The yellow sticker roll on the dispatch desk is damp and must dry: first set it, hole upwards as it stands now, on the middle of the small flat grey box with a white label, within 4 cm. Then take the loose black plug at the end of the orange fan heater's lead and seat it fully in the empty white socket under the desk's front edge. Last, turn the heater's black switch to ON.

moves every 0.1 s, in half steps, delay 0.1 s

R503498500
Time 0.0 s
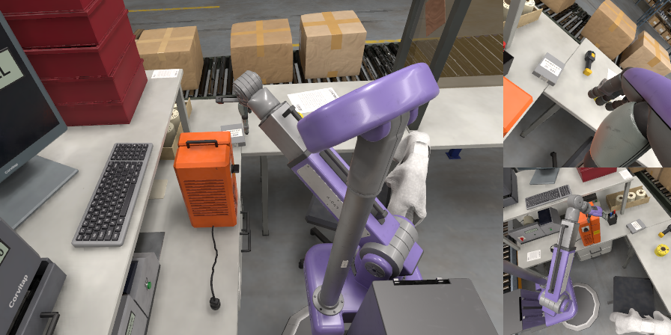C546 R491670472500600500500500600093t515490622i521603619m504605623r487605619l472601598e511634431

Rt500498500i500502499
Rt500491498i500510495m500506497r500503499
Rt500482493i500519489m500516491r500511494l499506496
Rt498479487i500520485m500522484r500519488l498513490
Rt499483486i500516485m500519484r500523482l497519483
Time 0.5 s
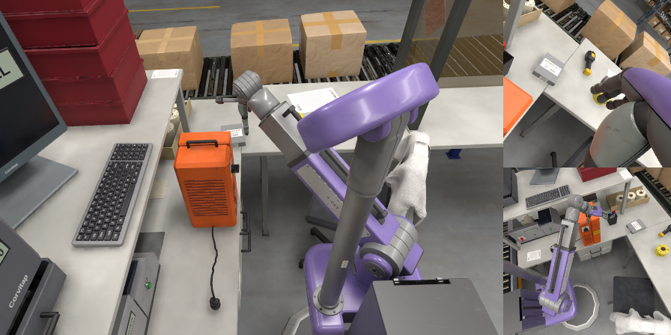C546 R491670472500600500500500600093t515481620i521614614m504612619r487610618l471603597e511634431

Rt498491490i500509490m500512489r500513489l498516482
Rt501496495m500505495r500505494
Rr500503496
Rt502499499
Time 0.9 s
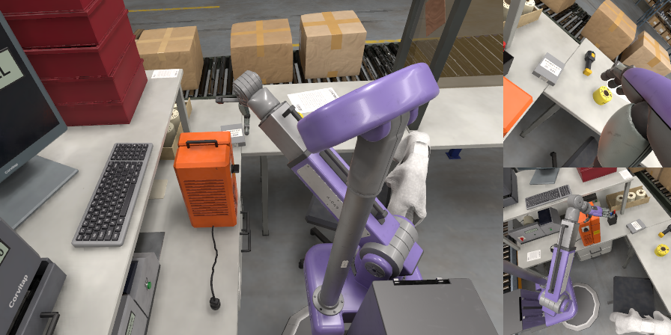C546 R491670472500600500500500600093t513464606i521630599m504632603r487630602l468623578e511634431

R510508510501504501500r500502498
R522524526504512504500
R538544547509522508500
R551560566513530510500
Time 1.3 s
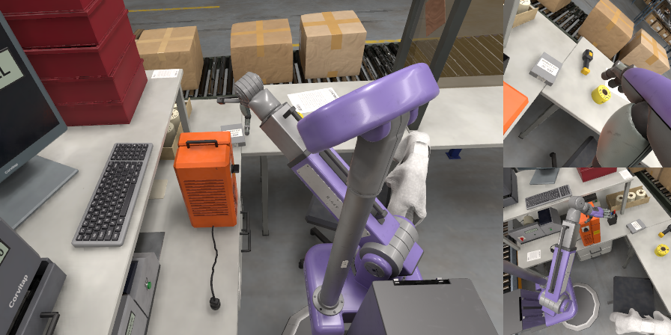C546 R493673475499600501504499600093t515463605i521630599m504632603r487632599l468624577e513636433

R558568575514534511500
R562572580516534512500
R564574581517534514500
R564574578519534515500
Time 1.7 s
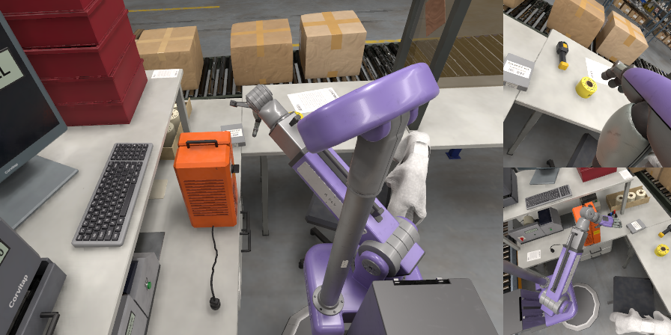C546 R504687491492599512528490596093t515463605i521630599m504632603r487632599l468624576e520651441

R564572575519532515500
R564572575519530515500
R566574578520530517500
R568574577522528518500
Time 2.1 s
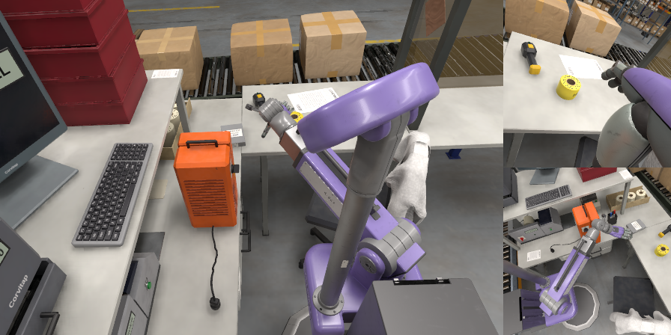C546 R517703508486595527551483585093t515463605i521630599m504632603r487632599l468624576e528668450

R566574575523526519500
R566574572522526521500
R568576574522524521500
R568574574522522521500
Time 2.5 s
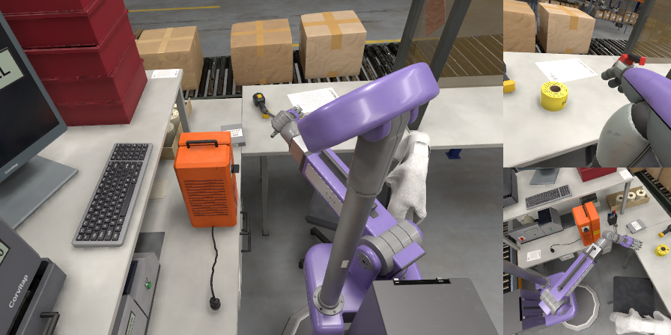C546 R531719526480587544569480570093t515463605i521630599m504632603r487632599l468624576e537686460

R568576574523520522500
R566578575524520524500l500499501
R566578575525516526500t500501500i500499501m500499501r500499501
R564578575523514528500t500500499i500500501l500500499
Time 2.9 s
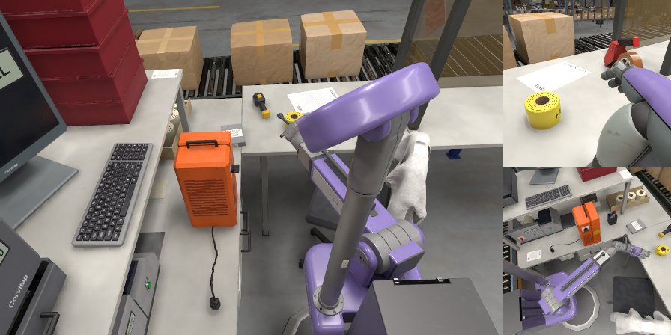C546 R545736543474575561581483556093t515463605i521630599m504632603r487632599l468624577e547705471

R564578575523512528500t500501501r500498502l500499501
R561580578523508528500t500504503i500497502m500498501r500497503l501499503
R551576577522504526500t500501501i500497502m500498502r500499501l500500501
R541568576520500525500t500503503i500496503m500499501r500498502l501498503
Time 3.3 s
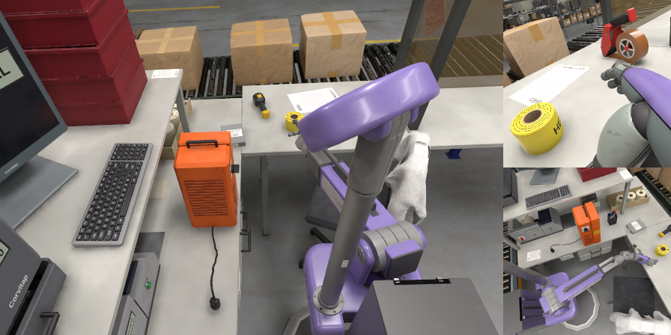C546 R558753560466557575588491547093t515465606i521629600m504631604r487630601l468623578e558725484

R528554563516498521500t500508506i500495504m500497502
R516540546510496515500t500501500i499500500m500499500
R508522527t500505503i500498502m500498502
R503506511t500497497i500501499m500500501
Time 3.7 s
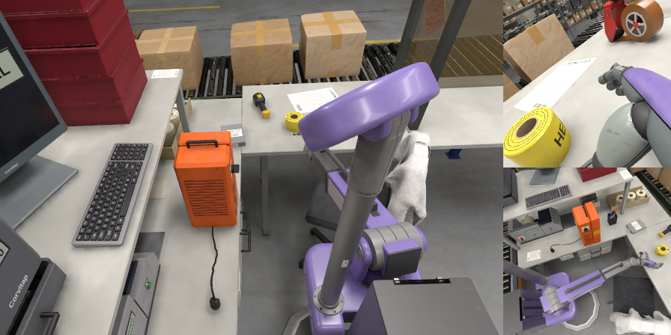C546 R563765574457542580588500548093t515470611i521625604m504628606r487628603l469621581e566740495

R503500500501500501500
hold
Rt500498499
hold
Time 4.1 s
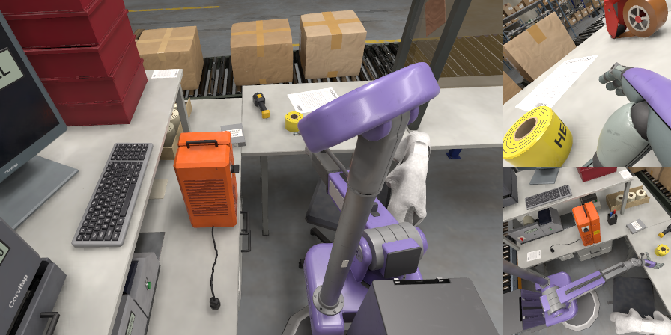C546 R564766575456541580588500548093t515467608i521626603m504628607r487628603l469621581e567742497

hold
R501496499
R503494497
R503494497
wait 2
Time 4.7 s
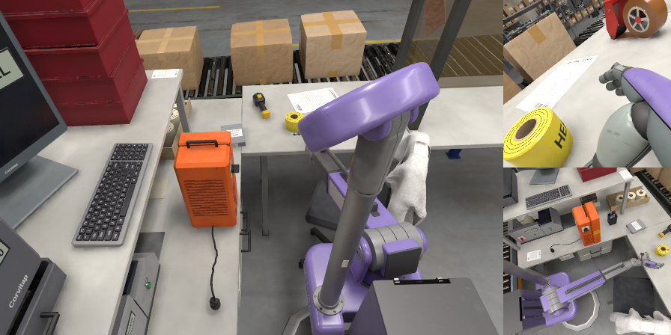C546 R564766575456541580588500548093t515467608i521626603m504628607r487628603l469621581e567741496

R501498501
R495502517
R487506537501500501500
R481510557504500501500
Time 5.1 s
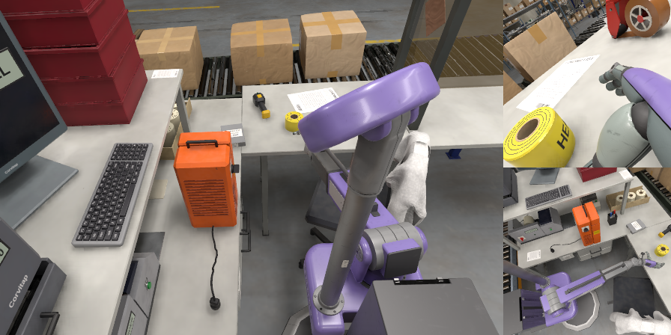C546 R563766578456540580588500548093t515467608i521626603m504628607r487628603l469621581e566742498

R477512567504498501500t500502501i500500501m500498502r500498502
R474510567t500501500i500501499m500499500r500497503l501498502
R476508557501500501500t500505503i500498501m500498501r500494505l501496505
R477506550501500501500t500501501i500498502m500498502r500498501l500501499
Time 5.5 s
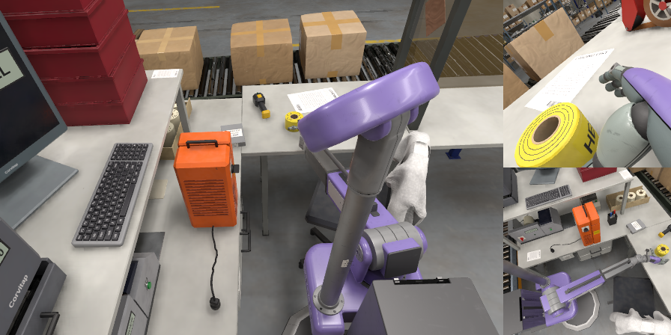C546 R557769592455538580587500549093t515468608i521626603m504627608r487626606l470619582e562745512

R480504544t500503503i500495504m500495504r500497503l500500501
R481502537t500504505i500493506m500496504r500495504l501497503
R484502529i500496504m500495504l501496505
R490500516t500505503i500496503m500495503r500496503l501496504
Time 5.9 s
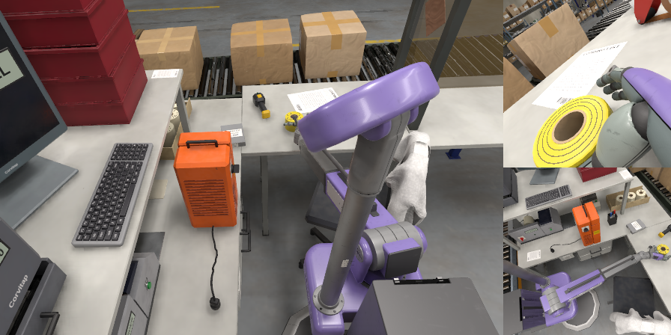C546 R552771602454538580587500549093t515472613i521620608m504622612r488620610l470617585e558748522

Rt500504503i500499500m500499500r500497502l501496504
Rt500505501i500498500m500500499l501496504
Rt500504501i500499500
Rt500503502i500499501m500499501r500498501l500498502
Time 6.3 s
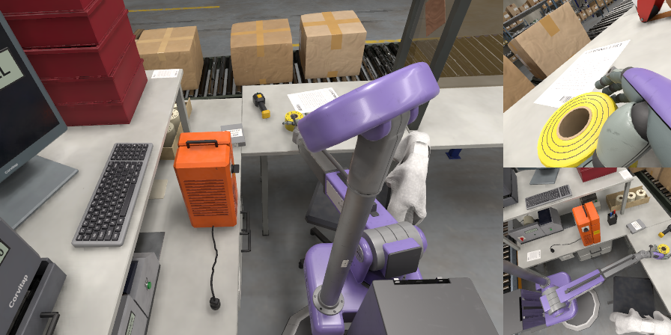C546 R552771603454538581587500549093t515476615i521617609m504619613r488617613l472612591e556748524

Rt500503501i500499501m500499501
Rt500503501i500498501m500498501l500499501
Rt500498498i500501500m500501500l500499501
Rt500501499i500498502m500497503r500496503l500496503
Rt500504501i500495504m500494505r500493505l500493505
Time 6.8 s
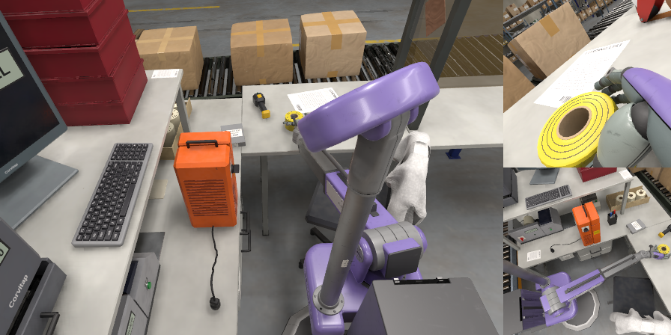C546 R552771603454538581587500549093t515480617i521616610m504619614r488615614l472610592e556748524

Rt499508504i500491506m500491506r500490505l500491506
Rt500509505i500490506m500490506r500489503l500492505
Ri500490505m500489504r500494501l500493504
Rt500505501i500490504m500489502r500497500l500499501
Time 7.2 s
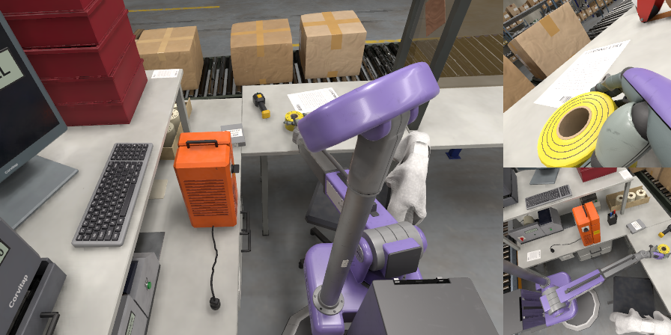C546 R552771603454538581587500549093t515488621i521606617m504608621r488603619l472600599e556748524

Rt500502500i500499501m500500501r500498500
Rt500507500i500497501m500501500r499500500
Rt501520502i500491502m500498500r500501500
Rt502527502i500485503m500494501
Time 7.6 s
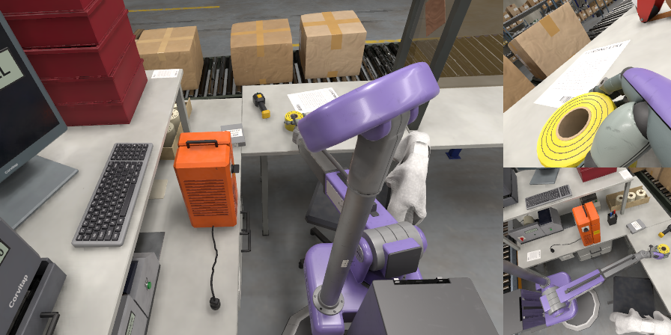C546 R552771603454538581587500549093t515491621i521605618m504603623r487601619l471600600e556748524

Rt501524502
Rt501531502i499477505m500487501r500496500l500498501
Rr500493500l501495502
Rt501532502r500493500l501495503
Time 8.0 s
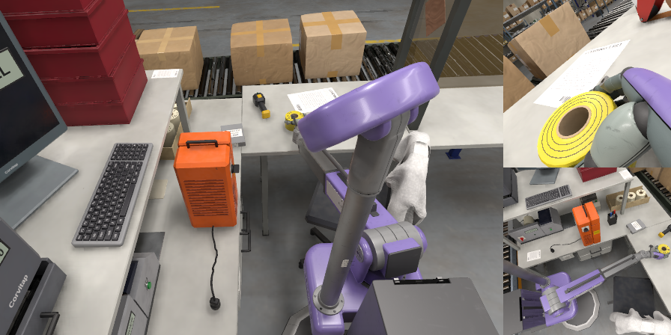C546 R552771603454538581587500549093t515492622i521603619m504601623r488601619l472598600e556748524

Rt501534501i500480504m500491500r500496501
Ri500481504r500496501
R501482499
R501458499
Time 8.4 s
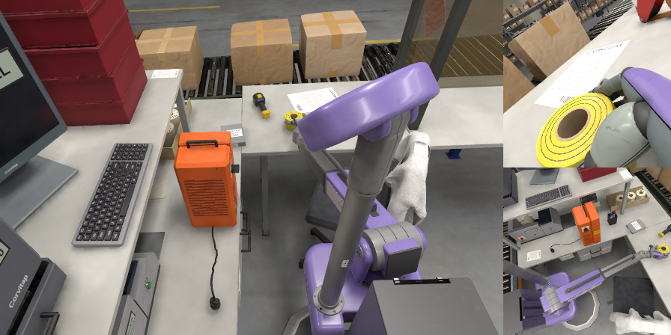C546 R552771603454538581587500549093t515490622i521602619m504599623r487598619l472594602e556748524

R489432497500498500500
R463412495500494500500
R432416493501490501500
R406444490501486501500
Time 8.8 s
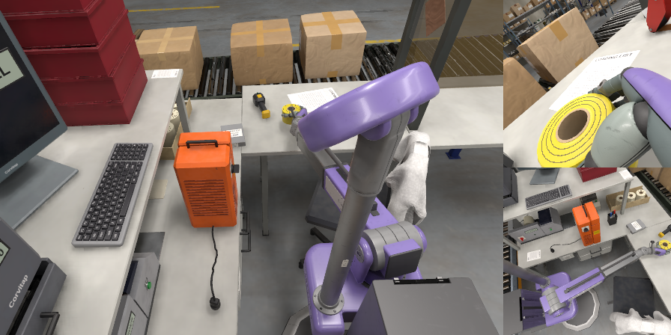C546 R546756603452538579586500552093t514490622i521602620m504598623r487598619l472594602e554737524

R391470489500484500500t504536502i499482504m501493501r500497501
R384486485500484500500
R384494479501484501500
R385498475501482501500t504536502r501499500
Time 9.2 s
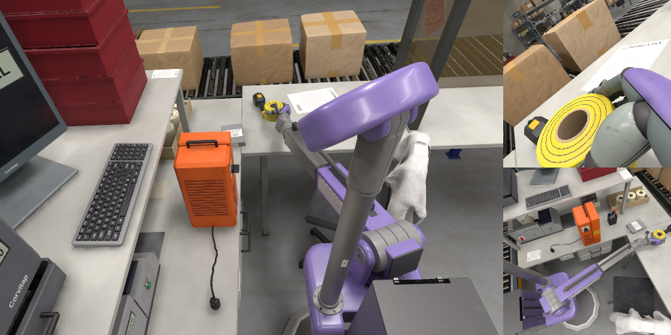C546 R521751600444538573579500561093t514489622i521601620m504598623r487598620l472594602e539730522

R386498474500482500500
R386496471500484500500
R385496467501484501500
R386496462501484501500
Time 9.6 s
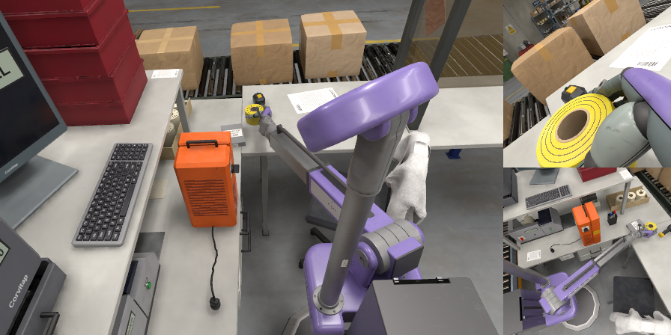C546 R495751595435538566571500570093t514489622i521601620m504598623r488598619l472594602e522731519

R392502462500484500500t504536502i499483503m500494500r500498501
R396510461500484500500
R420526467500486500500
R456544480t504537502r500499500
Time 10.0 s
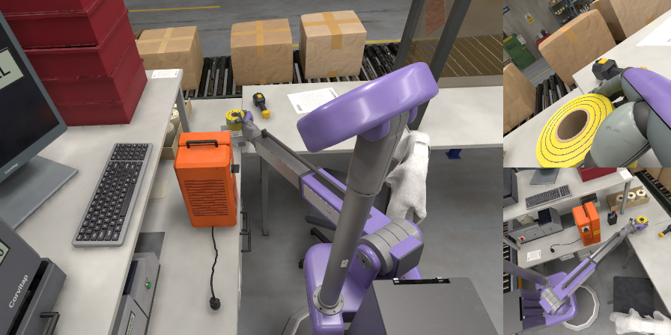C546 R471753587428538558563500578093t515489622i521601620m504598623r488598620l472594602e505732514

R481548490500496500500
R496538496
R503522497
hold
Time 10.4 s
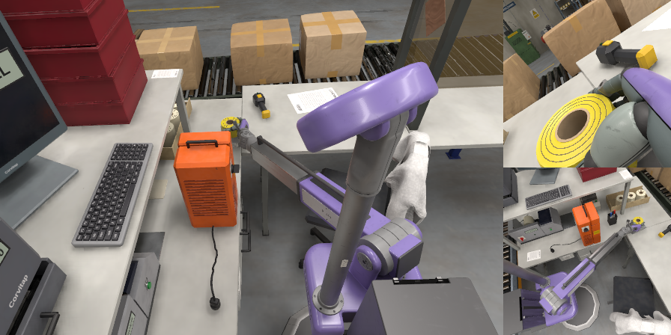C546 R466763585426538556561500580093t515489622i520601620m504598623r487598620l472594602e501741513

R504500499
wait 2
Rt501519503i499492502m500497500
R501498499t499500500i499500500m499500500r500501500
Ri500501500m500501500
Rt500500499m500501500l500501500
Rt500500499i499500500m500501500r500501500l500502499
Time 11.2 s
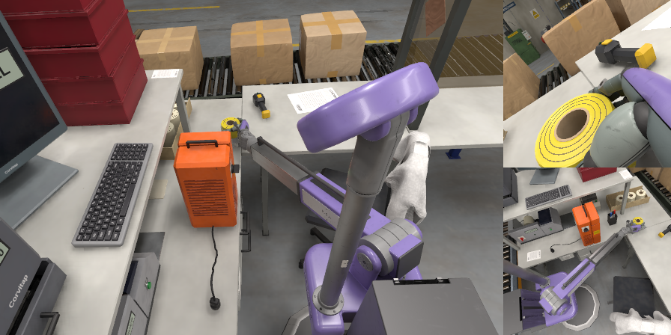C546 R467763585426538556561500580093t516487621i521604619m504599623r488599620l472594602e501742513

Rt500499499i499500500m500501500r500502500
Rt497496498i500504498m500505500r500504500l500504498
Rt504491495i501513493m500513496r500512496l500509495
Rt502489495i501513492m500515493r500513495l500513492
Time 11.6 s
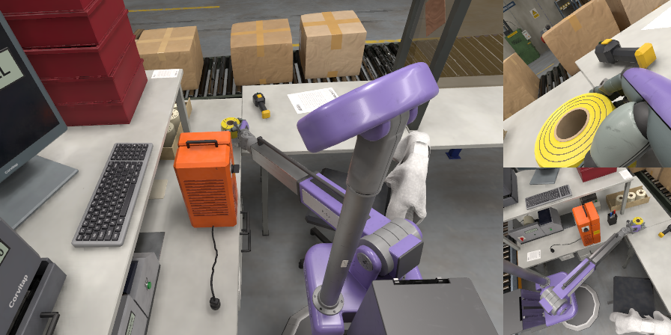C546 R467764585426538556561500580093t515484619i520606618m504603623r487602619l472598601e501742513

Rt499493496i501507494m500511493r500511495l500510493
Rt497499499i500501498r500507496
Rt498502500r500504497l499505496
R513490490t500498499i500503498m500505497r500506495l499507494
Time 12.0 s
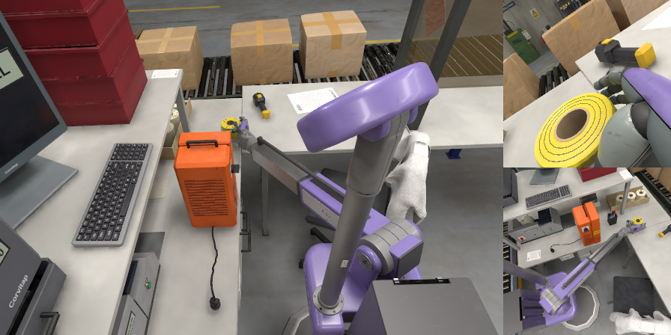C546 R467764585426538556561500580093t515476615i521616611m504616616r487616613l472609593e501742513

R529480475t501494496i500507495m500508495r500508494l499506494
R547468462t501492494i500507495m500508495r500507494l499505495
R557460455t500496495m500504496l499504495
R556456448499500499500
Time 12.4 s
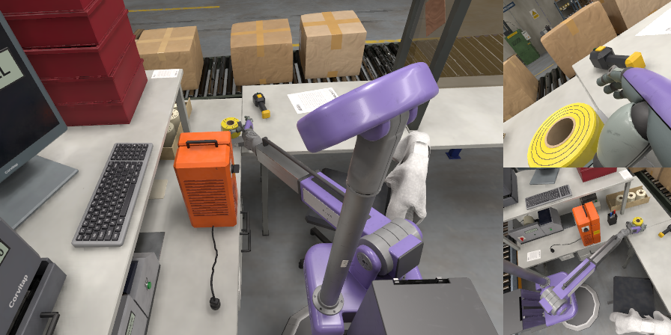C546 R474759579426538556561500579093t515470611i521623606m504624611r487624606l471617586e506739508

R551454444496498493500r500501500
R544454443491498486500
R536456443490496482500l500500501
R529458439488492480500
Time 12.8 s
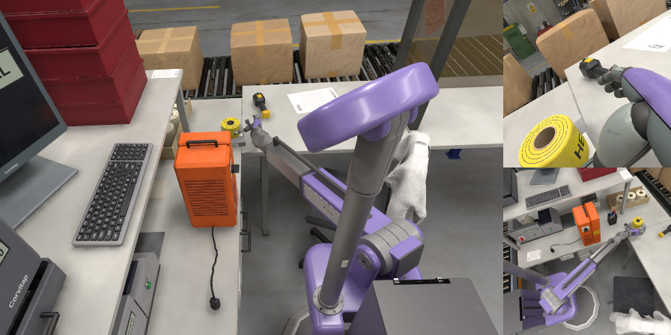C546 R484750567429545554560499580093t515469609i521624606m504625609r487626606l470619583e516728497

R527456434487488479500l500501500
R524456432485484478500
R523454427485478475500
R521452420484474473500
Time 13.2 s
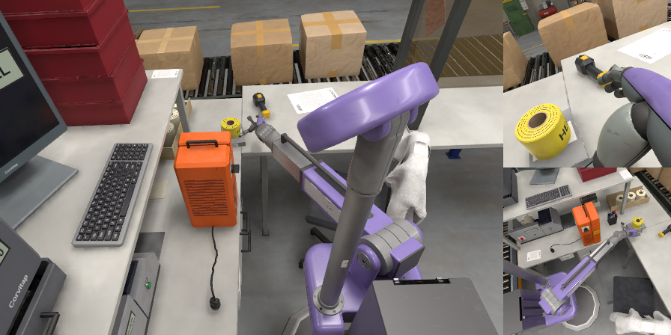C546 R490742553433561542552499586093t515469609i521624606m504625609r487626606l470619583e523714486

R523450416483470475500
R522450410481464476500
R522450405481458476500
R521448401483452478500
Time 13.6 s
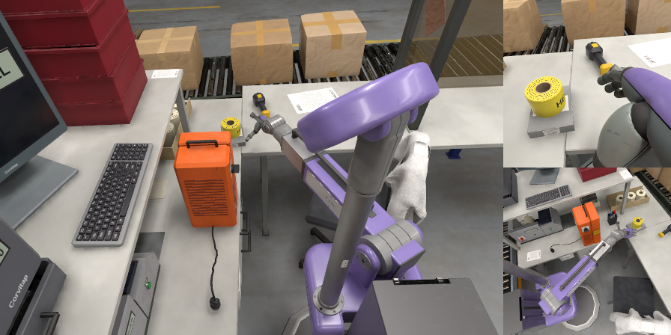C546 R494732533439577517530503595093t515469609i521624606m504625609r487626606l470619583e530698476

R521448398483448481500
R522448399484446482500
R521450401484446485500
R521452401484446488500
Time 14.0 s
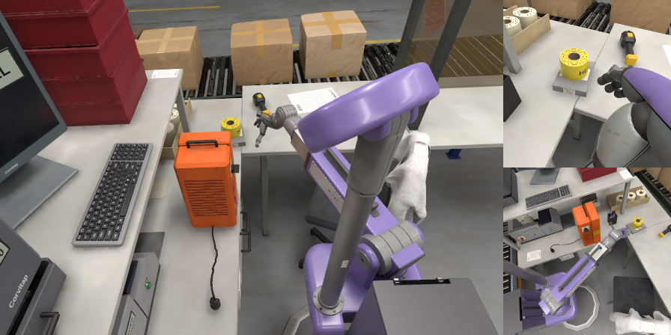C546 R499722510450586487494512599093t515469609i521624606m504625609r487626606l470619583e539683468

R521452401486444489500
R522454402489444492500
R524456403487444493500
R524456406487444496500
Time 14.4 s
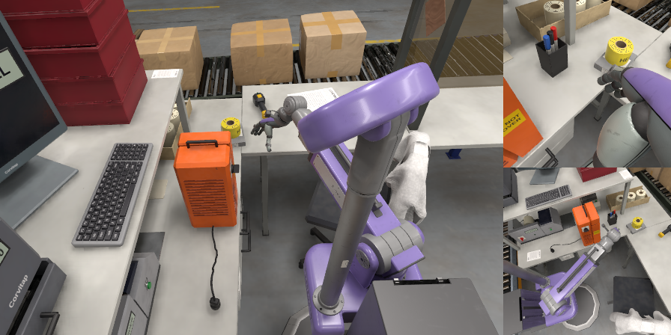C546 R503712487467587462457522587093t515469609i521624606m504625609r487626606l470619583e545672462

R522454408487444499500
R522458410487446499500
R523460413487446499500
R520464428489454500500
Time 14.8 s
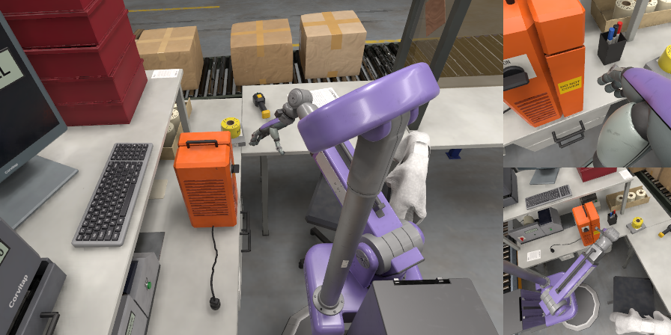C546 R508703467488583446426529561093t515469609i521624606m504625609r487626606l470619583e548665458

R515472445492466500500
R511482466494478500500
hold
hold
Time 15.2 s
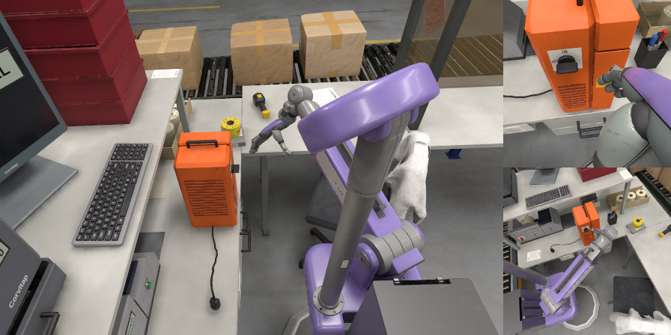C546 R511698456500581441414530541093t515469609i521624606m504625609r487626606l470619583e547661456

hold
hold
hold
R503500500
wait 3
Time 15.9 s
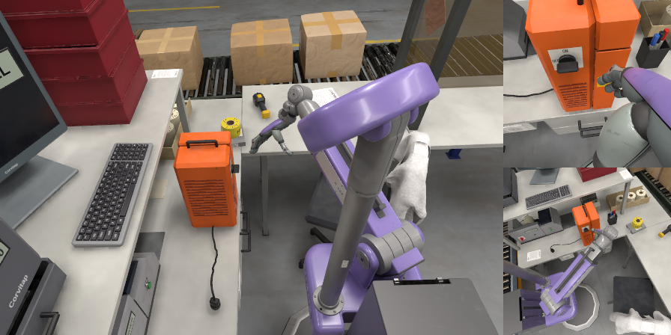C546 R511698456500580440414531541093t515469609i521624606m504625609r487626606l470619583e547661457

Ri500499501
Rt501504505i500495505m500497503r500499501l500500501
Rt503510510i500489509m500491508r500494505l500497504
Rt502516511i500484510m500489509r500487509l500494506
Rt500515507i500486508m500488509r500485510l501487512
Rt499509503i500491504m500488506r500484509l501490509
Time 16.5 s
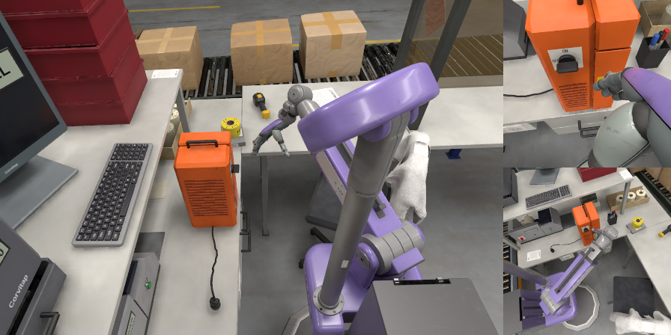C546 R511698456500580440414531541093t517479619i521613615m504617616r487619611l470616587e547661457

Ri500496502m500492504r500491505l502489508
Rt500502500r500497502l501494504
hold
R504488490503500503500
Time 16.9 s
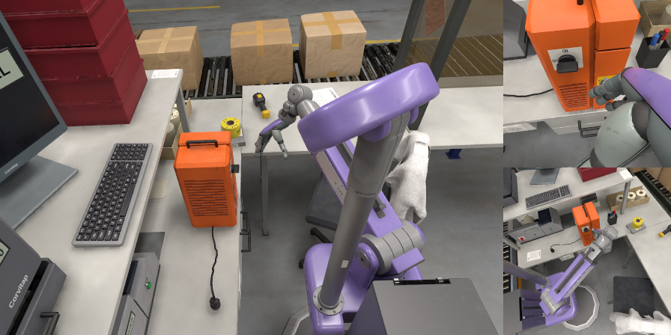C546 R511698456500580440414531541093t516489622i521604619m504606623r487605620l472603598e547661457

R507468476510500504500t499500500
R502446455517496508500
R489432431521488512500
R474430414523480514500
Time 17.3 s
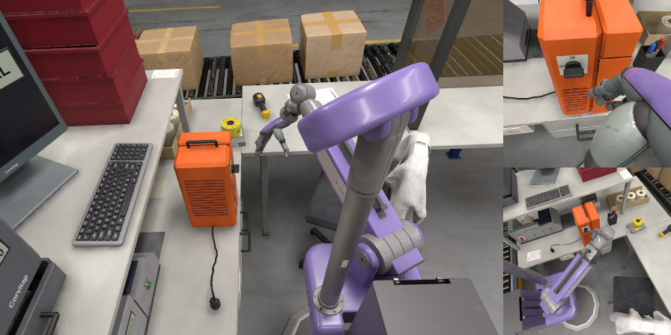C546 R511692452498584446413525542093t515490622i521604619m504605623r487606620l471602598e549656449

R460436406520472514500
R452442403516466512500t500502500i500499500m500499500r500498500l500499501
R446448401513462513500t500510502i500495502m500497501
R445454402512460511500t500503500i500498501m500497500r500497500l500498501
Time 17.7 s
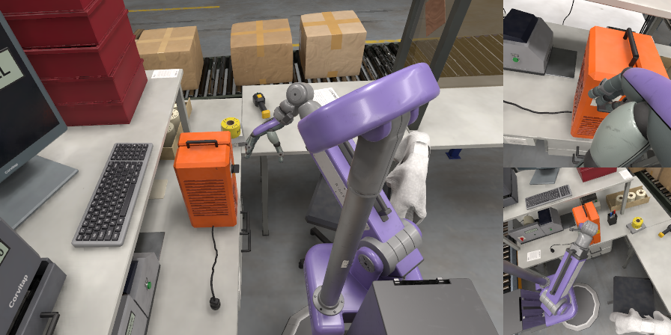C546 R503679433499592460404511527093t515490622i521603619m504605623r487605620l471602598e543645432

R443460401510458513500t500503500m500499500r500497500l500498501
R440462401509458511500t500510501i500496501m500497500r500495500l500497502
R439462399506458511500t500500499i500498501m500498500r500499500l501500500
R440464398504458510500t500500499i500497501m500496500r500497500l500499500
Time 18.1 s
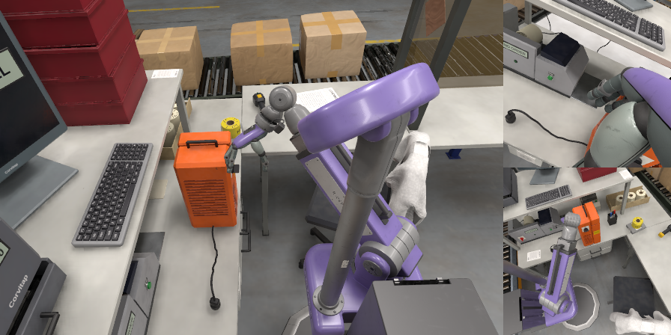C546 R490670412503595469400502498088t515498623i521600620m504602623r487601620l471599600e531638419

R440466398506456508500t500499499i500498501m500496500r500496500l500497501
R440466398504456507500t500503500i500496501m500496500l500498501
R442466396504456507500t500504500i500496501m500496500r500497500l500496502
R444468396504458507500t500504500i500496501m500496500r500497500
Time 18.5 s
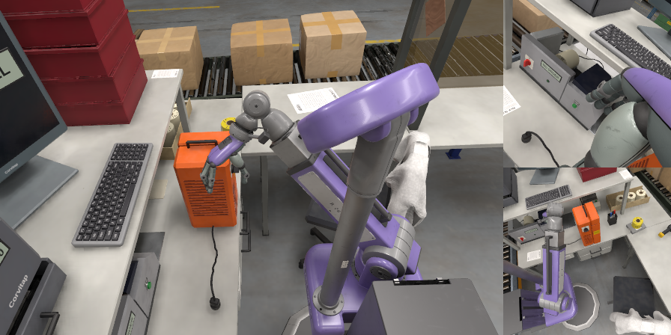C546 R477663390507597476406498466082t515499622i521596621m504597623r488596620l472596601e516632406

R444468396503456506500t500503500i500497501m500495500r500497500l500496502
R447470402504458504500t500503500i500496501m500496500r500497500l500496502
R453472410504464504500t500503500i500496501m500495500r500497500l500499501
R463478426503472506500t500503500r500497500l500498501
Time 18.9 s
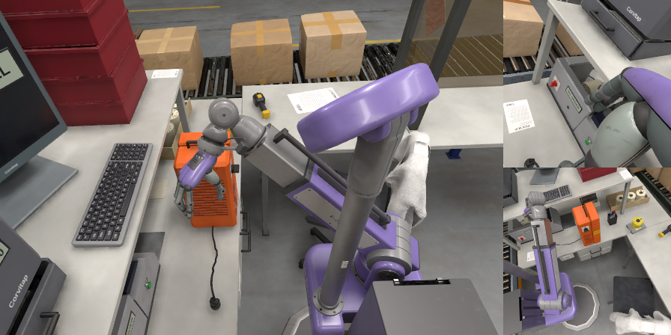C546 R464656369510598483421498438073t515503622i521591622m504592623r488593620l472592603e498624392

R474484447501478504500t500501500m500499500r500497500l501498501
R485490469500486503500t500510500i500494501m500498500
R494494486t499499500i500499500m500499500r500501500
Rt499500500r500499500
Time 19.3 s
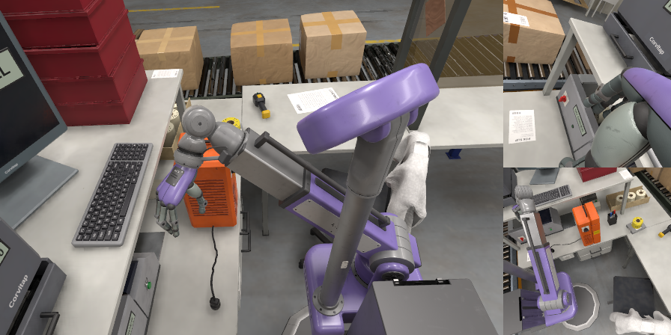C546 R458653356510599487433498426065t515508622i521587623m504589623r488589620l472589604e489620383

Rt500497500
hold
Ri500501500
hold
R503498503
R504498504
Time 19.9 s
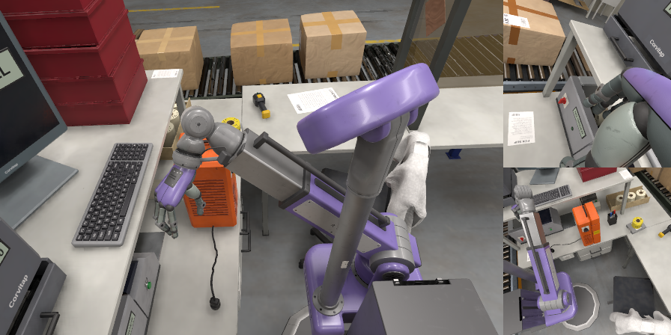C546 R458653356510599487433497426066t515507622i521588623m504588623r488589620l472589604e488620383

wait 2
R501498501
hold
R501502501
R504508501e499510499
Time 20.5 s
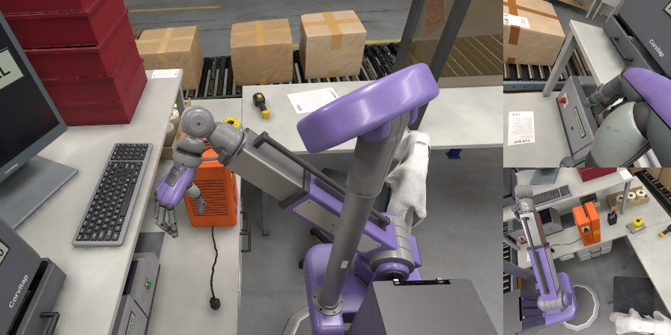C546 R458653356510599487433497426066t515507622i521588623m504588623r488588620l472589604e488620383

R504514501e497518500
R501520501e496522499
R501526501e496528499
R504534501e499536499
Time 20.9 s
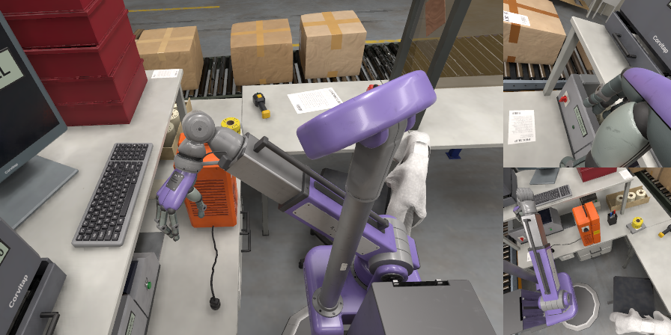C546 R458657356510599487433497426066t515507622i521588623m504588623r488588620l472589604e488623383

R504540501e499542499
R501542501e496544499
R501536501e497538500
R503538503e497540500
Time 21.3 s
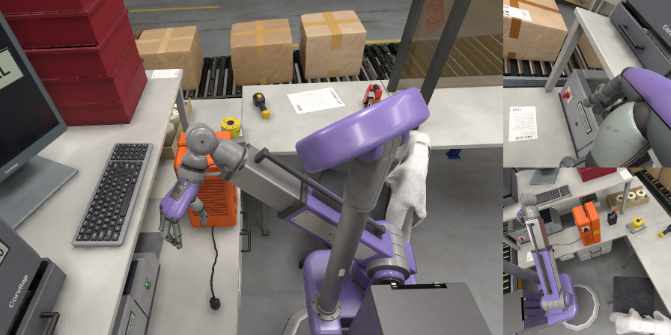C546 R458666356510599487433497426066t515507622i521588623m504588623r488588620l472589604e489632383

R504538501e499540499
R503536500e499538499
R501538501e496540499
R503538503e497540500
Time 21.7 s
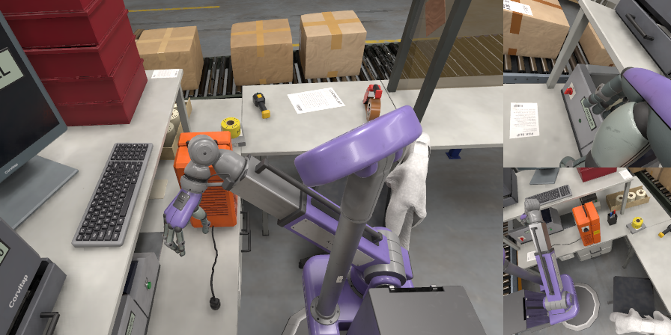C546 R458674356510599487433497426066t515507622i521588623m504588623r488588620l472589604e489640383

R504534501e499536499
R503526500e497530500
R501530501e496532499
R501532501e497534500
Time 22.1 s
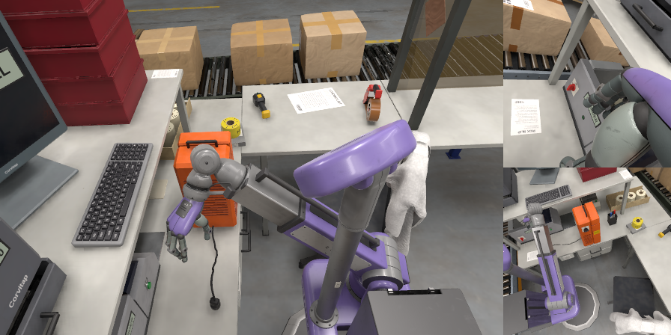C546 R458682356510599487433497426066t515507622i521588623m504588623r488588620l472589604e489648383

R503534503e499536499
R504538501e499540499
R503536500e499538499
R501534501e497536500
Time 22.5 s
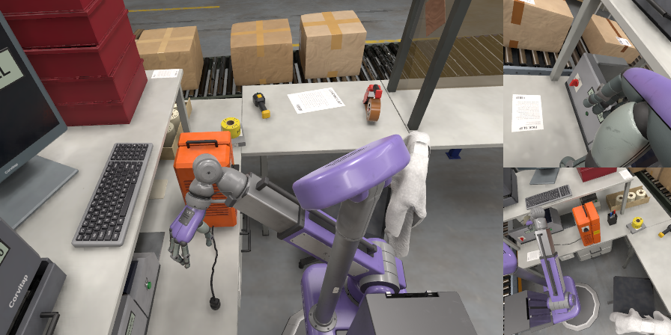C546 R458690356510599487433497426066t515507622i521588623m504588623r488588620l472589604e489656383

R501536501e497538500
R504540501e499542499
R504536501e497540497
R501534501e497536500
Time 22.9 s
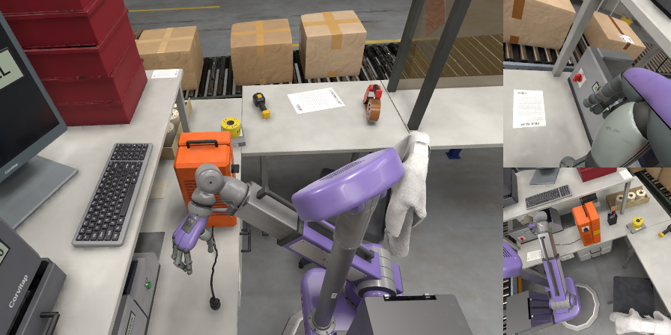C546 R458699356510599487433497426066t515507622i521588623m504588623r488588620l472589604e489665383

R501538501e497540500
R501538501e497540497
R503540500e499542499
R503544500e499546499
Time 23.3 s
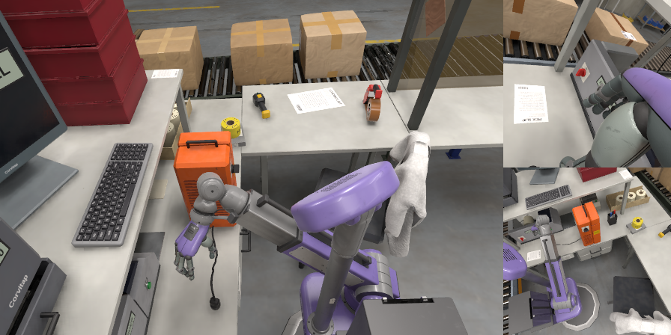C546 R458707356510599487433497426066t515507622i521588623m504588623r488588620l472589604e489673383

R503546503e497548497
R503540503e497542500
R501530501e496534499
R501530501e497532500
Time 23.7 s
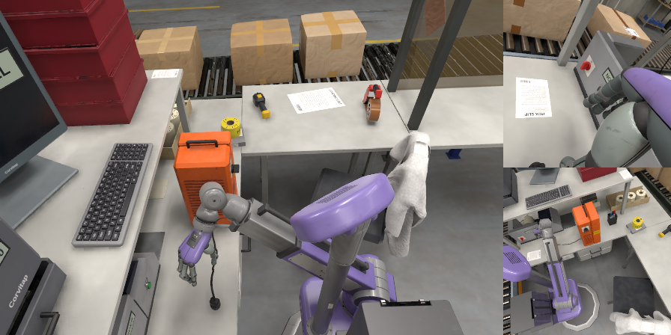C546 R458716356510599487433497426066t515507622i521588623m504588623r488588620l472589604e489683383

R503534500e499538499
R503538500e499540499
R501538501e497540497
R501542501e497544500
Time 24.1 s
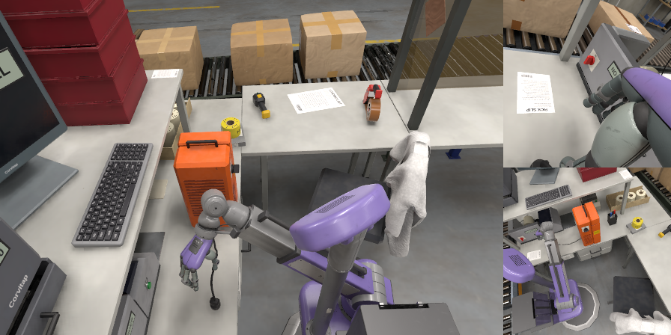C546 R458724356510599487433497426066t515507622i521588623m504588623r488588620l472589604e489690383

R503544503e499546501
R504540501e499544501
R503538500e499540499
R501536501e497538497
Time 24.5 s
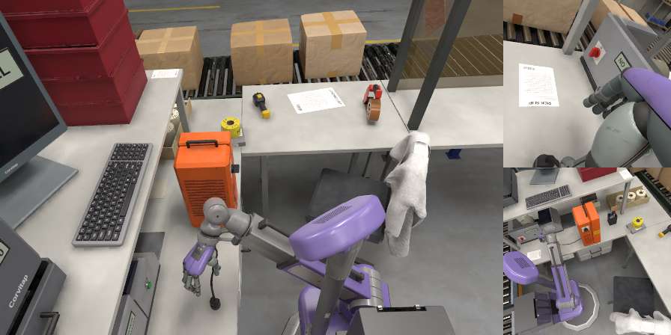C546 R458734356510599487433497426066t515507622i521588623m504588623r488588620l472589604e489700383

R501540501e497542500
R501540501e497542500
R503536500e499538499
R503530500e497534497
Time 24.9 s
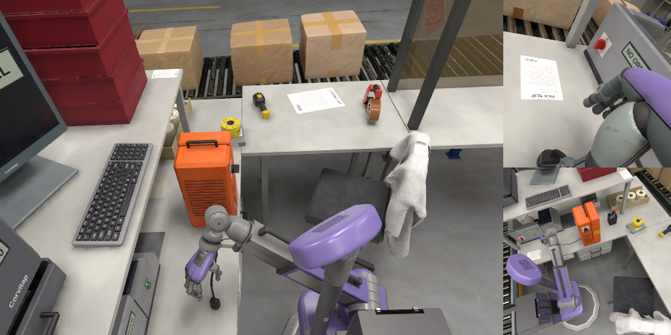C546 R458742356510599487433497426066t515507622i521588623m504588623r488588620l472589604e489709383

R501532501e496536501
R501534501e497536500
R501528501e499530499
R503522500
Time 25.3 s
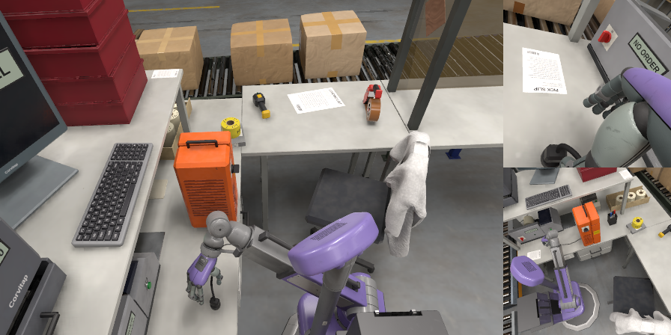C546 R458750356510599487433497426066t515507622i521588623m504588623r488588620l472589604e488716383

R503516500e499518499
R501508501e497512500
hold
hold
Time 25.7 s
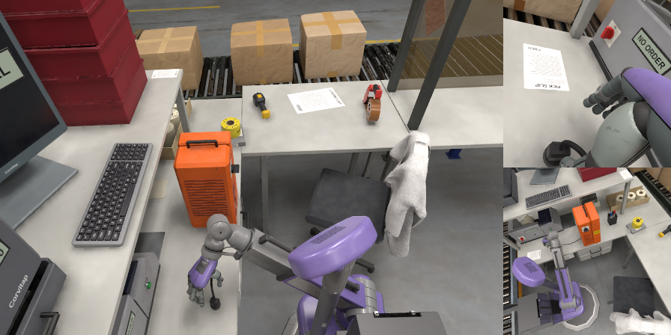C546 R458753356510599487433497426066t515507622i521588623m504588623r488588620l472589604e488720383

hold
hold
R506522503497494492500t500501500r500501500
R507544504494488483500t500504500i500497500m500496500r500497500l500496501
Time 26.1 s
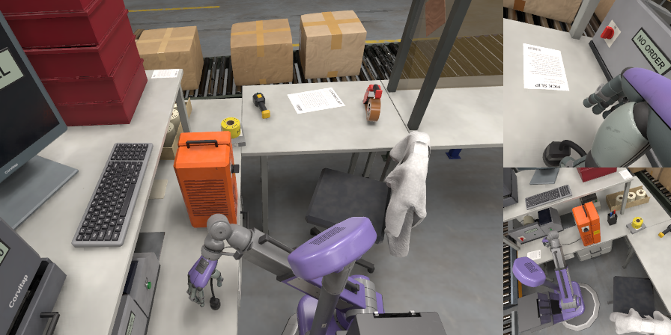C546 R458753356511599487434497425066t515507622i521588623m504588623r488589620l472589604e488720383

R506552506493486482500t500505500i500496500m500495500
R504548504494486486500i500496500m500495500r500497500
R506544503496492490500i500496500m500496500r500496500l499500500
R504538501i500495500m500495500r500496500l500499500
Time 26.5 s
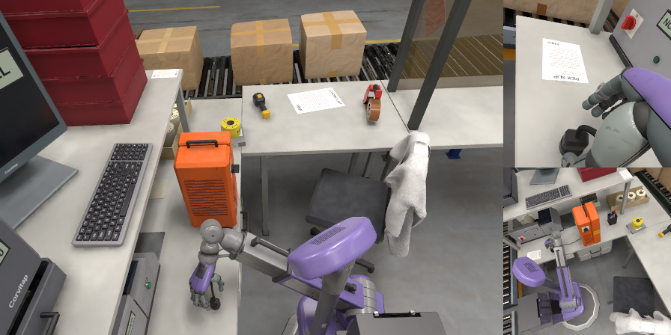C546 R459764357524596484441501419056t515512622i521584623m504583623r488586620l472585605e482729386

R501532501t500502500r500496500
R500528500t500503500i500497500m500497500r500496500l500506498
R501518501500498500500t500503500
Rt500503500r500498500l500507498
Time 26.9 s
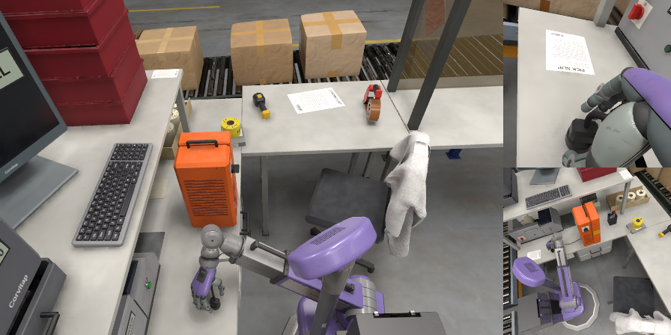C546 R459771357525595483442501419049t515514622i521579623m504578623r488580620l472588604e482736386

Rt500506499i500496500m500497500r500495500l500506498
Rt500499500i500499500m500500499r500499500l500503499
R501498499t500501500i500499500m500499500r500499500l500499501
R503498497t500501500i500499500m500498500r500499500l500495502
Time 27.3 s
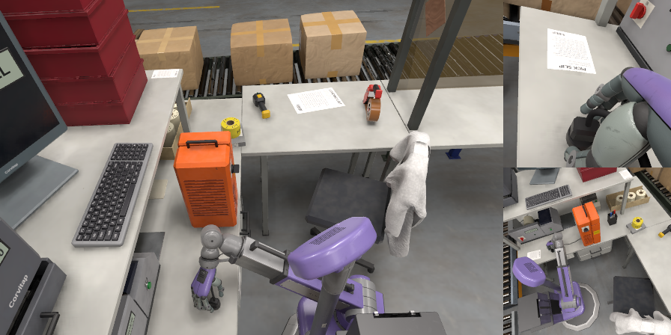C546 R460771357526595483442501418045t515517622i521577623m504577623r488577620l472594602e482737386

R506498497i500498500m500498500l500492503
Rt500502500i500497500m500497500r500497500l500496501
Ri500494500m500495500r500494500l500497501
Ri500494500m500495500r500494500l500496501
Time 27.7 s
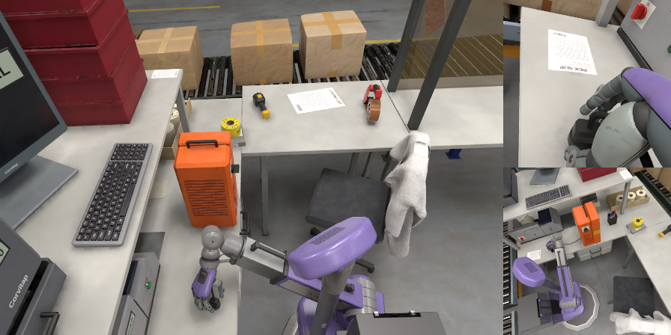C546 R460771356525595484442501418040t516519622i521574623m504574623r488575620l472588605e482737386

Rt499502500i500494500m500495500r500494500
Rt499504500i500494500m500495500r500494500
Rt500505500i500494500m500495500r500494500
Rt500505500i500493499m500495500r500494500
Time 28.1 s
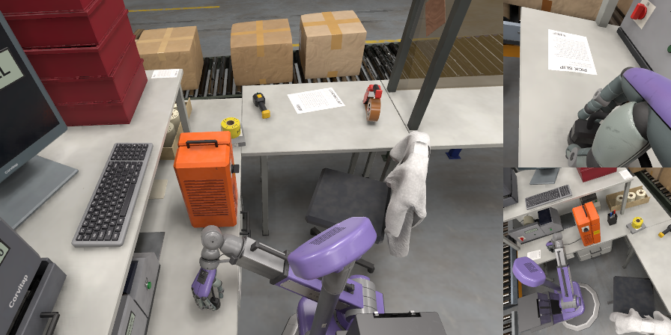C546 R460771356525595483442501418030t515522622i521566623m504568623r488567620l472584606e482737386

Rt500505500i500494499m500495500r500494500
Rt500505500i500496499m500499500r500494499
Rt500501500m500501500r500494499l500503499
Rt501510497i500498500m500496499r500498500l500504499
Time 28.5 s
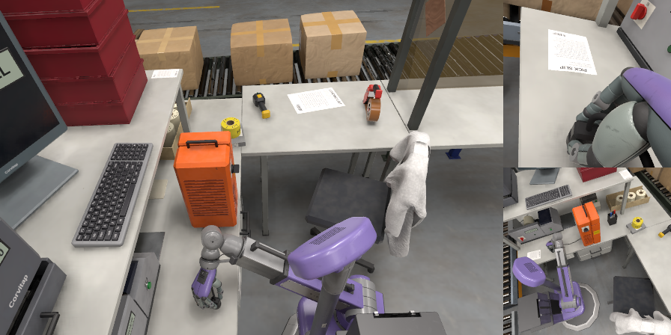C546 R460771356525595483442501418022t515526623i521560622m504565623r488559619l472584606e482737386

Rt503529488i499487496m500489496
Rt506543476i499477492m501484494
Rt507545472i499474489m501483493r500499500l500499500
Ri500472489
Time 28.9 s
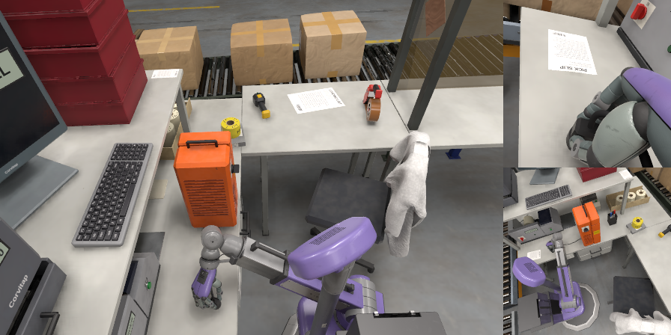C546 R460771356525595483442501418017t516531621i520561622m504564623r488558620l472587605e482737386

Rt506543473
Rm500482492r500499500l500502499
Rl500503499
Rl500504499
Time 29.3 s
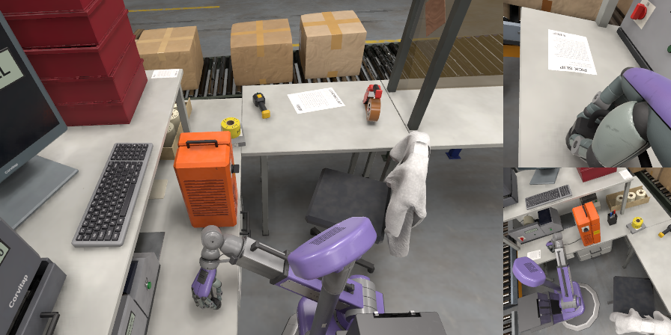C546 R460771356525595483442501418016t517532621i520562623m503564623r488556620l472587604e482737386

R501496501500502503500l500504499
R503486511497504517500
R505476521495506534500i500471488l501499500
R506474528492508545500t505545471i500469487m503481492
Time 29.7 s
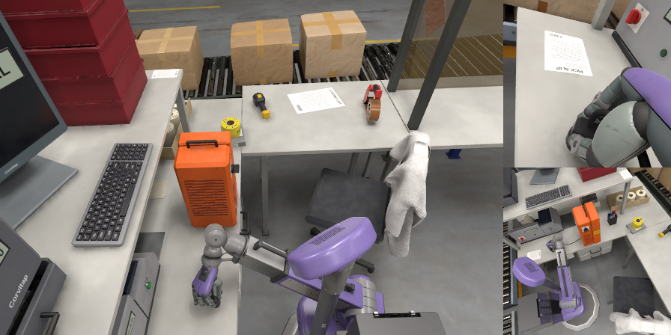C546 R460769358517597482441495419016t518532621i520562623m502563623r488556619l472592603e484736387

R505476530492508548500r500498500l500499500
R506476531495506551500m501480492l500502499
R506480531498504551500
R509482534498500551500r500499500l500504499
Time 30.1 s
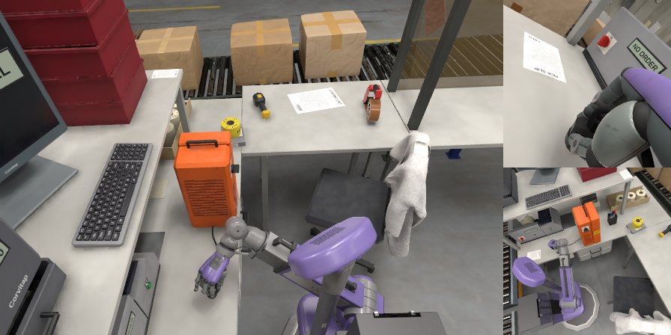C546 R459764364480595478444470423015t518532621i520562623m503563624r488554619l472591603e500738392

R512480537501498551500
R516480538504496551500
R519480538505492549500l500499501
R528478543507486548500
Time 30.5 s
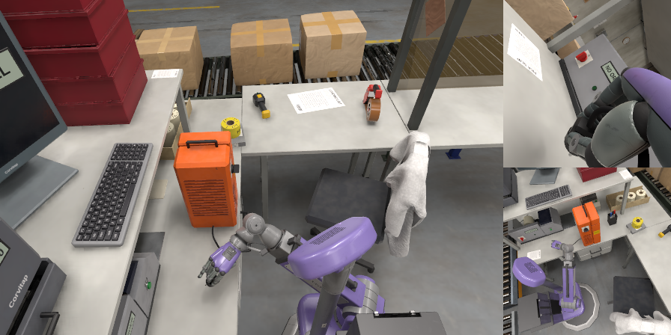C546 R461760372446581478461453421014t520532621i519562623m501561624r488553619l472594602e514744398

R535474547512482545500l500498501
R545474549515476542500l500497501
R553474549516472541500
R559474546518472539500
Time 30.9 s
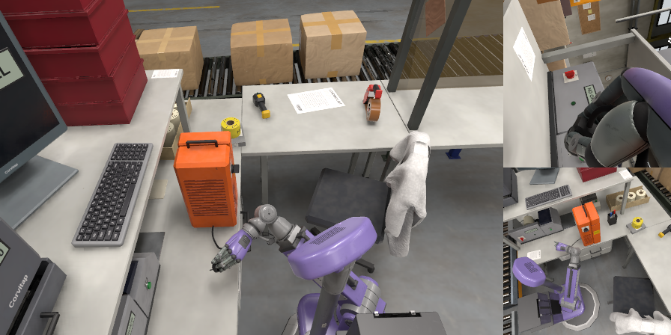C546 R468754381425562475489452413014t521532621i519562623m501561624r488553619l472591603e523748407

R564474543520474539500l500501500
R567474537520474539500
R569474536520476539500
R568476533520476539500l500498501
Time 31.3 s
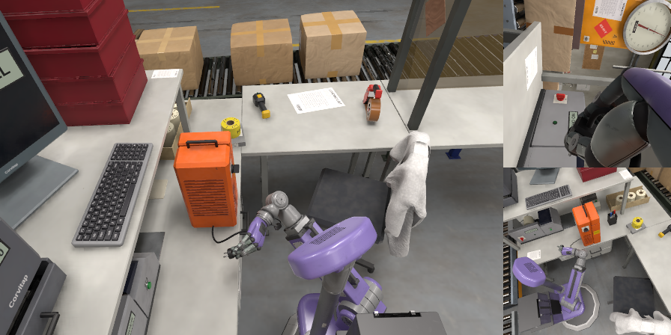C546 R481747390415541468519467408014t521532621i519562623m501561624r488553619l472591603e531747418

R566478530520478539500
R557480524518482534500
R546484519513486527500l500497501
R526490511507492515500
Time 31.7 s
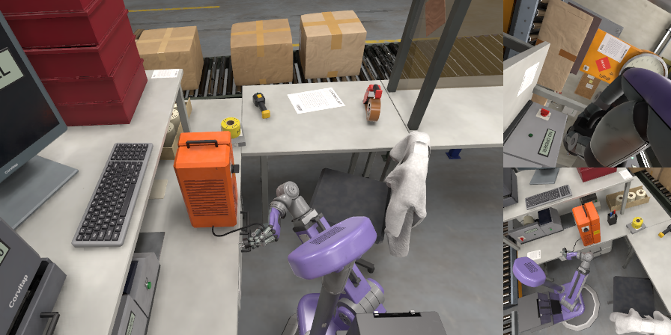C546 R494742396411522460539487409014t522532621i519562623m501560623r488553619l472589604e540746425

hold
hold
R504498499
hold
R504502499e500502497
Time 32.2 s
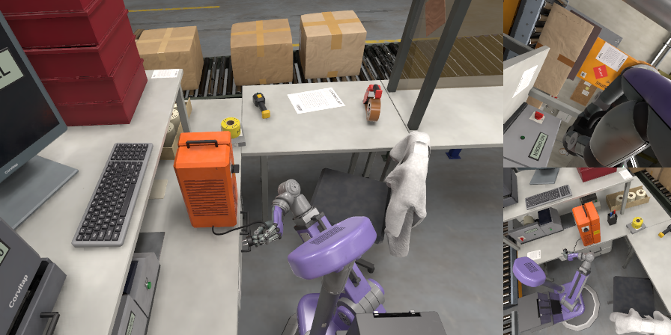C546 R496741396411518457542491410013t523532621i519562623m501560623r488553619l472587605e541745427

R504510499e500510497
R504520499e501520499
R503528500e503528500
R503536500e503536500
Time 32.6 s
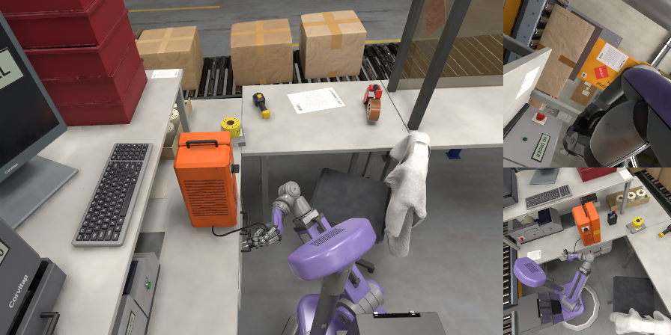C546 R496745396411518457542491410013t522532621i519562623m501560623r488553619l472587605e541748427

R503544500e501542499
R503532500e499532499
R501514501e500516500
R501524501e497524500
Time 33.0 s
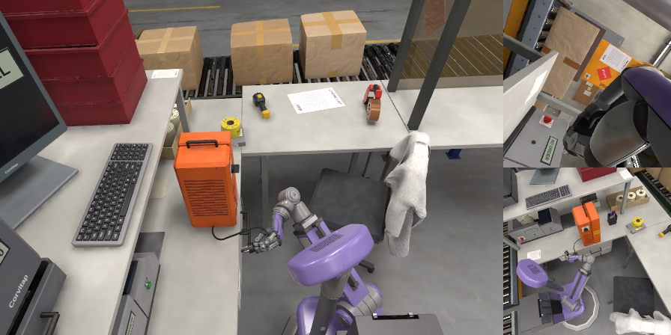C546 R496752396411519458541491409013t522532621i519562623m501560623r488553619l472587605e541756427

R503530500e499532499
R503532500e499534499
R501534499e497536500
R500524500e499524501
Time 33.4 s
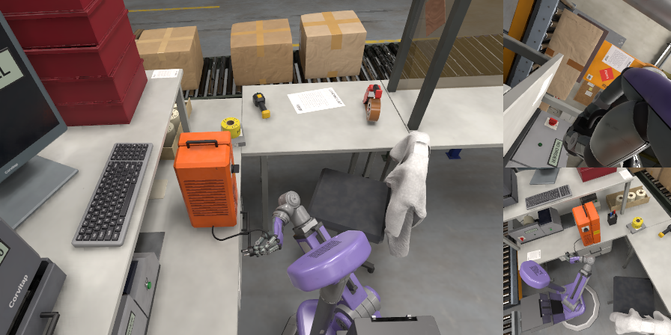C546 R496759396411519458541491409013t522532621i519562623m501560623r488553619l472587605e542762427

Re497510500
R503506500
hold
Re497504500
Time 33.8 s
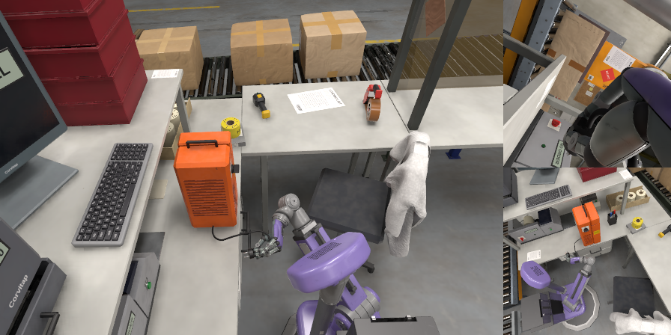C546 R496762396411519458541491409013t522532621i519562623m501560623r488553619l472587605e541765427

R501502501e499506501
R501520501e496524501
R503532500e497536500
R501534499e500538500
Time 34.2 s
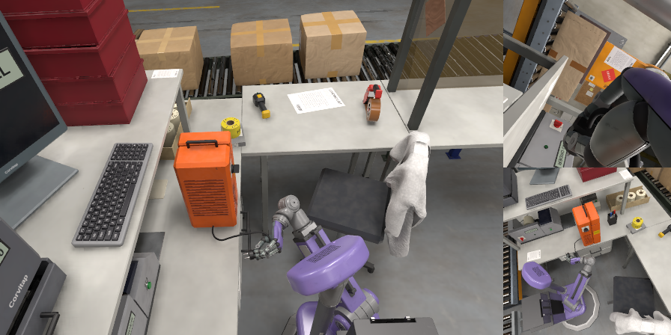C546 R496765396411519458541491409013t522532621i519562623m501560623r488553619l472587605e541768427

R500538500e497540500
R501540501e497540500
R503524500e499526499
R503516500e497520500
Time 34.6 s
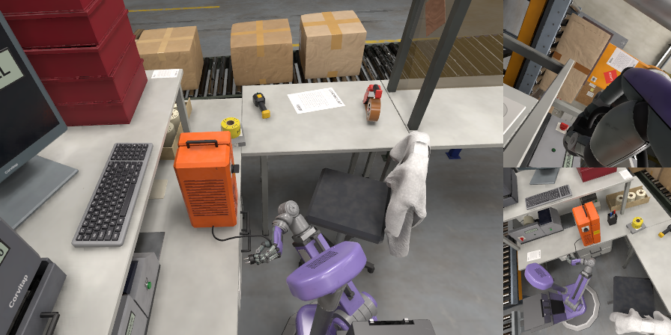C546 R496773396411519458541491409013t522532621i519562623m501560623r488553619l472587605e541776427

R500526500e497528500
R501538501e499540501
R503540500e499542499
R503538500e499540499
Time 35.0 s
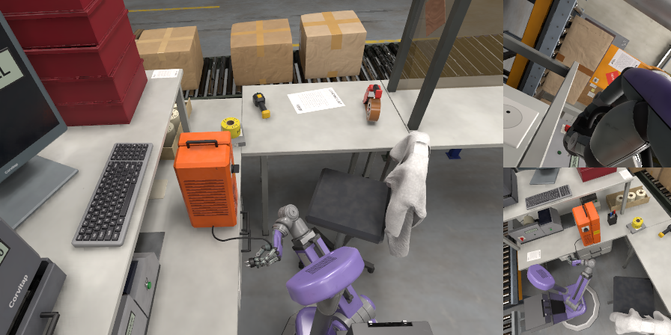C546 R496780396411519458541491409013t522532621i519562623m501560623r488553619l472587605e541783427

R500540500e497542500
R500542500e499544501
R501542501e497542500
R503528500e499530499
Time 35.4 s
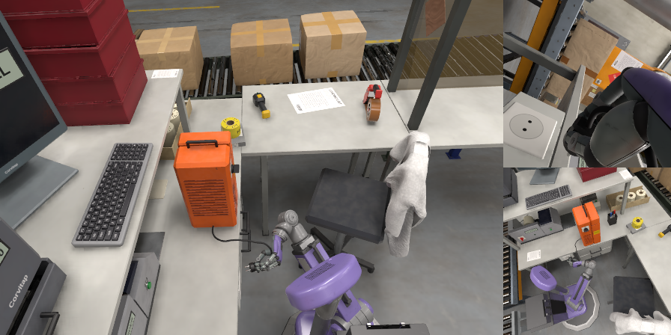C546 R496789396411519458541491409013t522532621i519562623m501560623r488553619l472587605e541792427

R503526500e500528500
R501532499e497534500
R500524500e497526500
R501520501e497522500
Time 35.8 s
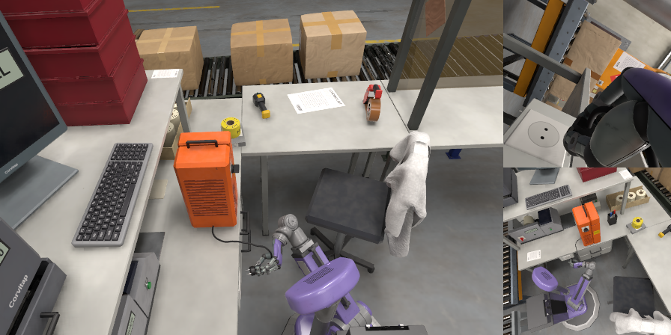C546 R496796396411519458541491409013t522532621i519562623m501560623r488553619l472587605e542799427

R501528501e499530501
R503536500e497538500
R501526499e499528499
R500518500e497520500
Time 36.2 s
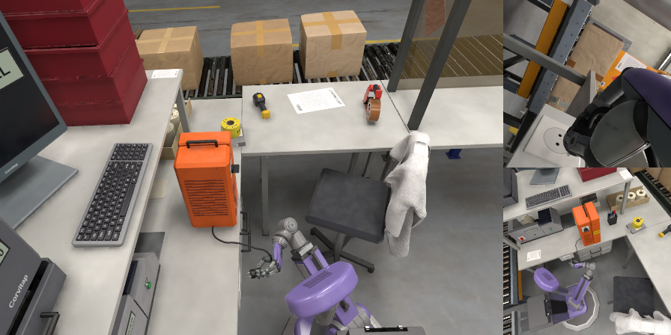C546 R496802396411519458541491409013t522532621i519562623m501560623r488553619l472587605e541805427

R501518501e497520500
R503524500e499528501
R503526500e497530500
R500520500e499524501
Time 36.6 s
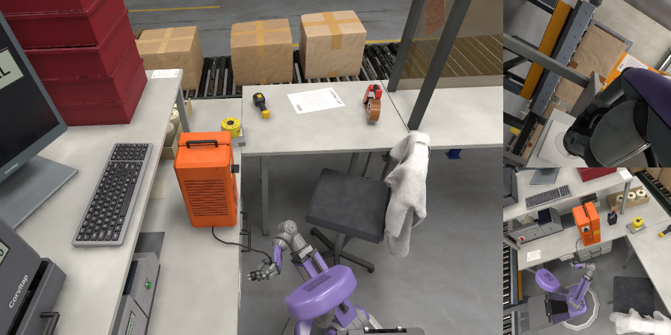C546 R496807396411519458541491409013t522532621i519562623m501560623r488553619l472587605e541810427

R500512500
hold
hold
R503500500
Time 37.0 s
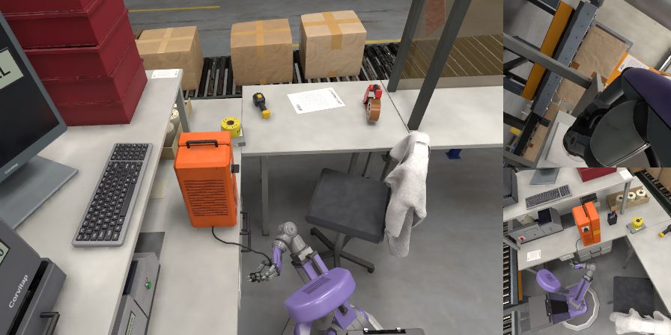C546 R496809396411519458541491409014t522532621i519562623m501560623r488553619l472587605e541813427

hold
hold
R498492487510506498500
R495484476518512498500
R492480470521514498500
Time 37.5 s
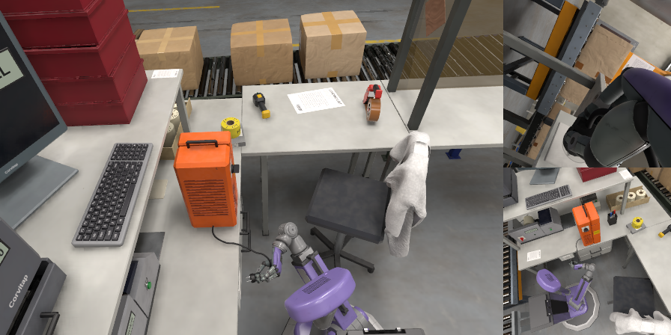C546 R496809395410522462538496408014t522532621i519562623m501560623r488553619l472587605e542812425

R492482470521514498500
R495482470521514498500
R497484475518512498500
R498490484510506498500
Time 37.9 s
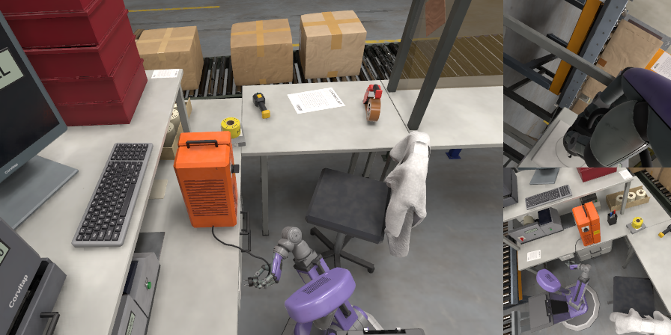C546 R494805389407529476528510405013t522532621i519562623m501560623r488553619l472587605e543803415

R500496494503502500500
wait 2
R501498501
hold
R500500500
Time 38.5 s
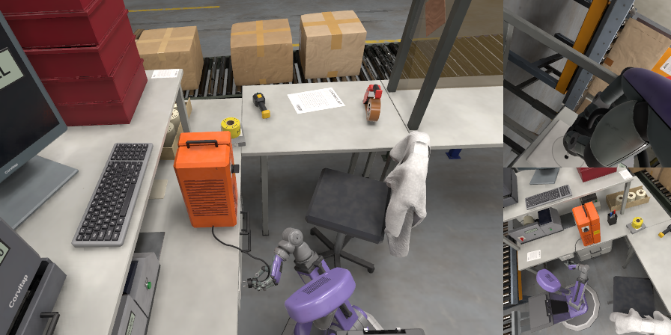C546 R493804388407530478526513404013t522532621i519562623m501560623r488553619l472587605e544800412

hold
hold
hold
R499496496501502499500
R493496493500504497500
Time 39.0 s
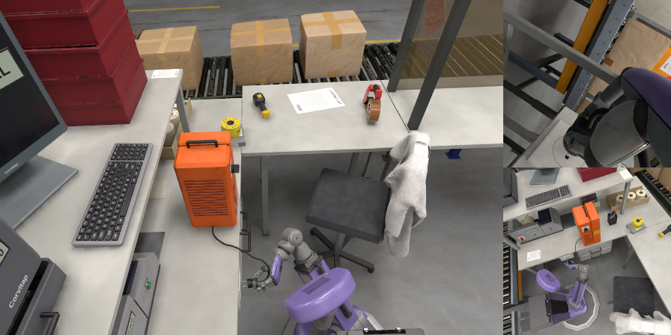C546 R493805388407530478526513404013t522532621i519562623m501560623r488553619l472587605e544801412

R491498494499504499500
R493498499
R493498502
R492498500
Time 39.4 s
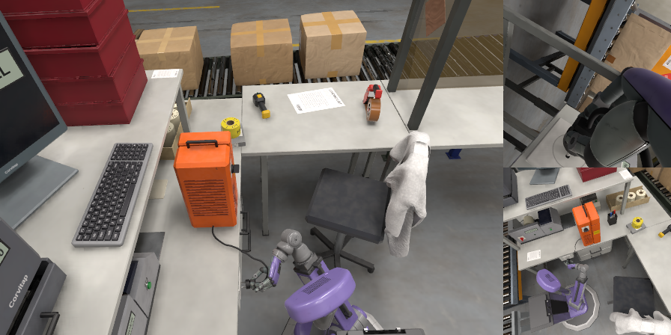C546 R491804387407531480524512404013t522532621i519562623m501560623r488553619l472587605e543800411

R494500497
R497500497501502501500
R499502496
R497502494499502501500
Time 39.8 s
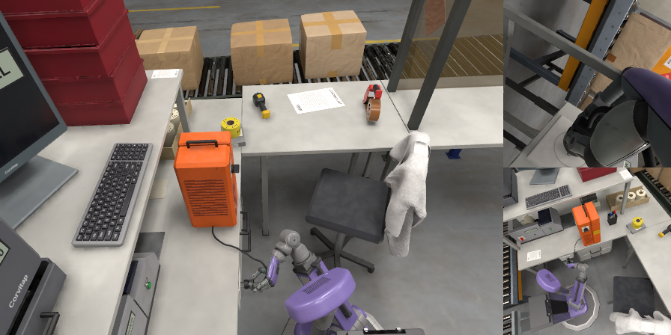C546 R490804386407531481524513404013t522532621i519562623m501560623r488553619l472587605e542800410

R497502494
R497500494
R497500494500500500500
hold
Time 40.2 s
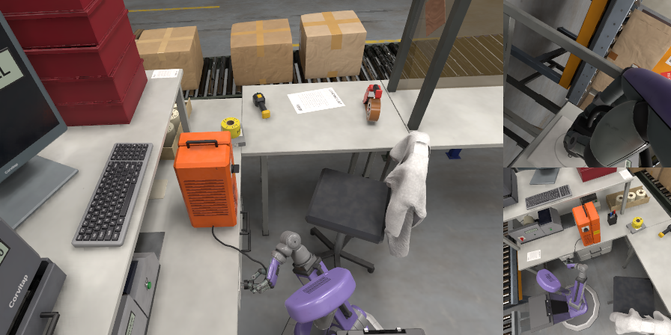C546 R489805386406530482522513403013t523532621i519562623m501559623r488553619l472587605e542801409

hold
R493498496499500501500
R487496496499502501500
R484498496499502501500
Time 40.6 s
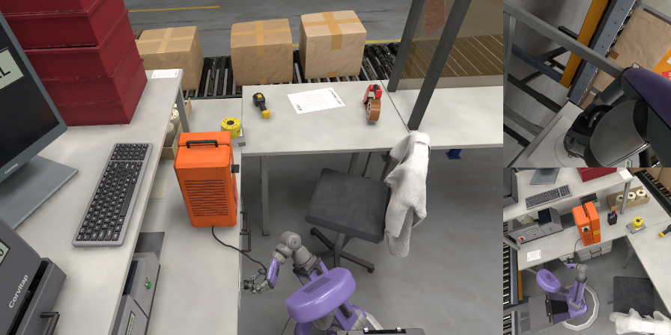C546 R489805386406530484521513403013t523532621i519562623m501559623r488553619l472587605e542801409

R482498496499502501500
R483498497499502501500
R483498497500502503500
R479498499500502503500
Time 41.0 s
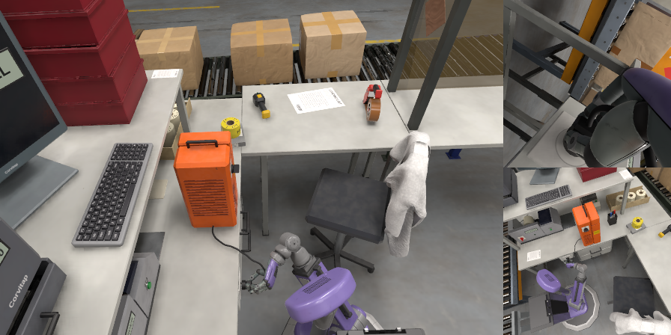C546 R487805385405529486518513403013t523532621i519562623m501559623r488553619l472587605e541801408

R477498500499502501500
R477500500499502501500
hold
hold
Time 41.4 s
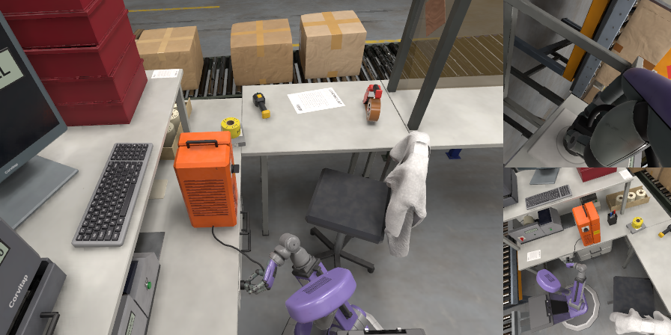C546 R486805385405529488517514402013t523533621i520563623m501560623r488553619l472587605e541801407

R493498502
R499500501500498500500t500536480i500475491m503487494r500499500l500499500
R500500500t499513495i500491498m501496498r500499500
Rt499500500i498500500m500501500r500501500l500501500
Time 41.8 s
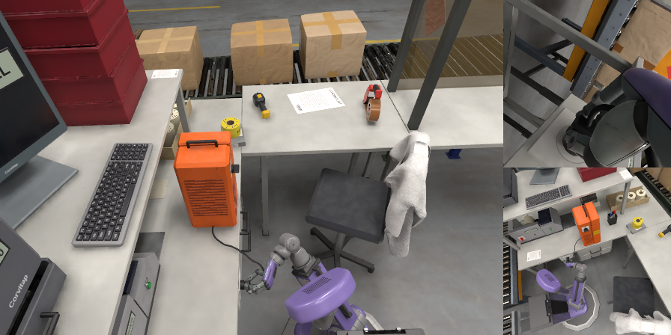C546 R486804385405528487517514403014t525532621i525563623m502560623r488553619l472586605e541801407

Rt498500500i495501500
Ri498501500m499501500r500502500l500502499
Rt499500500i499501500m500501500r500502500
Rt499498500i499503500m499503500r500504500l500503499
R500498500t497494500i500507499m500508499r500508500l500506498
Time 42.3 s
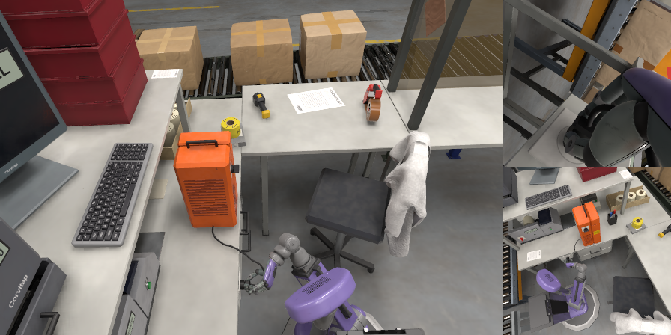C546 R486805385405529487517514403018t524530621i519566623m501562624r488555619l472588605e541801407

Rt493490500i501509499m502511499r500513500l500508497
Rt491486501i501510500m502511500r500516500l500508496
Rt495493501i501506501m502507500r500511500
Ri501502501m502503500r500508500
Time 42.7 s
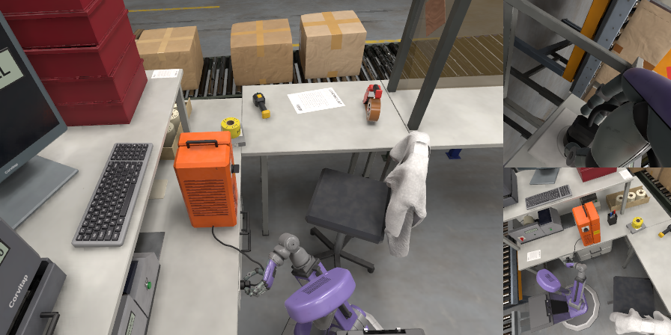C546 R486805385405529487517514403041t516519622i520576623m502574623r488571620l472598601e541801407

R504498501500498500500i501499500l501500500
R521500510500494497500t500501500l500499501
R538502515500488494500l500498501
R544504518500486494500l500498501
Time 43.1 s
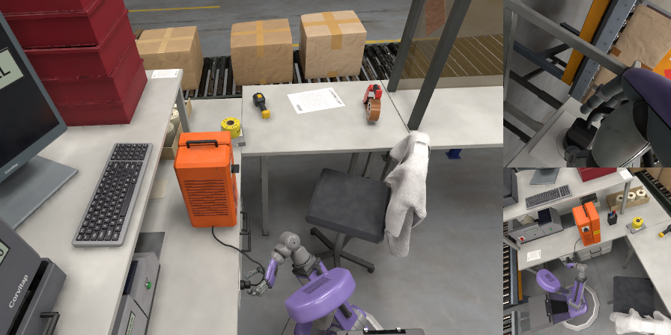C546 R489805387406530484521514403042t515519622i521576623m504576623r488576620l472598600e541801409

R540504516500486497500l500498501
R524502509l500498501
Rl500498501
Rl500498501
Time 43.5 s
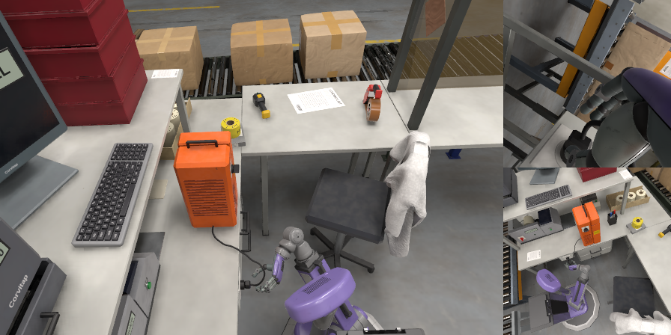C546 R495806389408532477528513405042t515519622i521576623m504576623r488576620l472595602e545801413

Rl500498501
R500500503501498501500t500497500i500503500m500504500r500504500l500501499
R496512513513494510500t500493500i500507500m500507500r500507500l500504498
R489526523526490519500t500490500i500510500m500510500r500510500l500507497
R485536538533488526500t500489500i500511500m500510500r500511500
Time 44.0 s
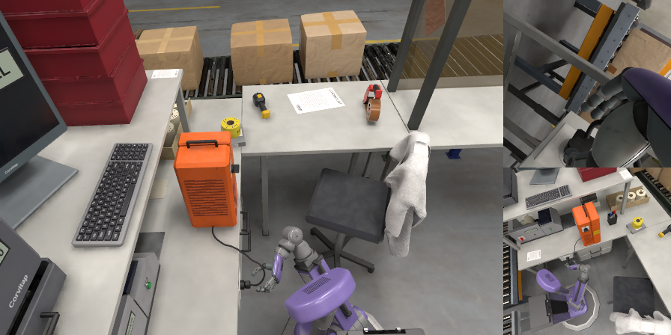C546 R494808391407529476530521407052t515514622i521581623m504581623r488581620l472596601e544801414

R484540554539490529500t500490500i500509499m500510500r500510500l500504498
R487540577537498525500
R493538596531508519500m500503500
R503526609520522511500
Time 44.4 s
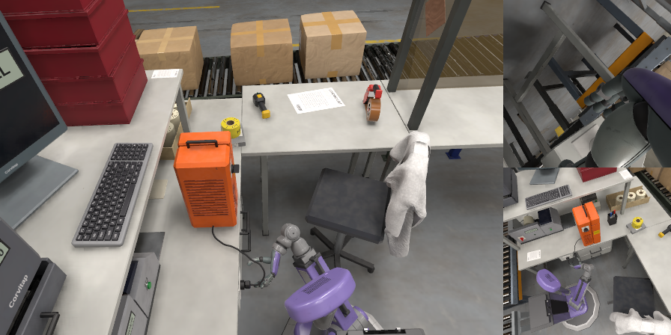C546 R491816404404516477528550418073t515503622i521591622m504592623r488593620l472601599e543806421

R513514616507536504500
R525500613493546499500
R533490601480550495500l500499501
R534480583472550495500
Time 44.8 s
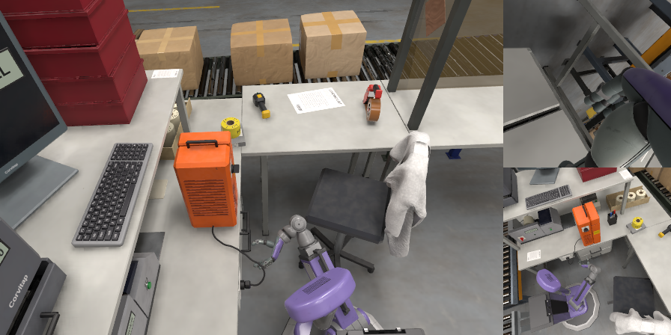C546 R494818429401515503505552415074t515503622i521592622m504592623r488593620l472601598e550809431

R534472566466548495500l500498501
R531466546460544498500l500498501
R527462532456538502500t500501500i500499500m500498500r500499500l500499500
R522456518453532505500t500504500i500498500m500499500r500498500l500498501
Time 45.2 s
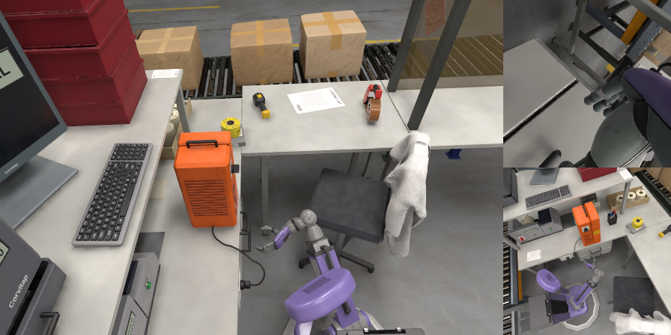C546 R501813443407522530476528407074t515503622i521592622m504592623r488593620l472599600e560807435

R514452508451528508500t500513500i500493501m500497500r500496500l500496502
R506448500448522511500t500502500i500497501r500498500l500501500
R499444496446516512500t500501500i500497500m500495500r500496500l501500500
R493442493445510514500r500496500l500498501
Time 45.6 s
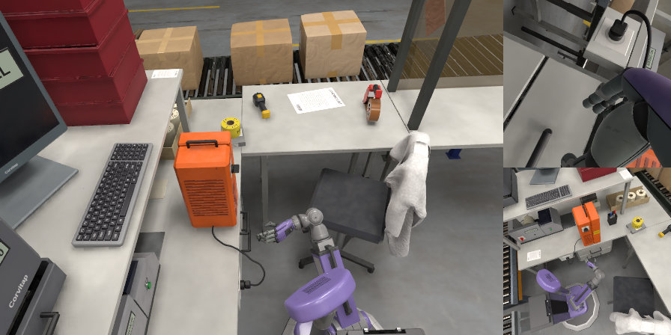C546 R503803445413531538458490410064t515509622i521587623m504589623r488590620l472598600e564804435

R489440495445504514500t500501500i500497500m500495500r500496500l500494503
R483438500445498517500t500502500i500497500m500496500r500496500l500494503
R479438505445496517500i500496500m500495500r500496500l500493503
R478440512447494518500t500502500i500496500m500496500r500496500l501492503
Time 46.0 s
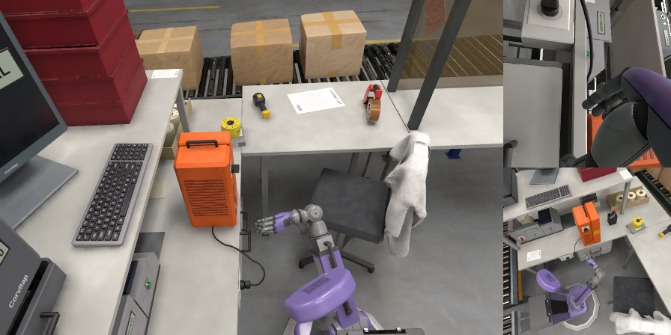C546 R500790444410535526459451423059t515510622i521583623m504584623r488584620l472592603e563800437

R478442520447492521500t500503500i500496500m500496500r500495500l501491503
R479444524445490519500i500496500m500496500r500496500l500496501
R481450529445488519500t500504500i500496500m500496500r500495500l500496501
R486454529449486521500i500496500m500496500r500496500l500495501
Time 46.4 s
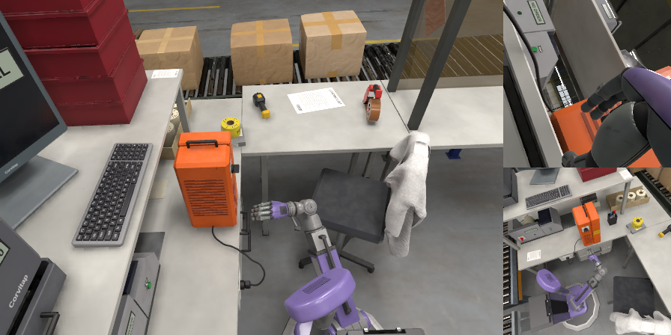C546 R495778448405530507471420448050t515513622i521578623m504578623r488579620l472583606e559799444

R491458527449484521500t500504500i500496500m500496500r500496500
R496460521448482522500m500498500l500496501
R502466516449482521500t499504500
R506472508458482518500t499504500
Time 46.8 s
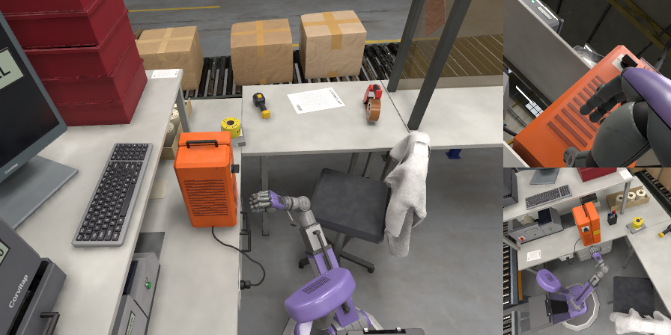C546 R493769453402514486489403481042t516517622i521574623m504574623r488575620l472578607e554802450

R507480504469484515500t500502500i500499500m500499500
R506490500483490509500t501509498i500495499m500497499
R504496499493496504500t500501500i500501500m500500499
R501498499499500501500i500502500m500501500
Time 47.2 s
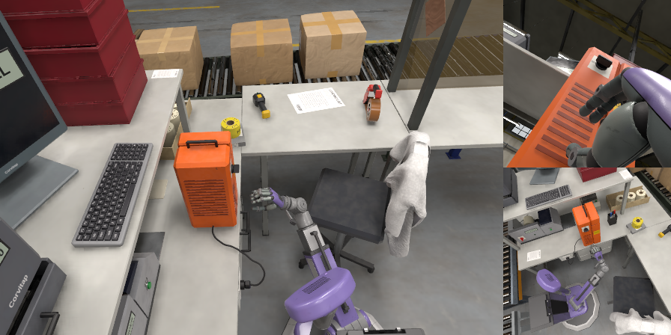C546 R494765453403502475498400499033t515524621i521571622m504573622r488575620l472577607e551806451

hold
hold
R501492499
R503484500e500486500
R503474500e500474500
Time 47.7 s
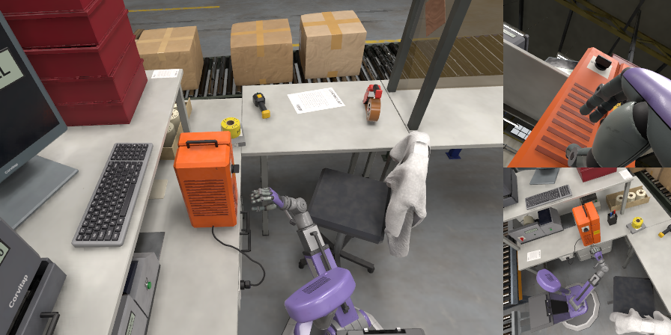C546 R494764453403502475498400500038t515521622i521574623m504574623r488575620l472577607e551805451

R501464499e500466500
R501456499e499458499
R501448499e497452500
R503450500e500452500
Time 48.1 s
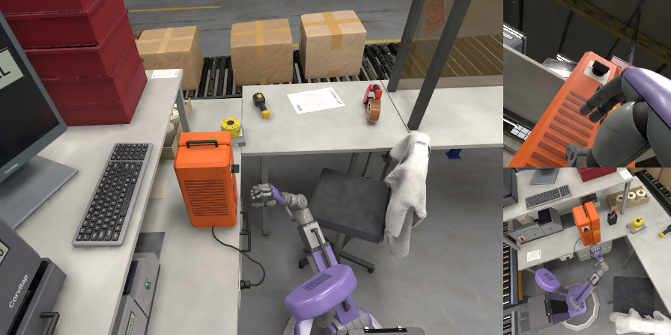C546 R494757453403502475498400499038t515521622i521574623m504574623r488575620l472577607e551798451

R503456500e500458500
R503466500e500466500
R501462499e499464499
R501458499e499460499
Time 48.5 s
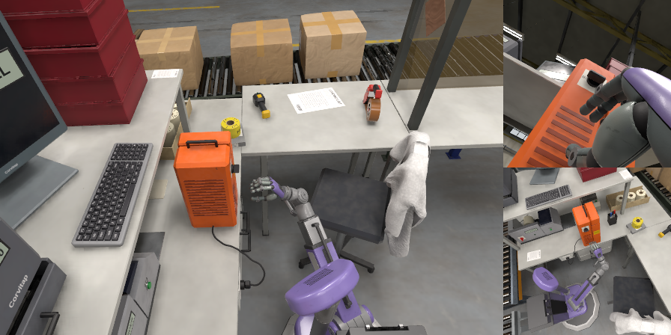C546 R494748453403502475498400499038t515521622i521574623m504574623r488575620l472577607e551789451

R501460499e500462500
R503466500e500466500
R503460500e500462500
R503460500e500460500
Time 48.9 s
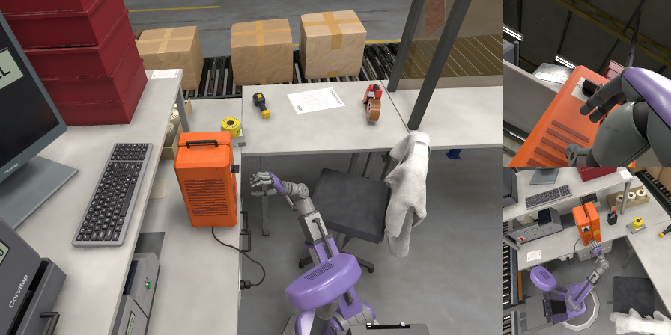C546 R494739453403502475498400499038t515521622i521574623m504574623r488575620l472577607e551781451

R501456499e500458500
R501454499e500456500
R501456499e500456500
R503458500e500460500
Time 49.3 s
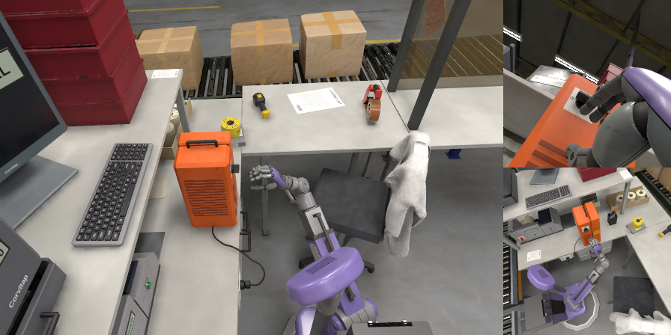C546 R494730453403502475498400499038t515521622i521574623m504574623r488575620l472577607e551771451

R503460500e500462500
R503468500e500468500
R501462499e500464500
R501458499e500460500
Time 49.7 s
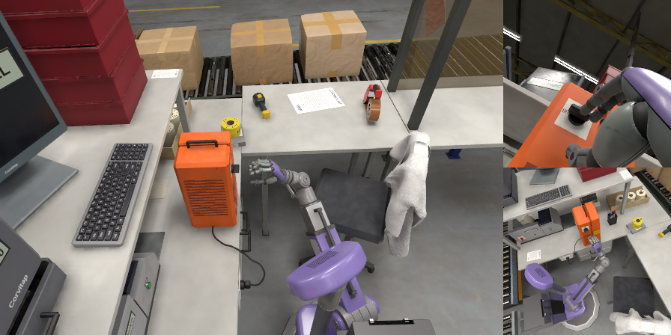C546 R494722453403502475498400499038t515521622i521574623m504574623r488575620l472577607e551763451

R503458500e500458500
R503458500e500460500
R501464499e500464500
R501472499e499472499
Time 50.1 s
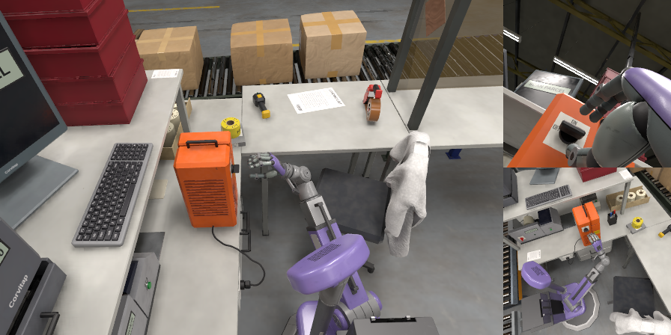C546 R494713453403502475498400499038t515521622i521574623m504574623r488575620l472577607e551754451

R503480500e499480499
R503488500
hold
hold
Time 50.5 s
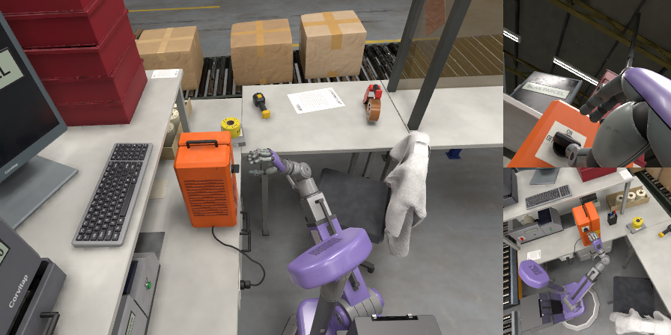C546 R494709453403502475498400499038t515521622i521574623m504574623r488575620l472577607e551750451

hold
hold
R486498495t500502500m500499500r500498500l500498500
R470500491t500504500i500497500m500496500r500496500l500496500
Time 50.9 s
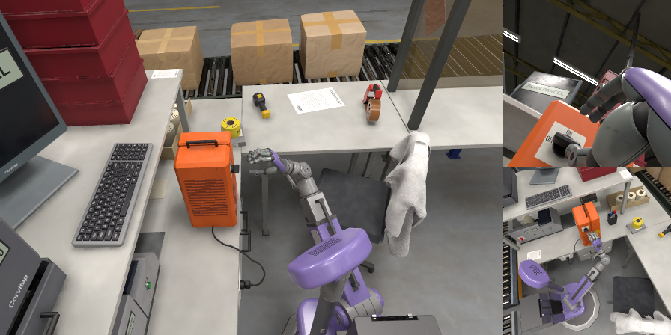C546 R494709453403502475498400499038t515521622i521574623m504574623r488574620l472577607e551750451

R463500489t500504500m500495500r500496500l500496500
R463498489t500505500i500497500m500495500r500496500l500496500
R466498489t500505500i500497500m500495500r500496500l500495500
R470500491t500505500i500497500m500495500r500495500l500495500
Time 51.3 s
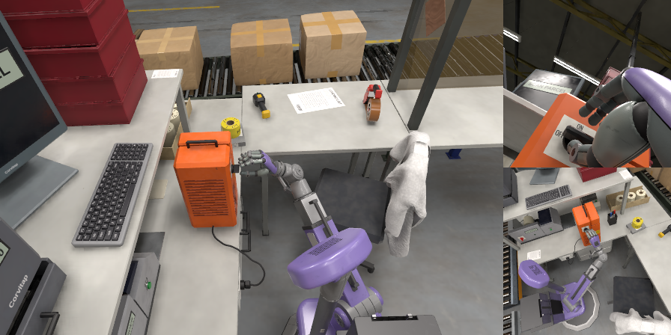C546 R485709451403502475498400499028t515526622i521571623m504569623r488569620l472571607e544750450

R483500495t500505500i500497500m500495500r500494500l500494500
Rt500505500i500497500m500495500r500494500l500494500
R501498499t500504500i500497500m500495500r500494500
Rt500505500i500497500m500495500r500494500l500496500
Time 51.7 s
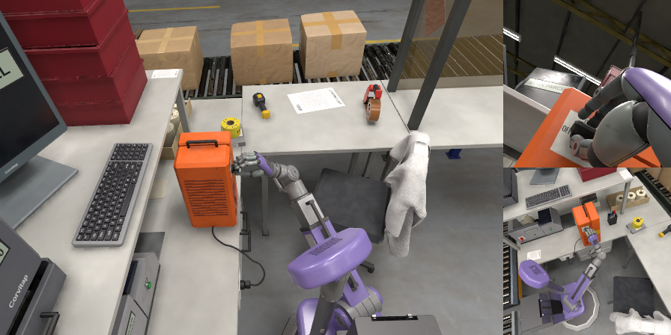C546 R482709450403502475498400499017t515533622i521567623m504562623r488562620l472564607e541750449

Ri500497500m500495500r500494500
Rt500504500i500497500m500497500l501497500
Rt500505500i500497500m500501500r500500499l501497500
Rt500500499i500496499r500500499
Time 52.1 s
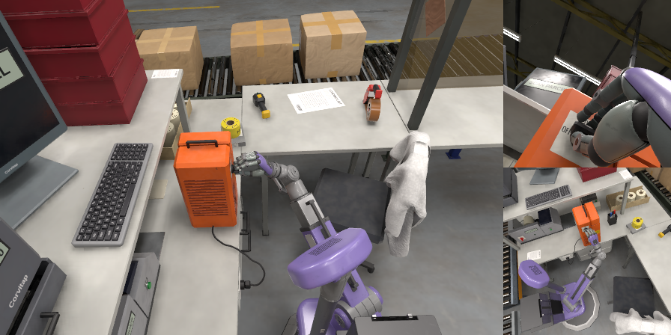C546 R482709450403502475499400499010t515536623i521563623m504559623r488558620l472560608e540750449

Ri500496499l500497500
Rl500497500
Ri500500501l500496500
Rt501510497m500497499r500498499l500502500
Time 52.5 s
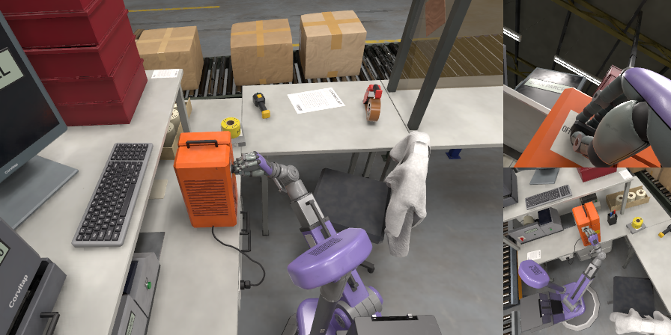C546 R481709450403502475498400499009t515536622i521560622m504560623r488559620l473556607e540750449

Rt503527487i499489497m500492497r500495498
Rt506540474i499479492m501486494r501493497
Rt507542470i499478490m501485492r501492497
R503496500496500499500t508542470i498477490m501483492
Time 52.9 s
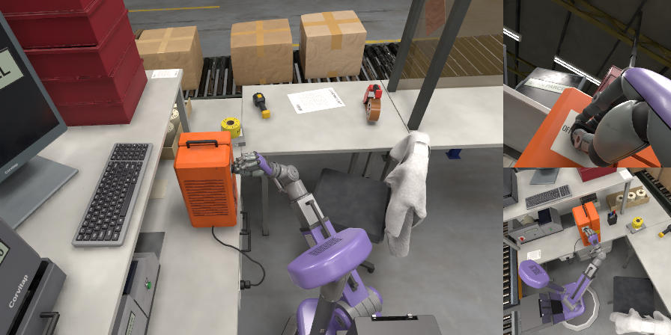C546 R481709450403502475499400499004t516539621i522558622m505558623r488558619l473558608e540750449

R504496499484500499500l500498500
R504496499470498499500
R504496499462498499500t507543469i497478491
R503496497456500499500
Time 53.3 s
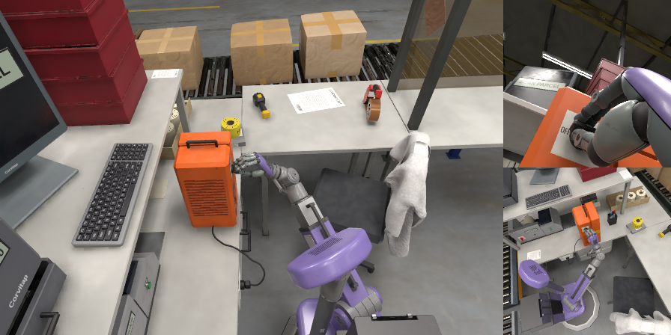C546 R481709451403499474498401514003t517539621i523557622m510558623r488559619l472557607e541751446

R503496497453500499500
R504496499452498498500
R503496500452498498500
R503496500450498499500
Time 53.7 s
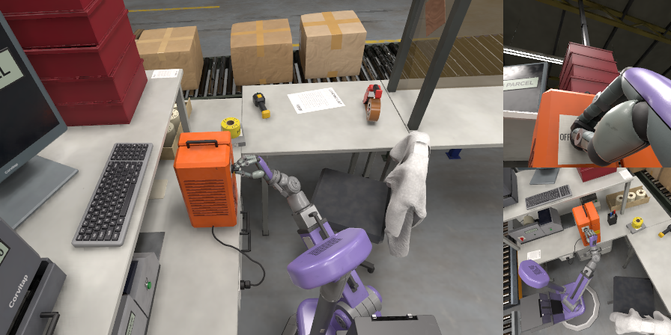C546 R481709451403491476497412547003t517539621i520558622m509558623r488557619l472557607e542754437

R503498500453498499500i500477490m496483491
R503498500458498498500
R503498500462498499500
R503496500465498499500
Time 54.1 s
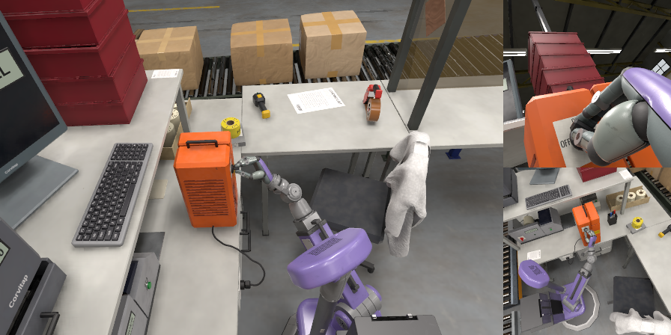C546 R481708451404484478495432573003t517539621i522558622m509557623r488556619l472557607e542753429

R503496500467498499500
R503496500469498498500
R503496500470498499500t506543468i498478491m496482491r501495498
R503498500470498499500
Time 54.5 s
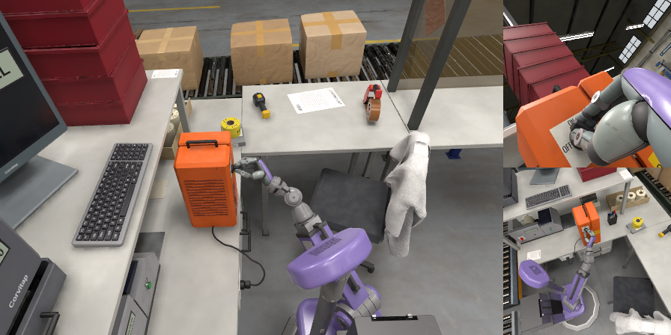C546 R481708451404480482494451587003t517539621i522558622m509557623r488556619l472557607e543751424

R503498500469498501500
R501498501469496501500i499475489m500485492r500498499
R501498501469496501500
R501500499469496501500i499474489m501487493r500500501
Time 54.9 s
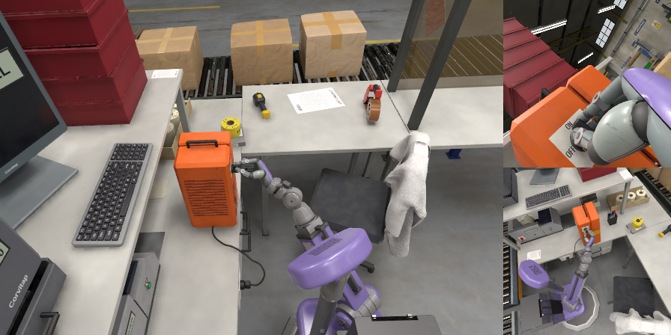C546 R482708452404475485493472596003t517540621i521559622m504556622r488554618l472557607e543749420

R501498499466494501500
R501498501466494501500
R501498501465496502500i498476490m500485493r500495498
R501500501468496502500i498478491r500493497
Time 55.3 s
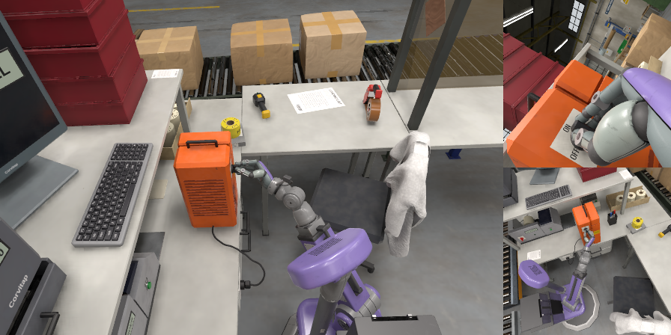C546 R482708452405472490490496599003t516539621i522558622m505558622r488557620l472557607e543745417

R501500501479496502500
Rt510545467m503487494
hold
hold
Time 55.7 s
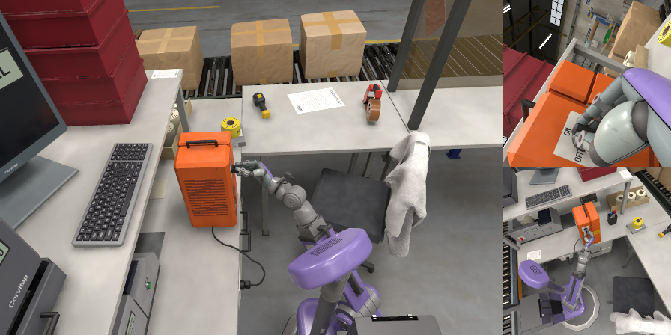C546 R482707452405470492490507599004t513538622i520556621m502558623r487559620l472557607e543742416

hold
Ri500481492m502486493
hold
hold
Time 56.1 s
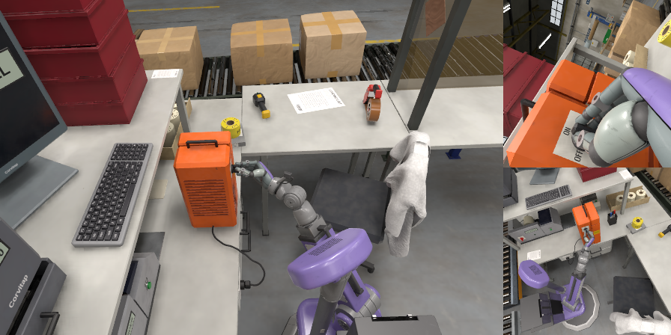C546 R482707452405470492489508599004t513538622i522556621m503558623r487559620l472557607e543742416

Rt511545466i497483493
hold
hold
hold
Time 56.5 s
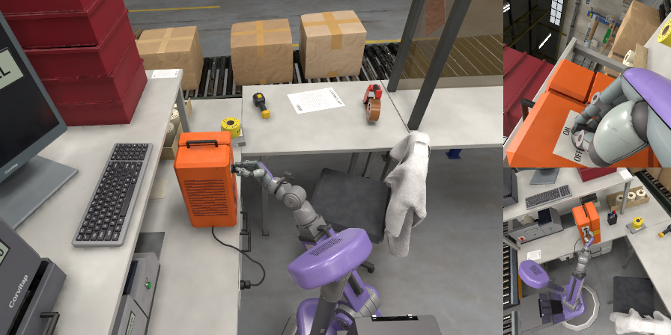C546 R482707452405470492489508599004t514538622i522556621m503558623r487559620l472557607e543742416

hold
hold
hold
hold
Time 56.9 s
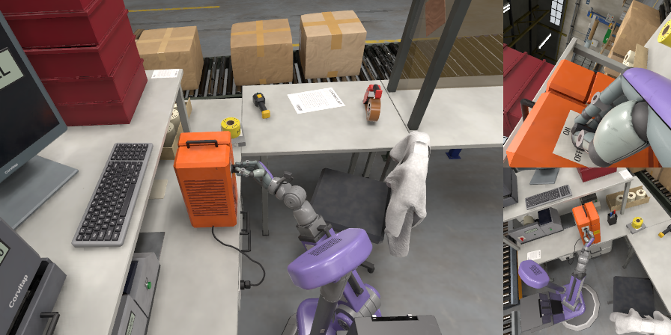C546 R482707452405470492489508599004t514538622i522556621m503558623r487559620l472557607e543742416

hold
hold
hold
hold
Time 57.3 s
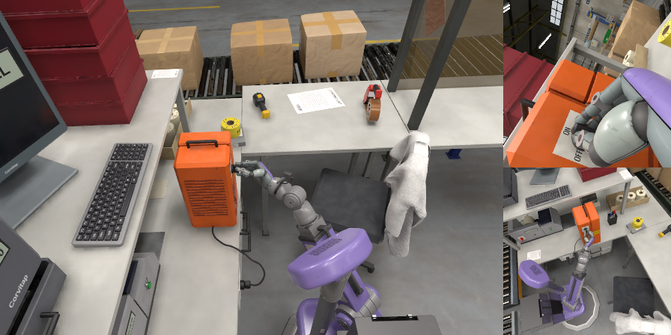C546 R482707452405470492489508599004t514538622i522556621m503558623r487559620l472557607e543742416

hold
Rt512545465i498482492m502485493r501490496
hold
hold
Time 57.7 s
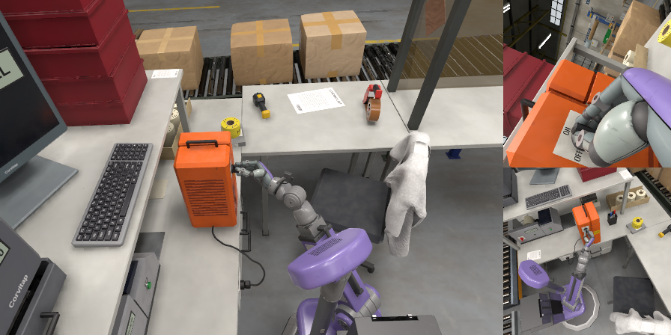C546 R482707452405470492489508599004t514538622i519556621m505558623r487559620l472557607e543742416

Rm499484492
hold
hold
Rt513546465m505487494
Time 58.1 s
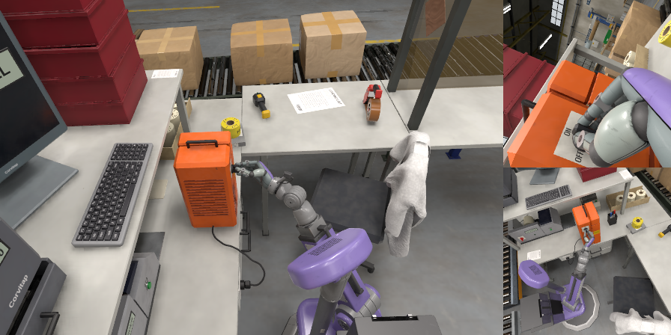C546 R482707452405470492490507599004t513538622i517556621m500557622r487559620l472557607e543742416

hold
hold
Rm501485492r502491497
hold
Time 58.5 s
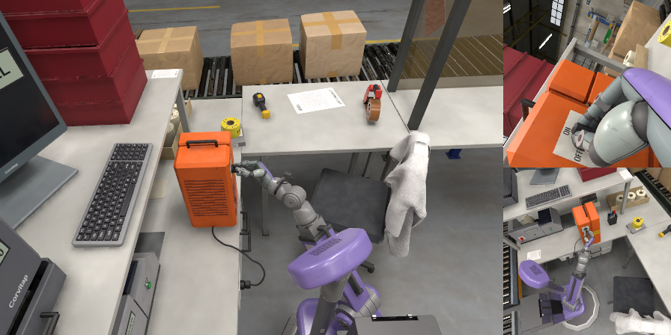C546 R482707452405470492489507599004t514538622i518556621m505558623r487559620l472557607e543742416

Ri502482493m499484492
Rm498483491
hold
Ri499483493m500484492
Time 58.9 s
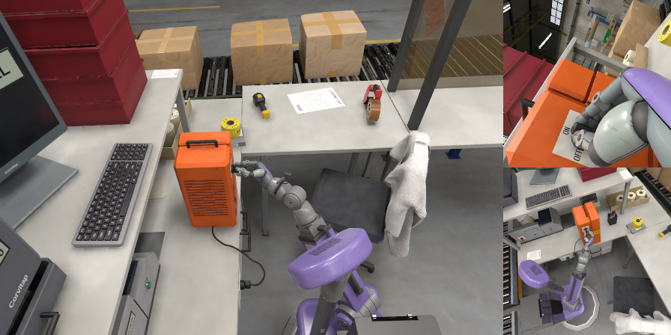C546 R482708452405470492489507599004t514538622i521556621m504558623r488560620l472557607e543742416

hold
hold
Rt511546464i495485494
hold
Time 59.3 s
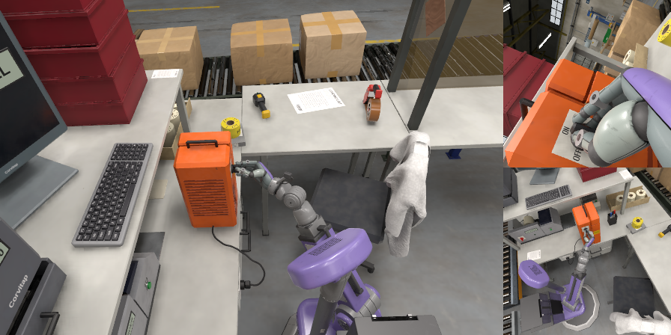C546 R482708452405470492489508599004t515538622i525555621m505558623r488559620l472557607e543742416

hold
Rt512546464i499482493r500490496
hold
hold
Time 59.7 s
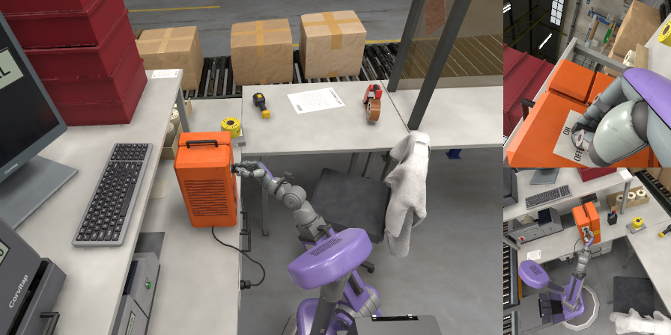C546 R482707452405470492489507599004t514538622i517556621m505558623r488560620l472557607e543742416

hold
hold
R500502500506500500500t512544468m500486493r501492497
R504502501514500500500t506522490i502492498m500493497r501496499
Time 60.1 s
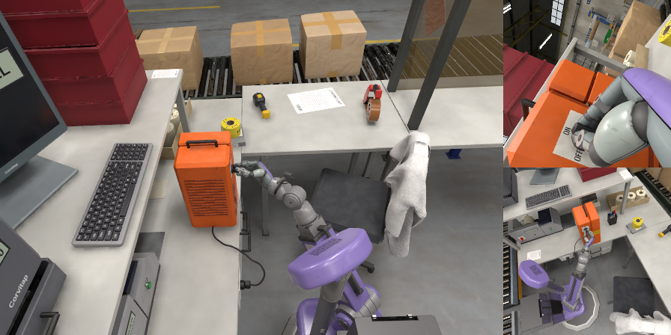C546 R482707452405470492489506599004t514538622i517556621m505558623r487559620l472557607e543742416

R520506505514496497500t499500500i500499500m500501500r500501500
R540510511508492494500t499500500i499500500r500501500
R557510519506492494500t499501499i499500500r500502500l500501500
R558506526504494496500t500501499i500501500m500501500
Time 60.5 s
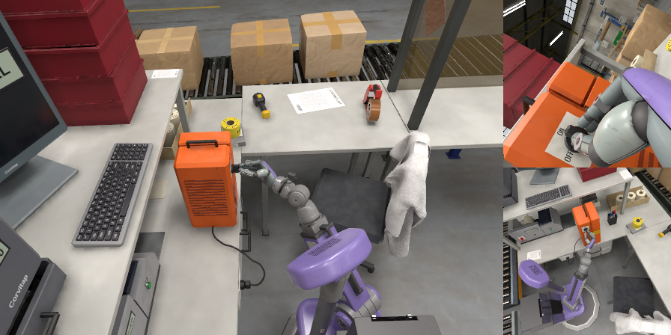C546 R487709453405474486486498599006t514537622i517557621m505559623r487560619l472557607e547744418

R559504540504496499500t500495500i501506501m500504500r500504500l500508501
R558500553t500496500i501506501m499504500l501503500
R550498551501500499500t501495500i502509501m499506500r500506500l500507500
R537498539t501493500i502510501m499508500r500507500l501505500
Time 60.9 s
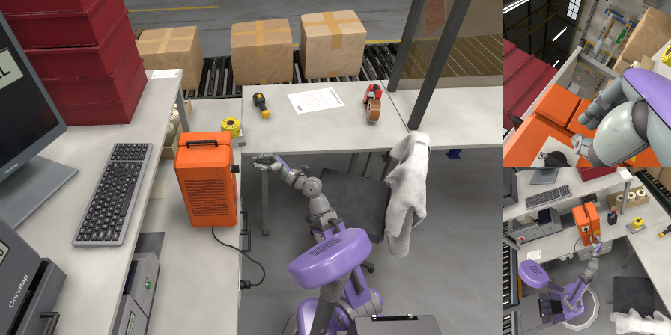C546 R499710462405475483484496599014t514534622i518562622m504563623r487564619l473561608e558745427

R520500519t501491500i502511500m500510500r500509500l500511500
Rt500490500i501511500m500511500r500510500l500511500
R503498500t500489500i501511500m500511500r500511500l499512499
Rt500489500i501511500m500511500r500511500l500510498
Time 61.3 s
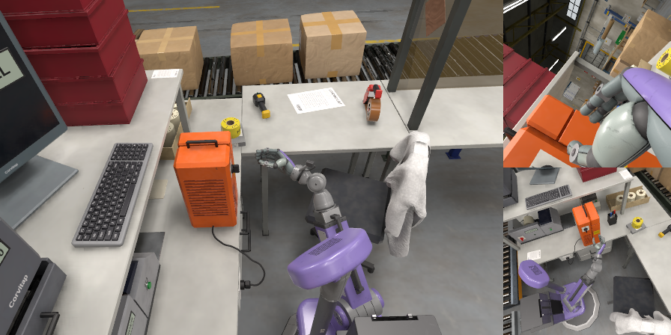C546 R502710466404476483484496599037t515523622i520576623m504575623r487575620l473574608e561744431

Rt500489500i501511500m500511500r500511500l500509498
Rt500489500i500511499m500510500r500511500l500509498
Rt500488500i500510498m500510500r500511500l499511497
Rt500489500i500509498m500510500r500510500l500509497
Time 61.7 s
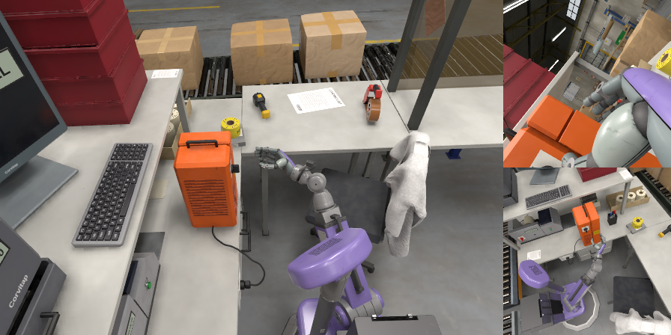C546 R502710466404476483484496599065t515509622i521590622m504589623r487590620l472586605e561744431

Rm500506500r500506500l500507497
Ri500502500m500502500r500501500
Ri500499501m500499500
Ri500498501
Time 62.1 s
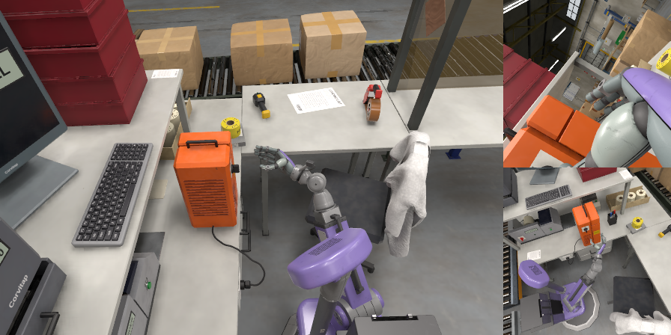C546 R502710466404476483484496599081t515500622i521597621m504596623r487596620l472595602e561744431

Ri500498501
hold
hold
hold
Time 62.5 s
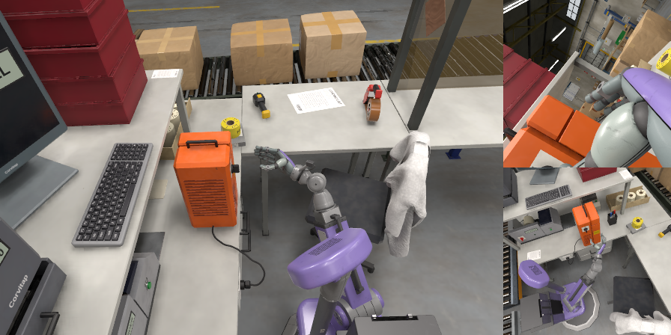C546 R502710466404476483484496599080t515500622i521595622m504595623r487596620l472595602e561744431

hold
hold
hold
hold
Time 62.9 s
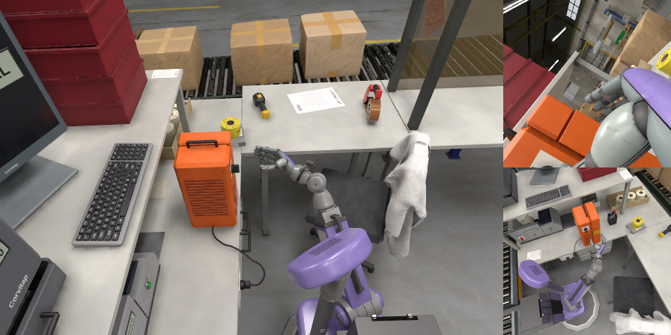C546 R502710466404476483484496599080t515500622i521595622m504595623r487596620l472595602e561744431

hold
hold
hold
hold
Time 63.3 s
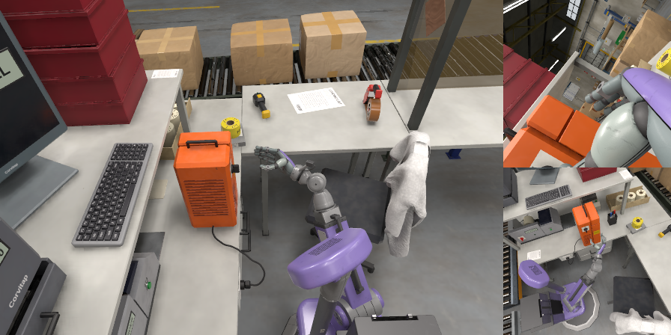C546 R502710466404476483484496599080t515500622i521595622m504595623r487596620l472595602e561744431

hold
hold
hold
hold
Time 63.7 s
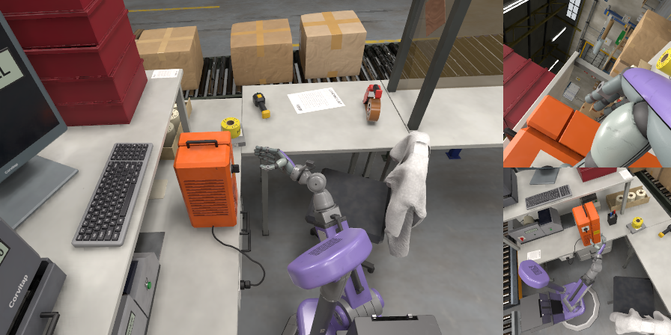C546 R502710466404476483484496599080t515500622i521595622m504595623r487596620l472595602e561744431

hold
hold
hold
hold
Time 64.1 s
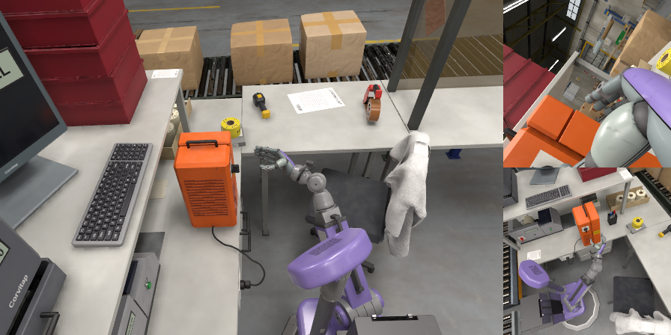C546 R502710466404476483484496599080t515500622i521595622m504595623r487596620l472595602e561744431

hold
hold
hold
hold
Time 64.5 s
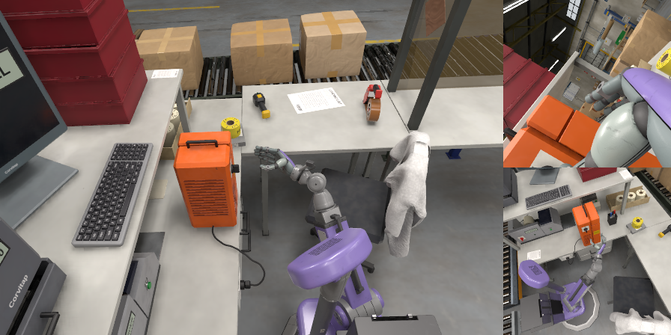C546 R502710466404476483484496599080t515500622i521595622m504595623r487596620l472595602e561744431

hold
hold
hold
hold
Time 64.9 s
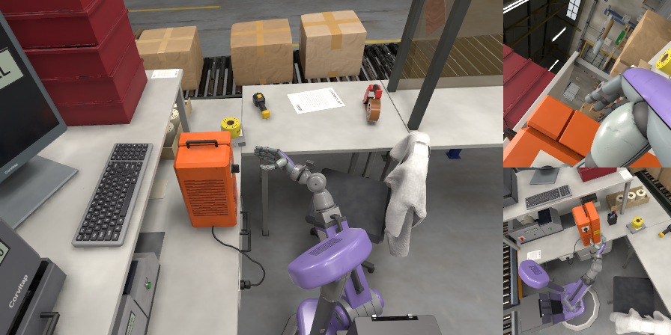C546 R502710466404476483484496599080t515500622i521595622m504595623r487596620l472595602e561744431

hold
hold
hold
hold
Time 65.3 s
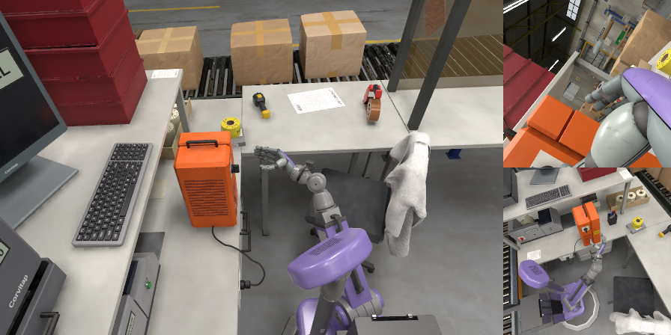C546 R502710466404476483484496599080t515500622i521595622m504595623r487596620l472595602e561744431

hold
hold
hold
hold
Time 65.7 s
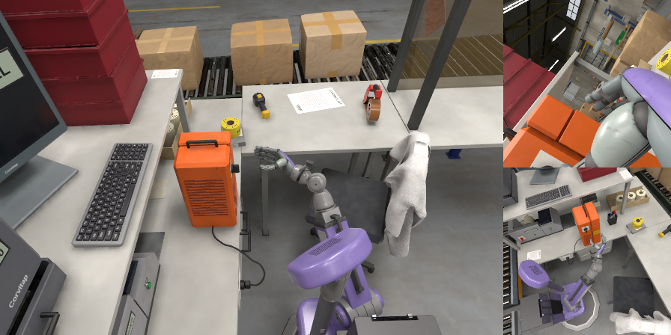C546 R502710466404476483484496599080t515500622i521595622m504595623r487596620l472595602e561744431

hold
hold
hold
hold
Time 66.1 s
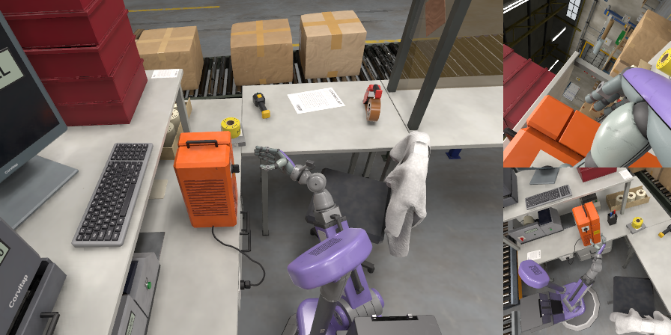C546 R502710466404476483484496599080t515500622i521595622m504595623r487596620l472595602e561744431

hold
hold
hold
hold
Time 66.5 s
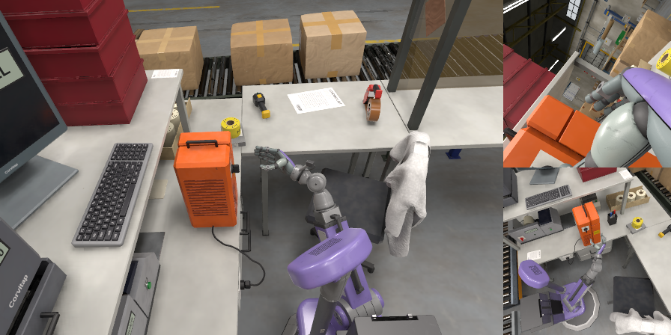C546 R502710466404476483484496599080t515500622i521595622m504595623r487596620l472595602e561744431

hold
hold
hold
hold
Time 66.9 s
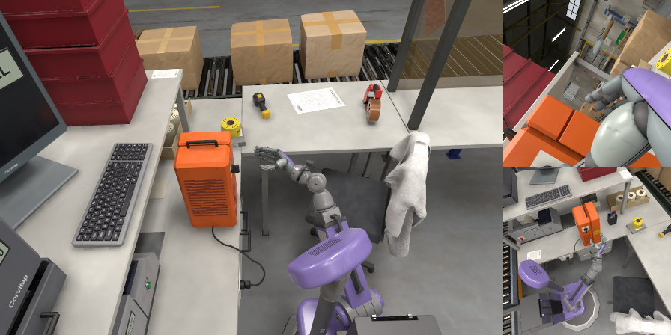C546 R502710466404476483484496599080t515500622i521595622m504595623r487596620l472595602e561744431

done
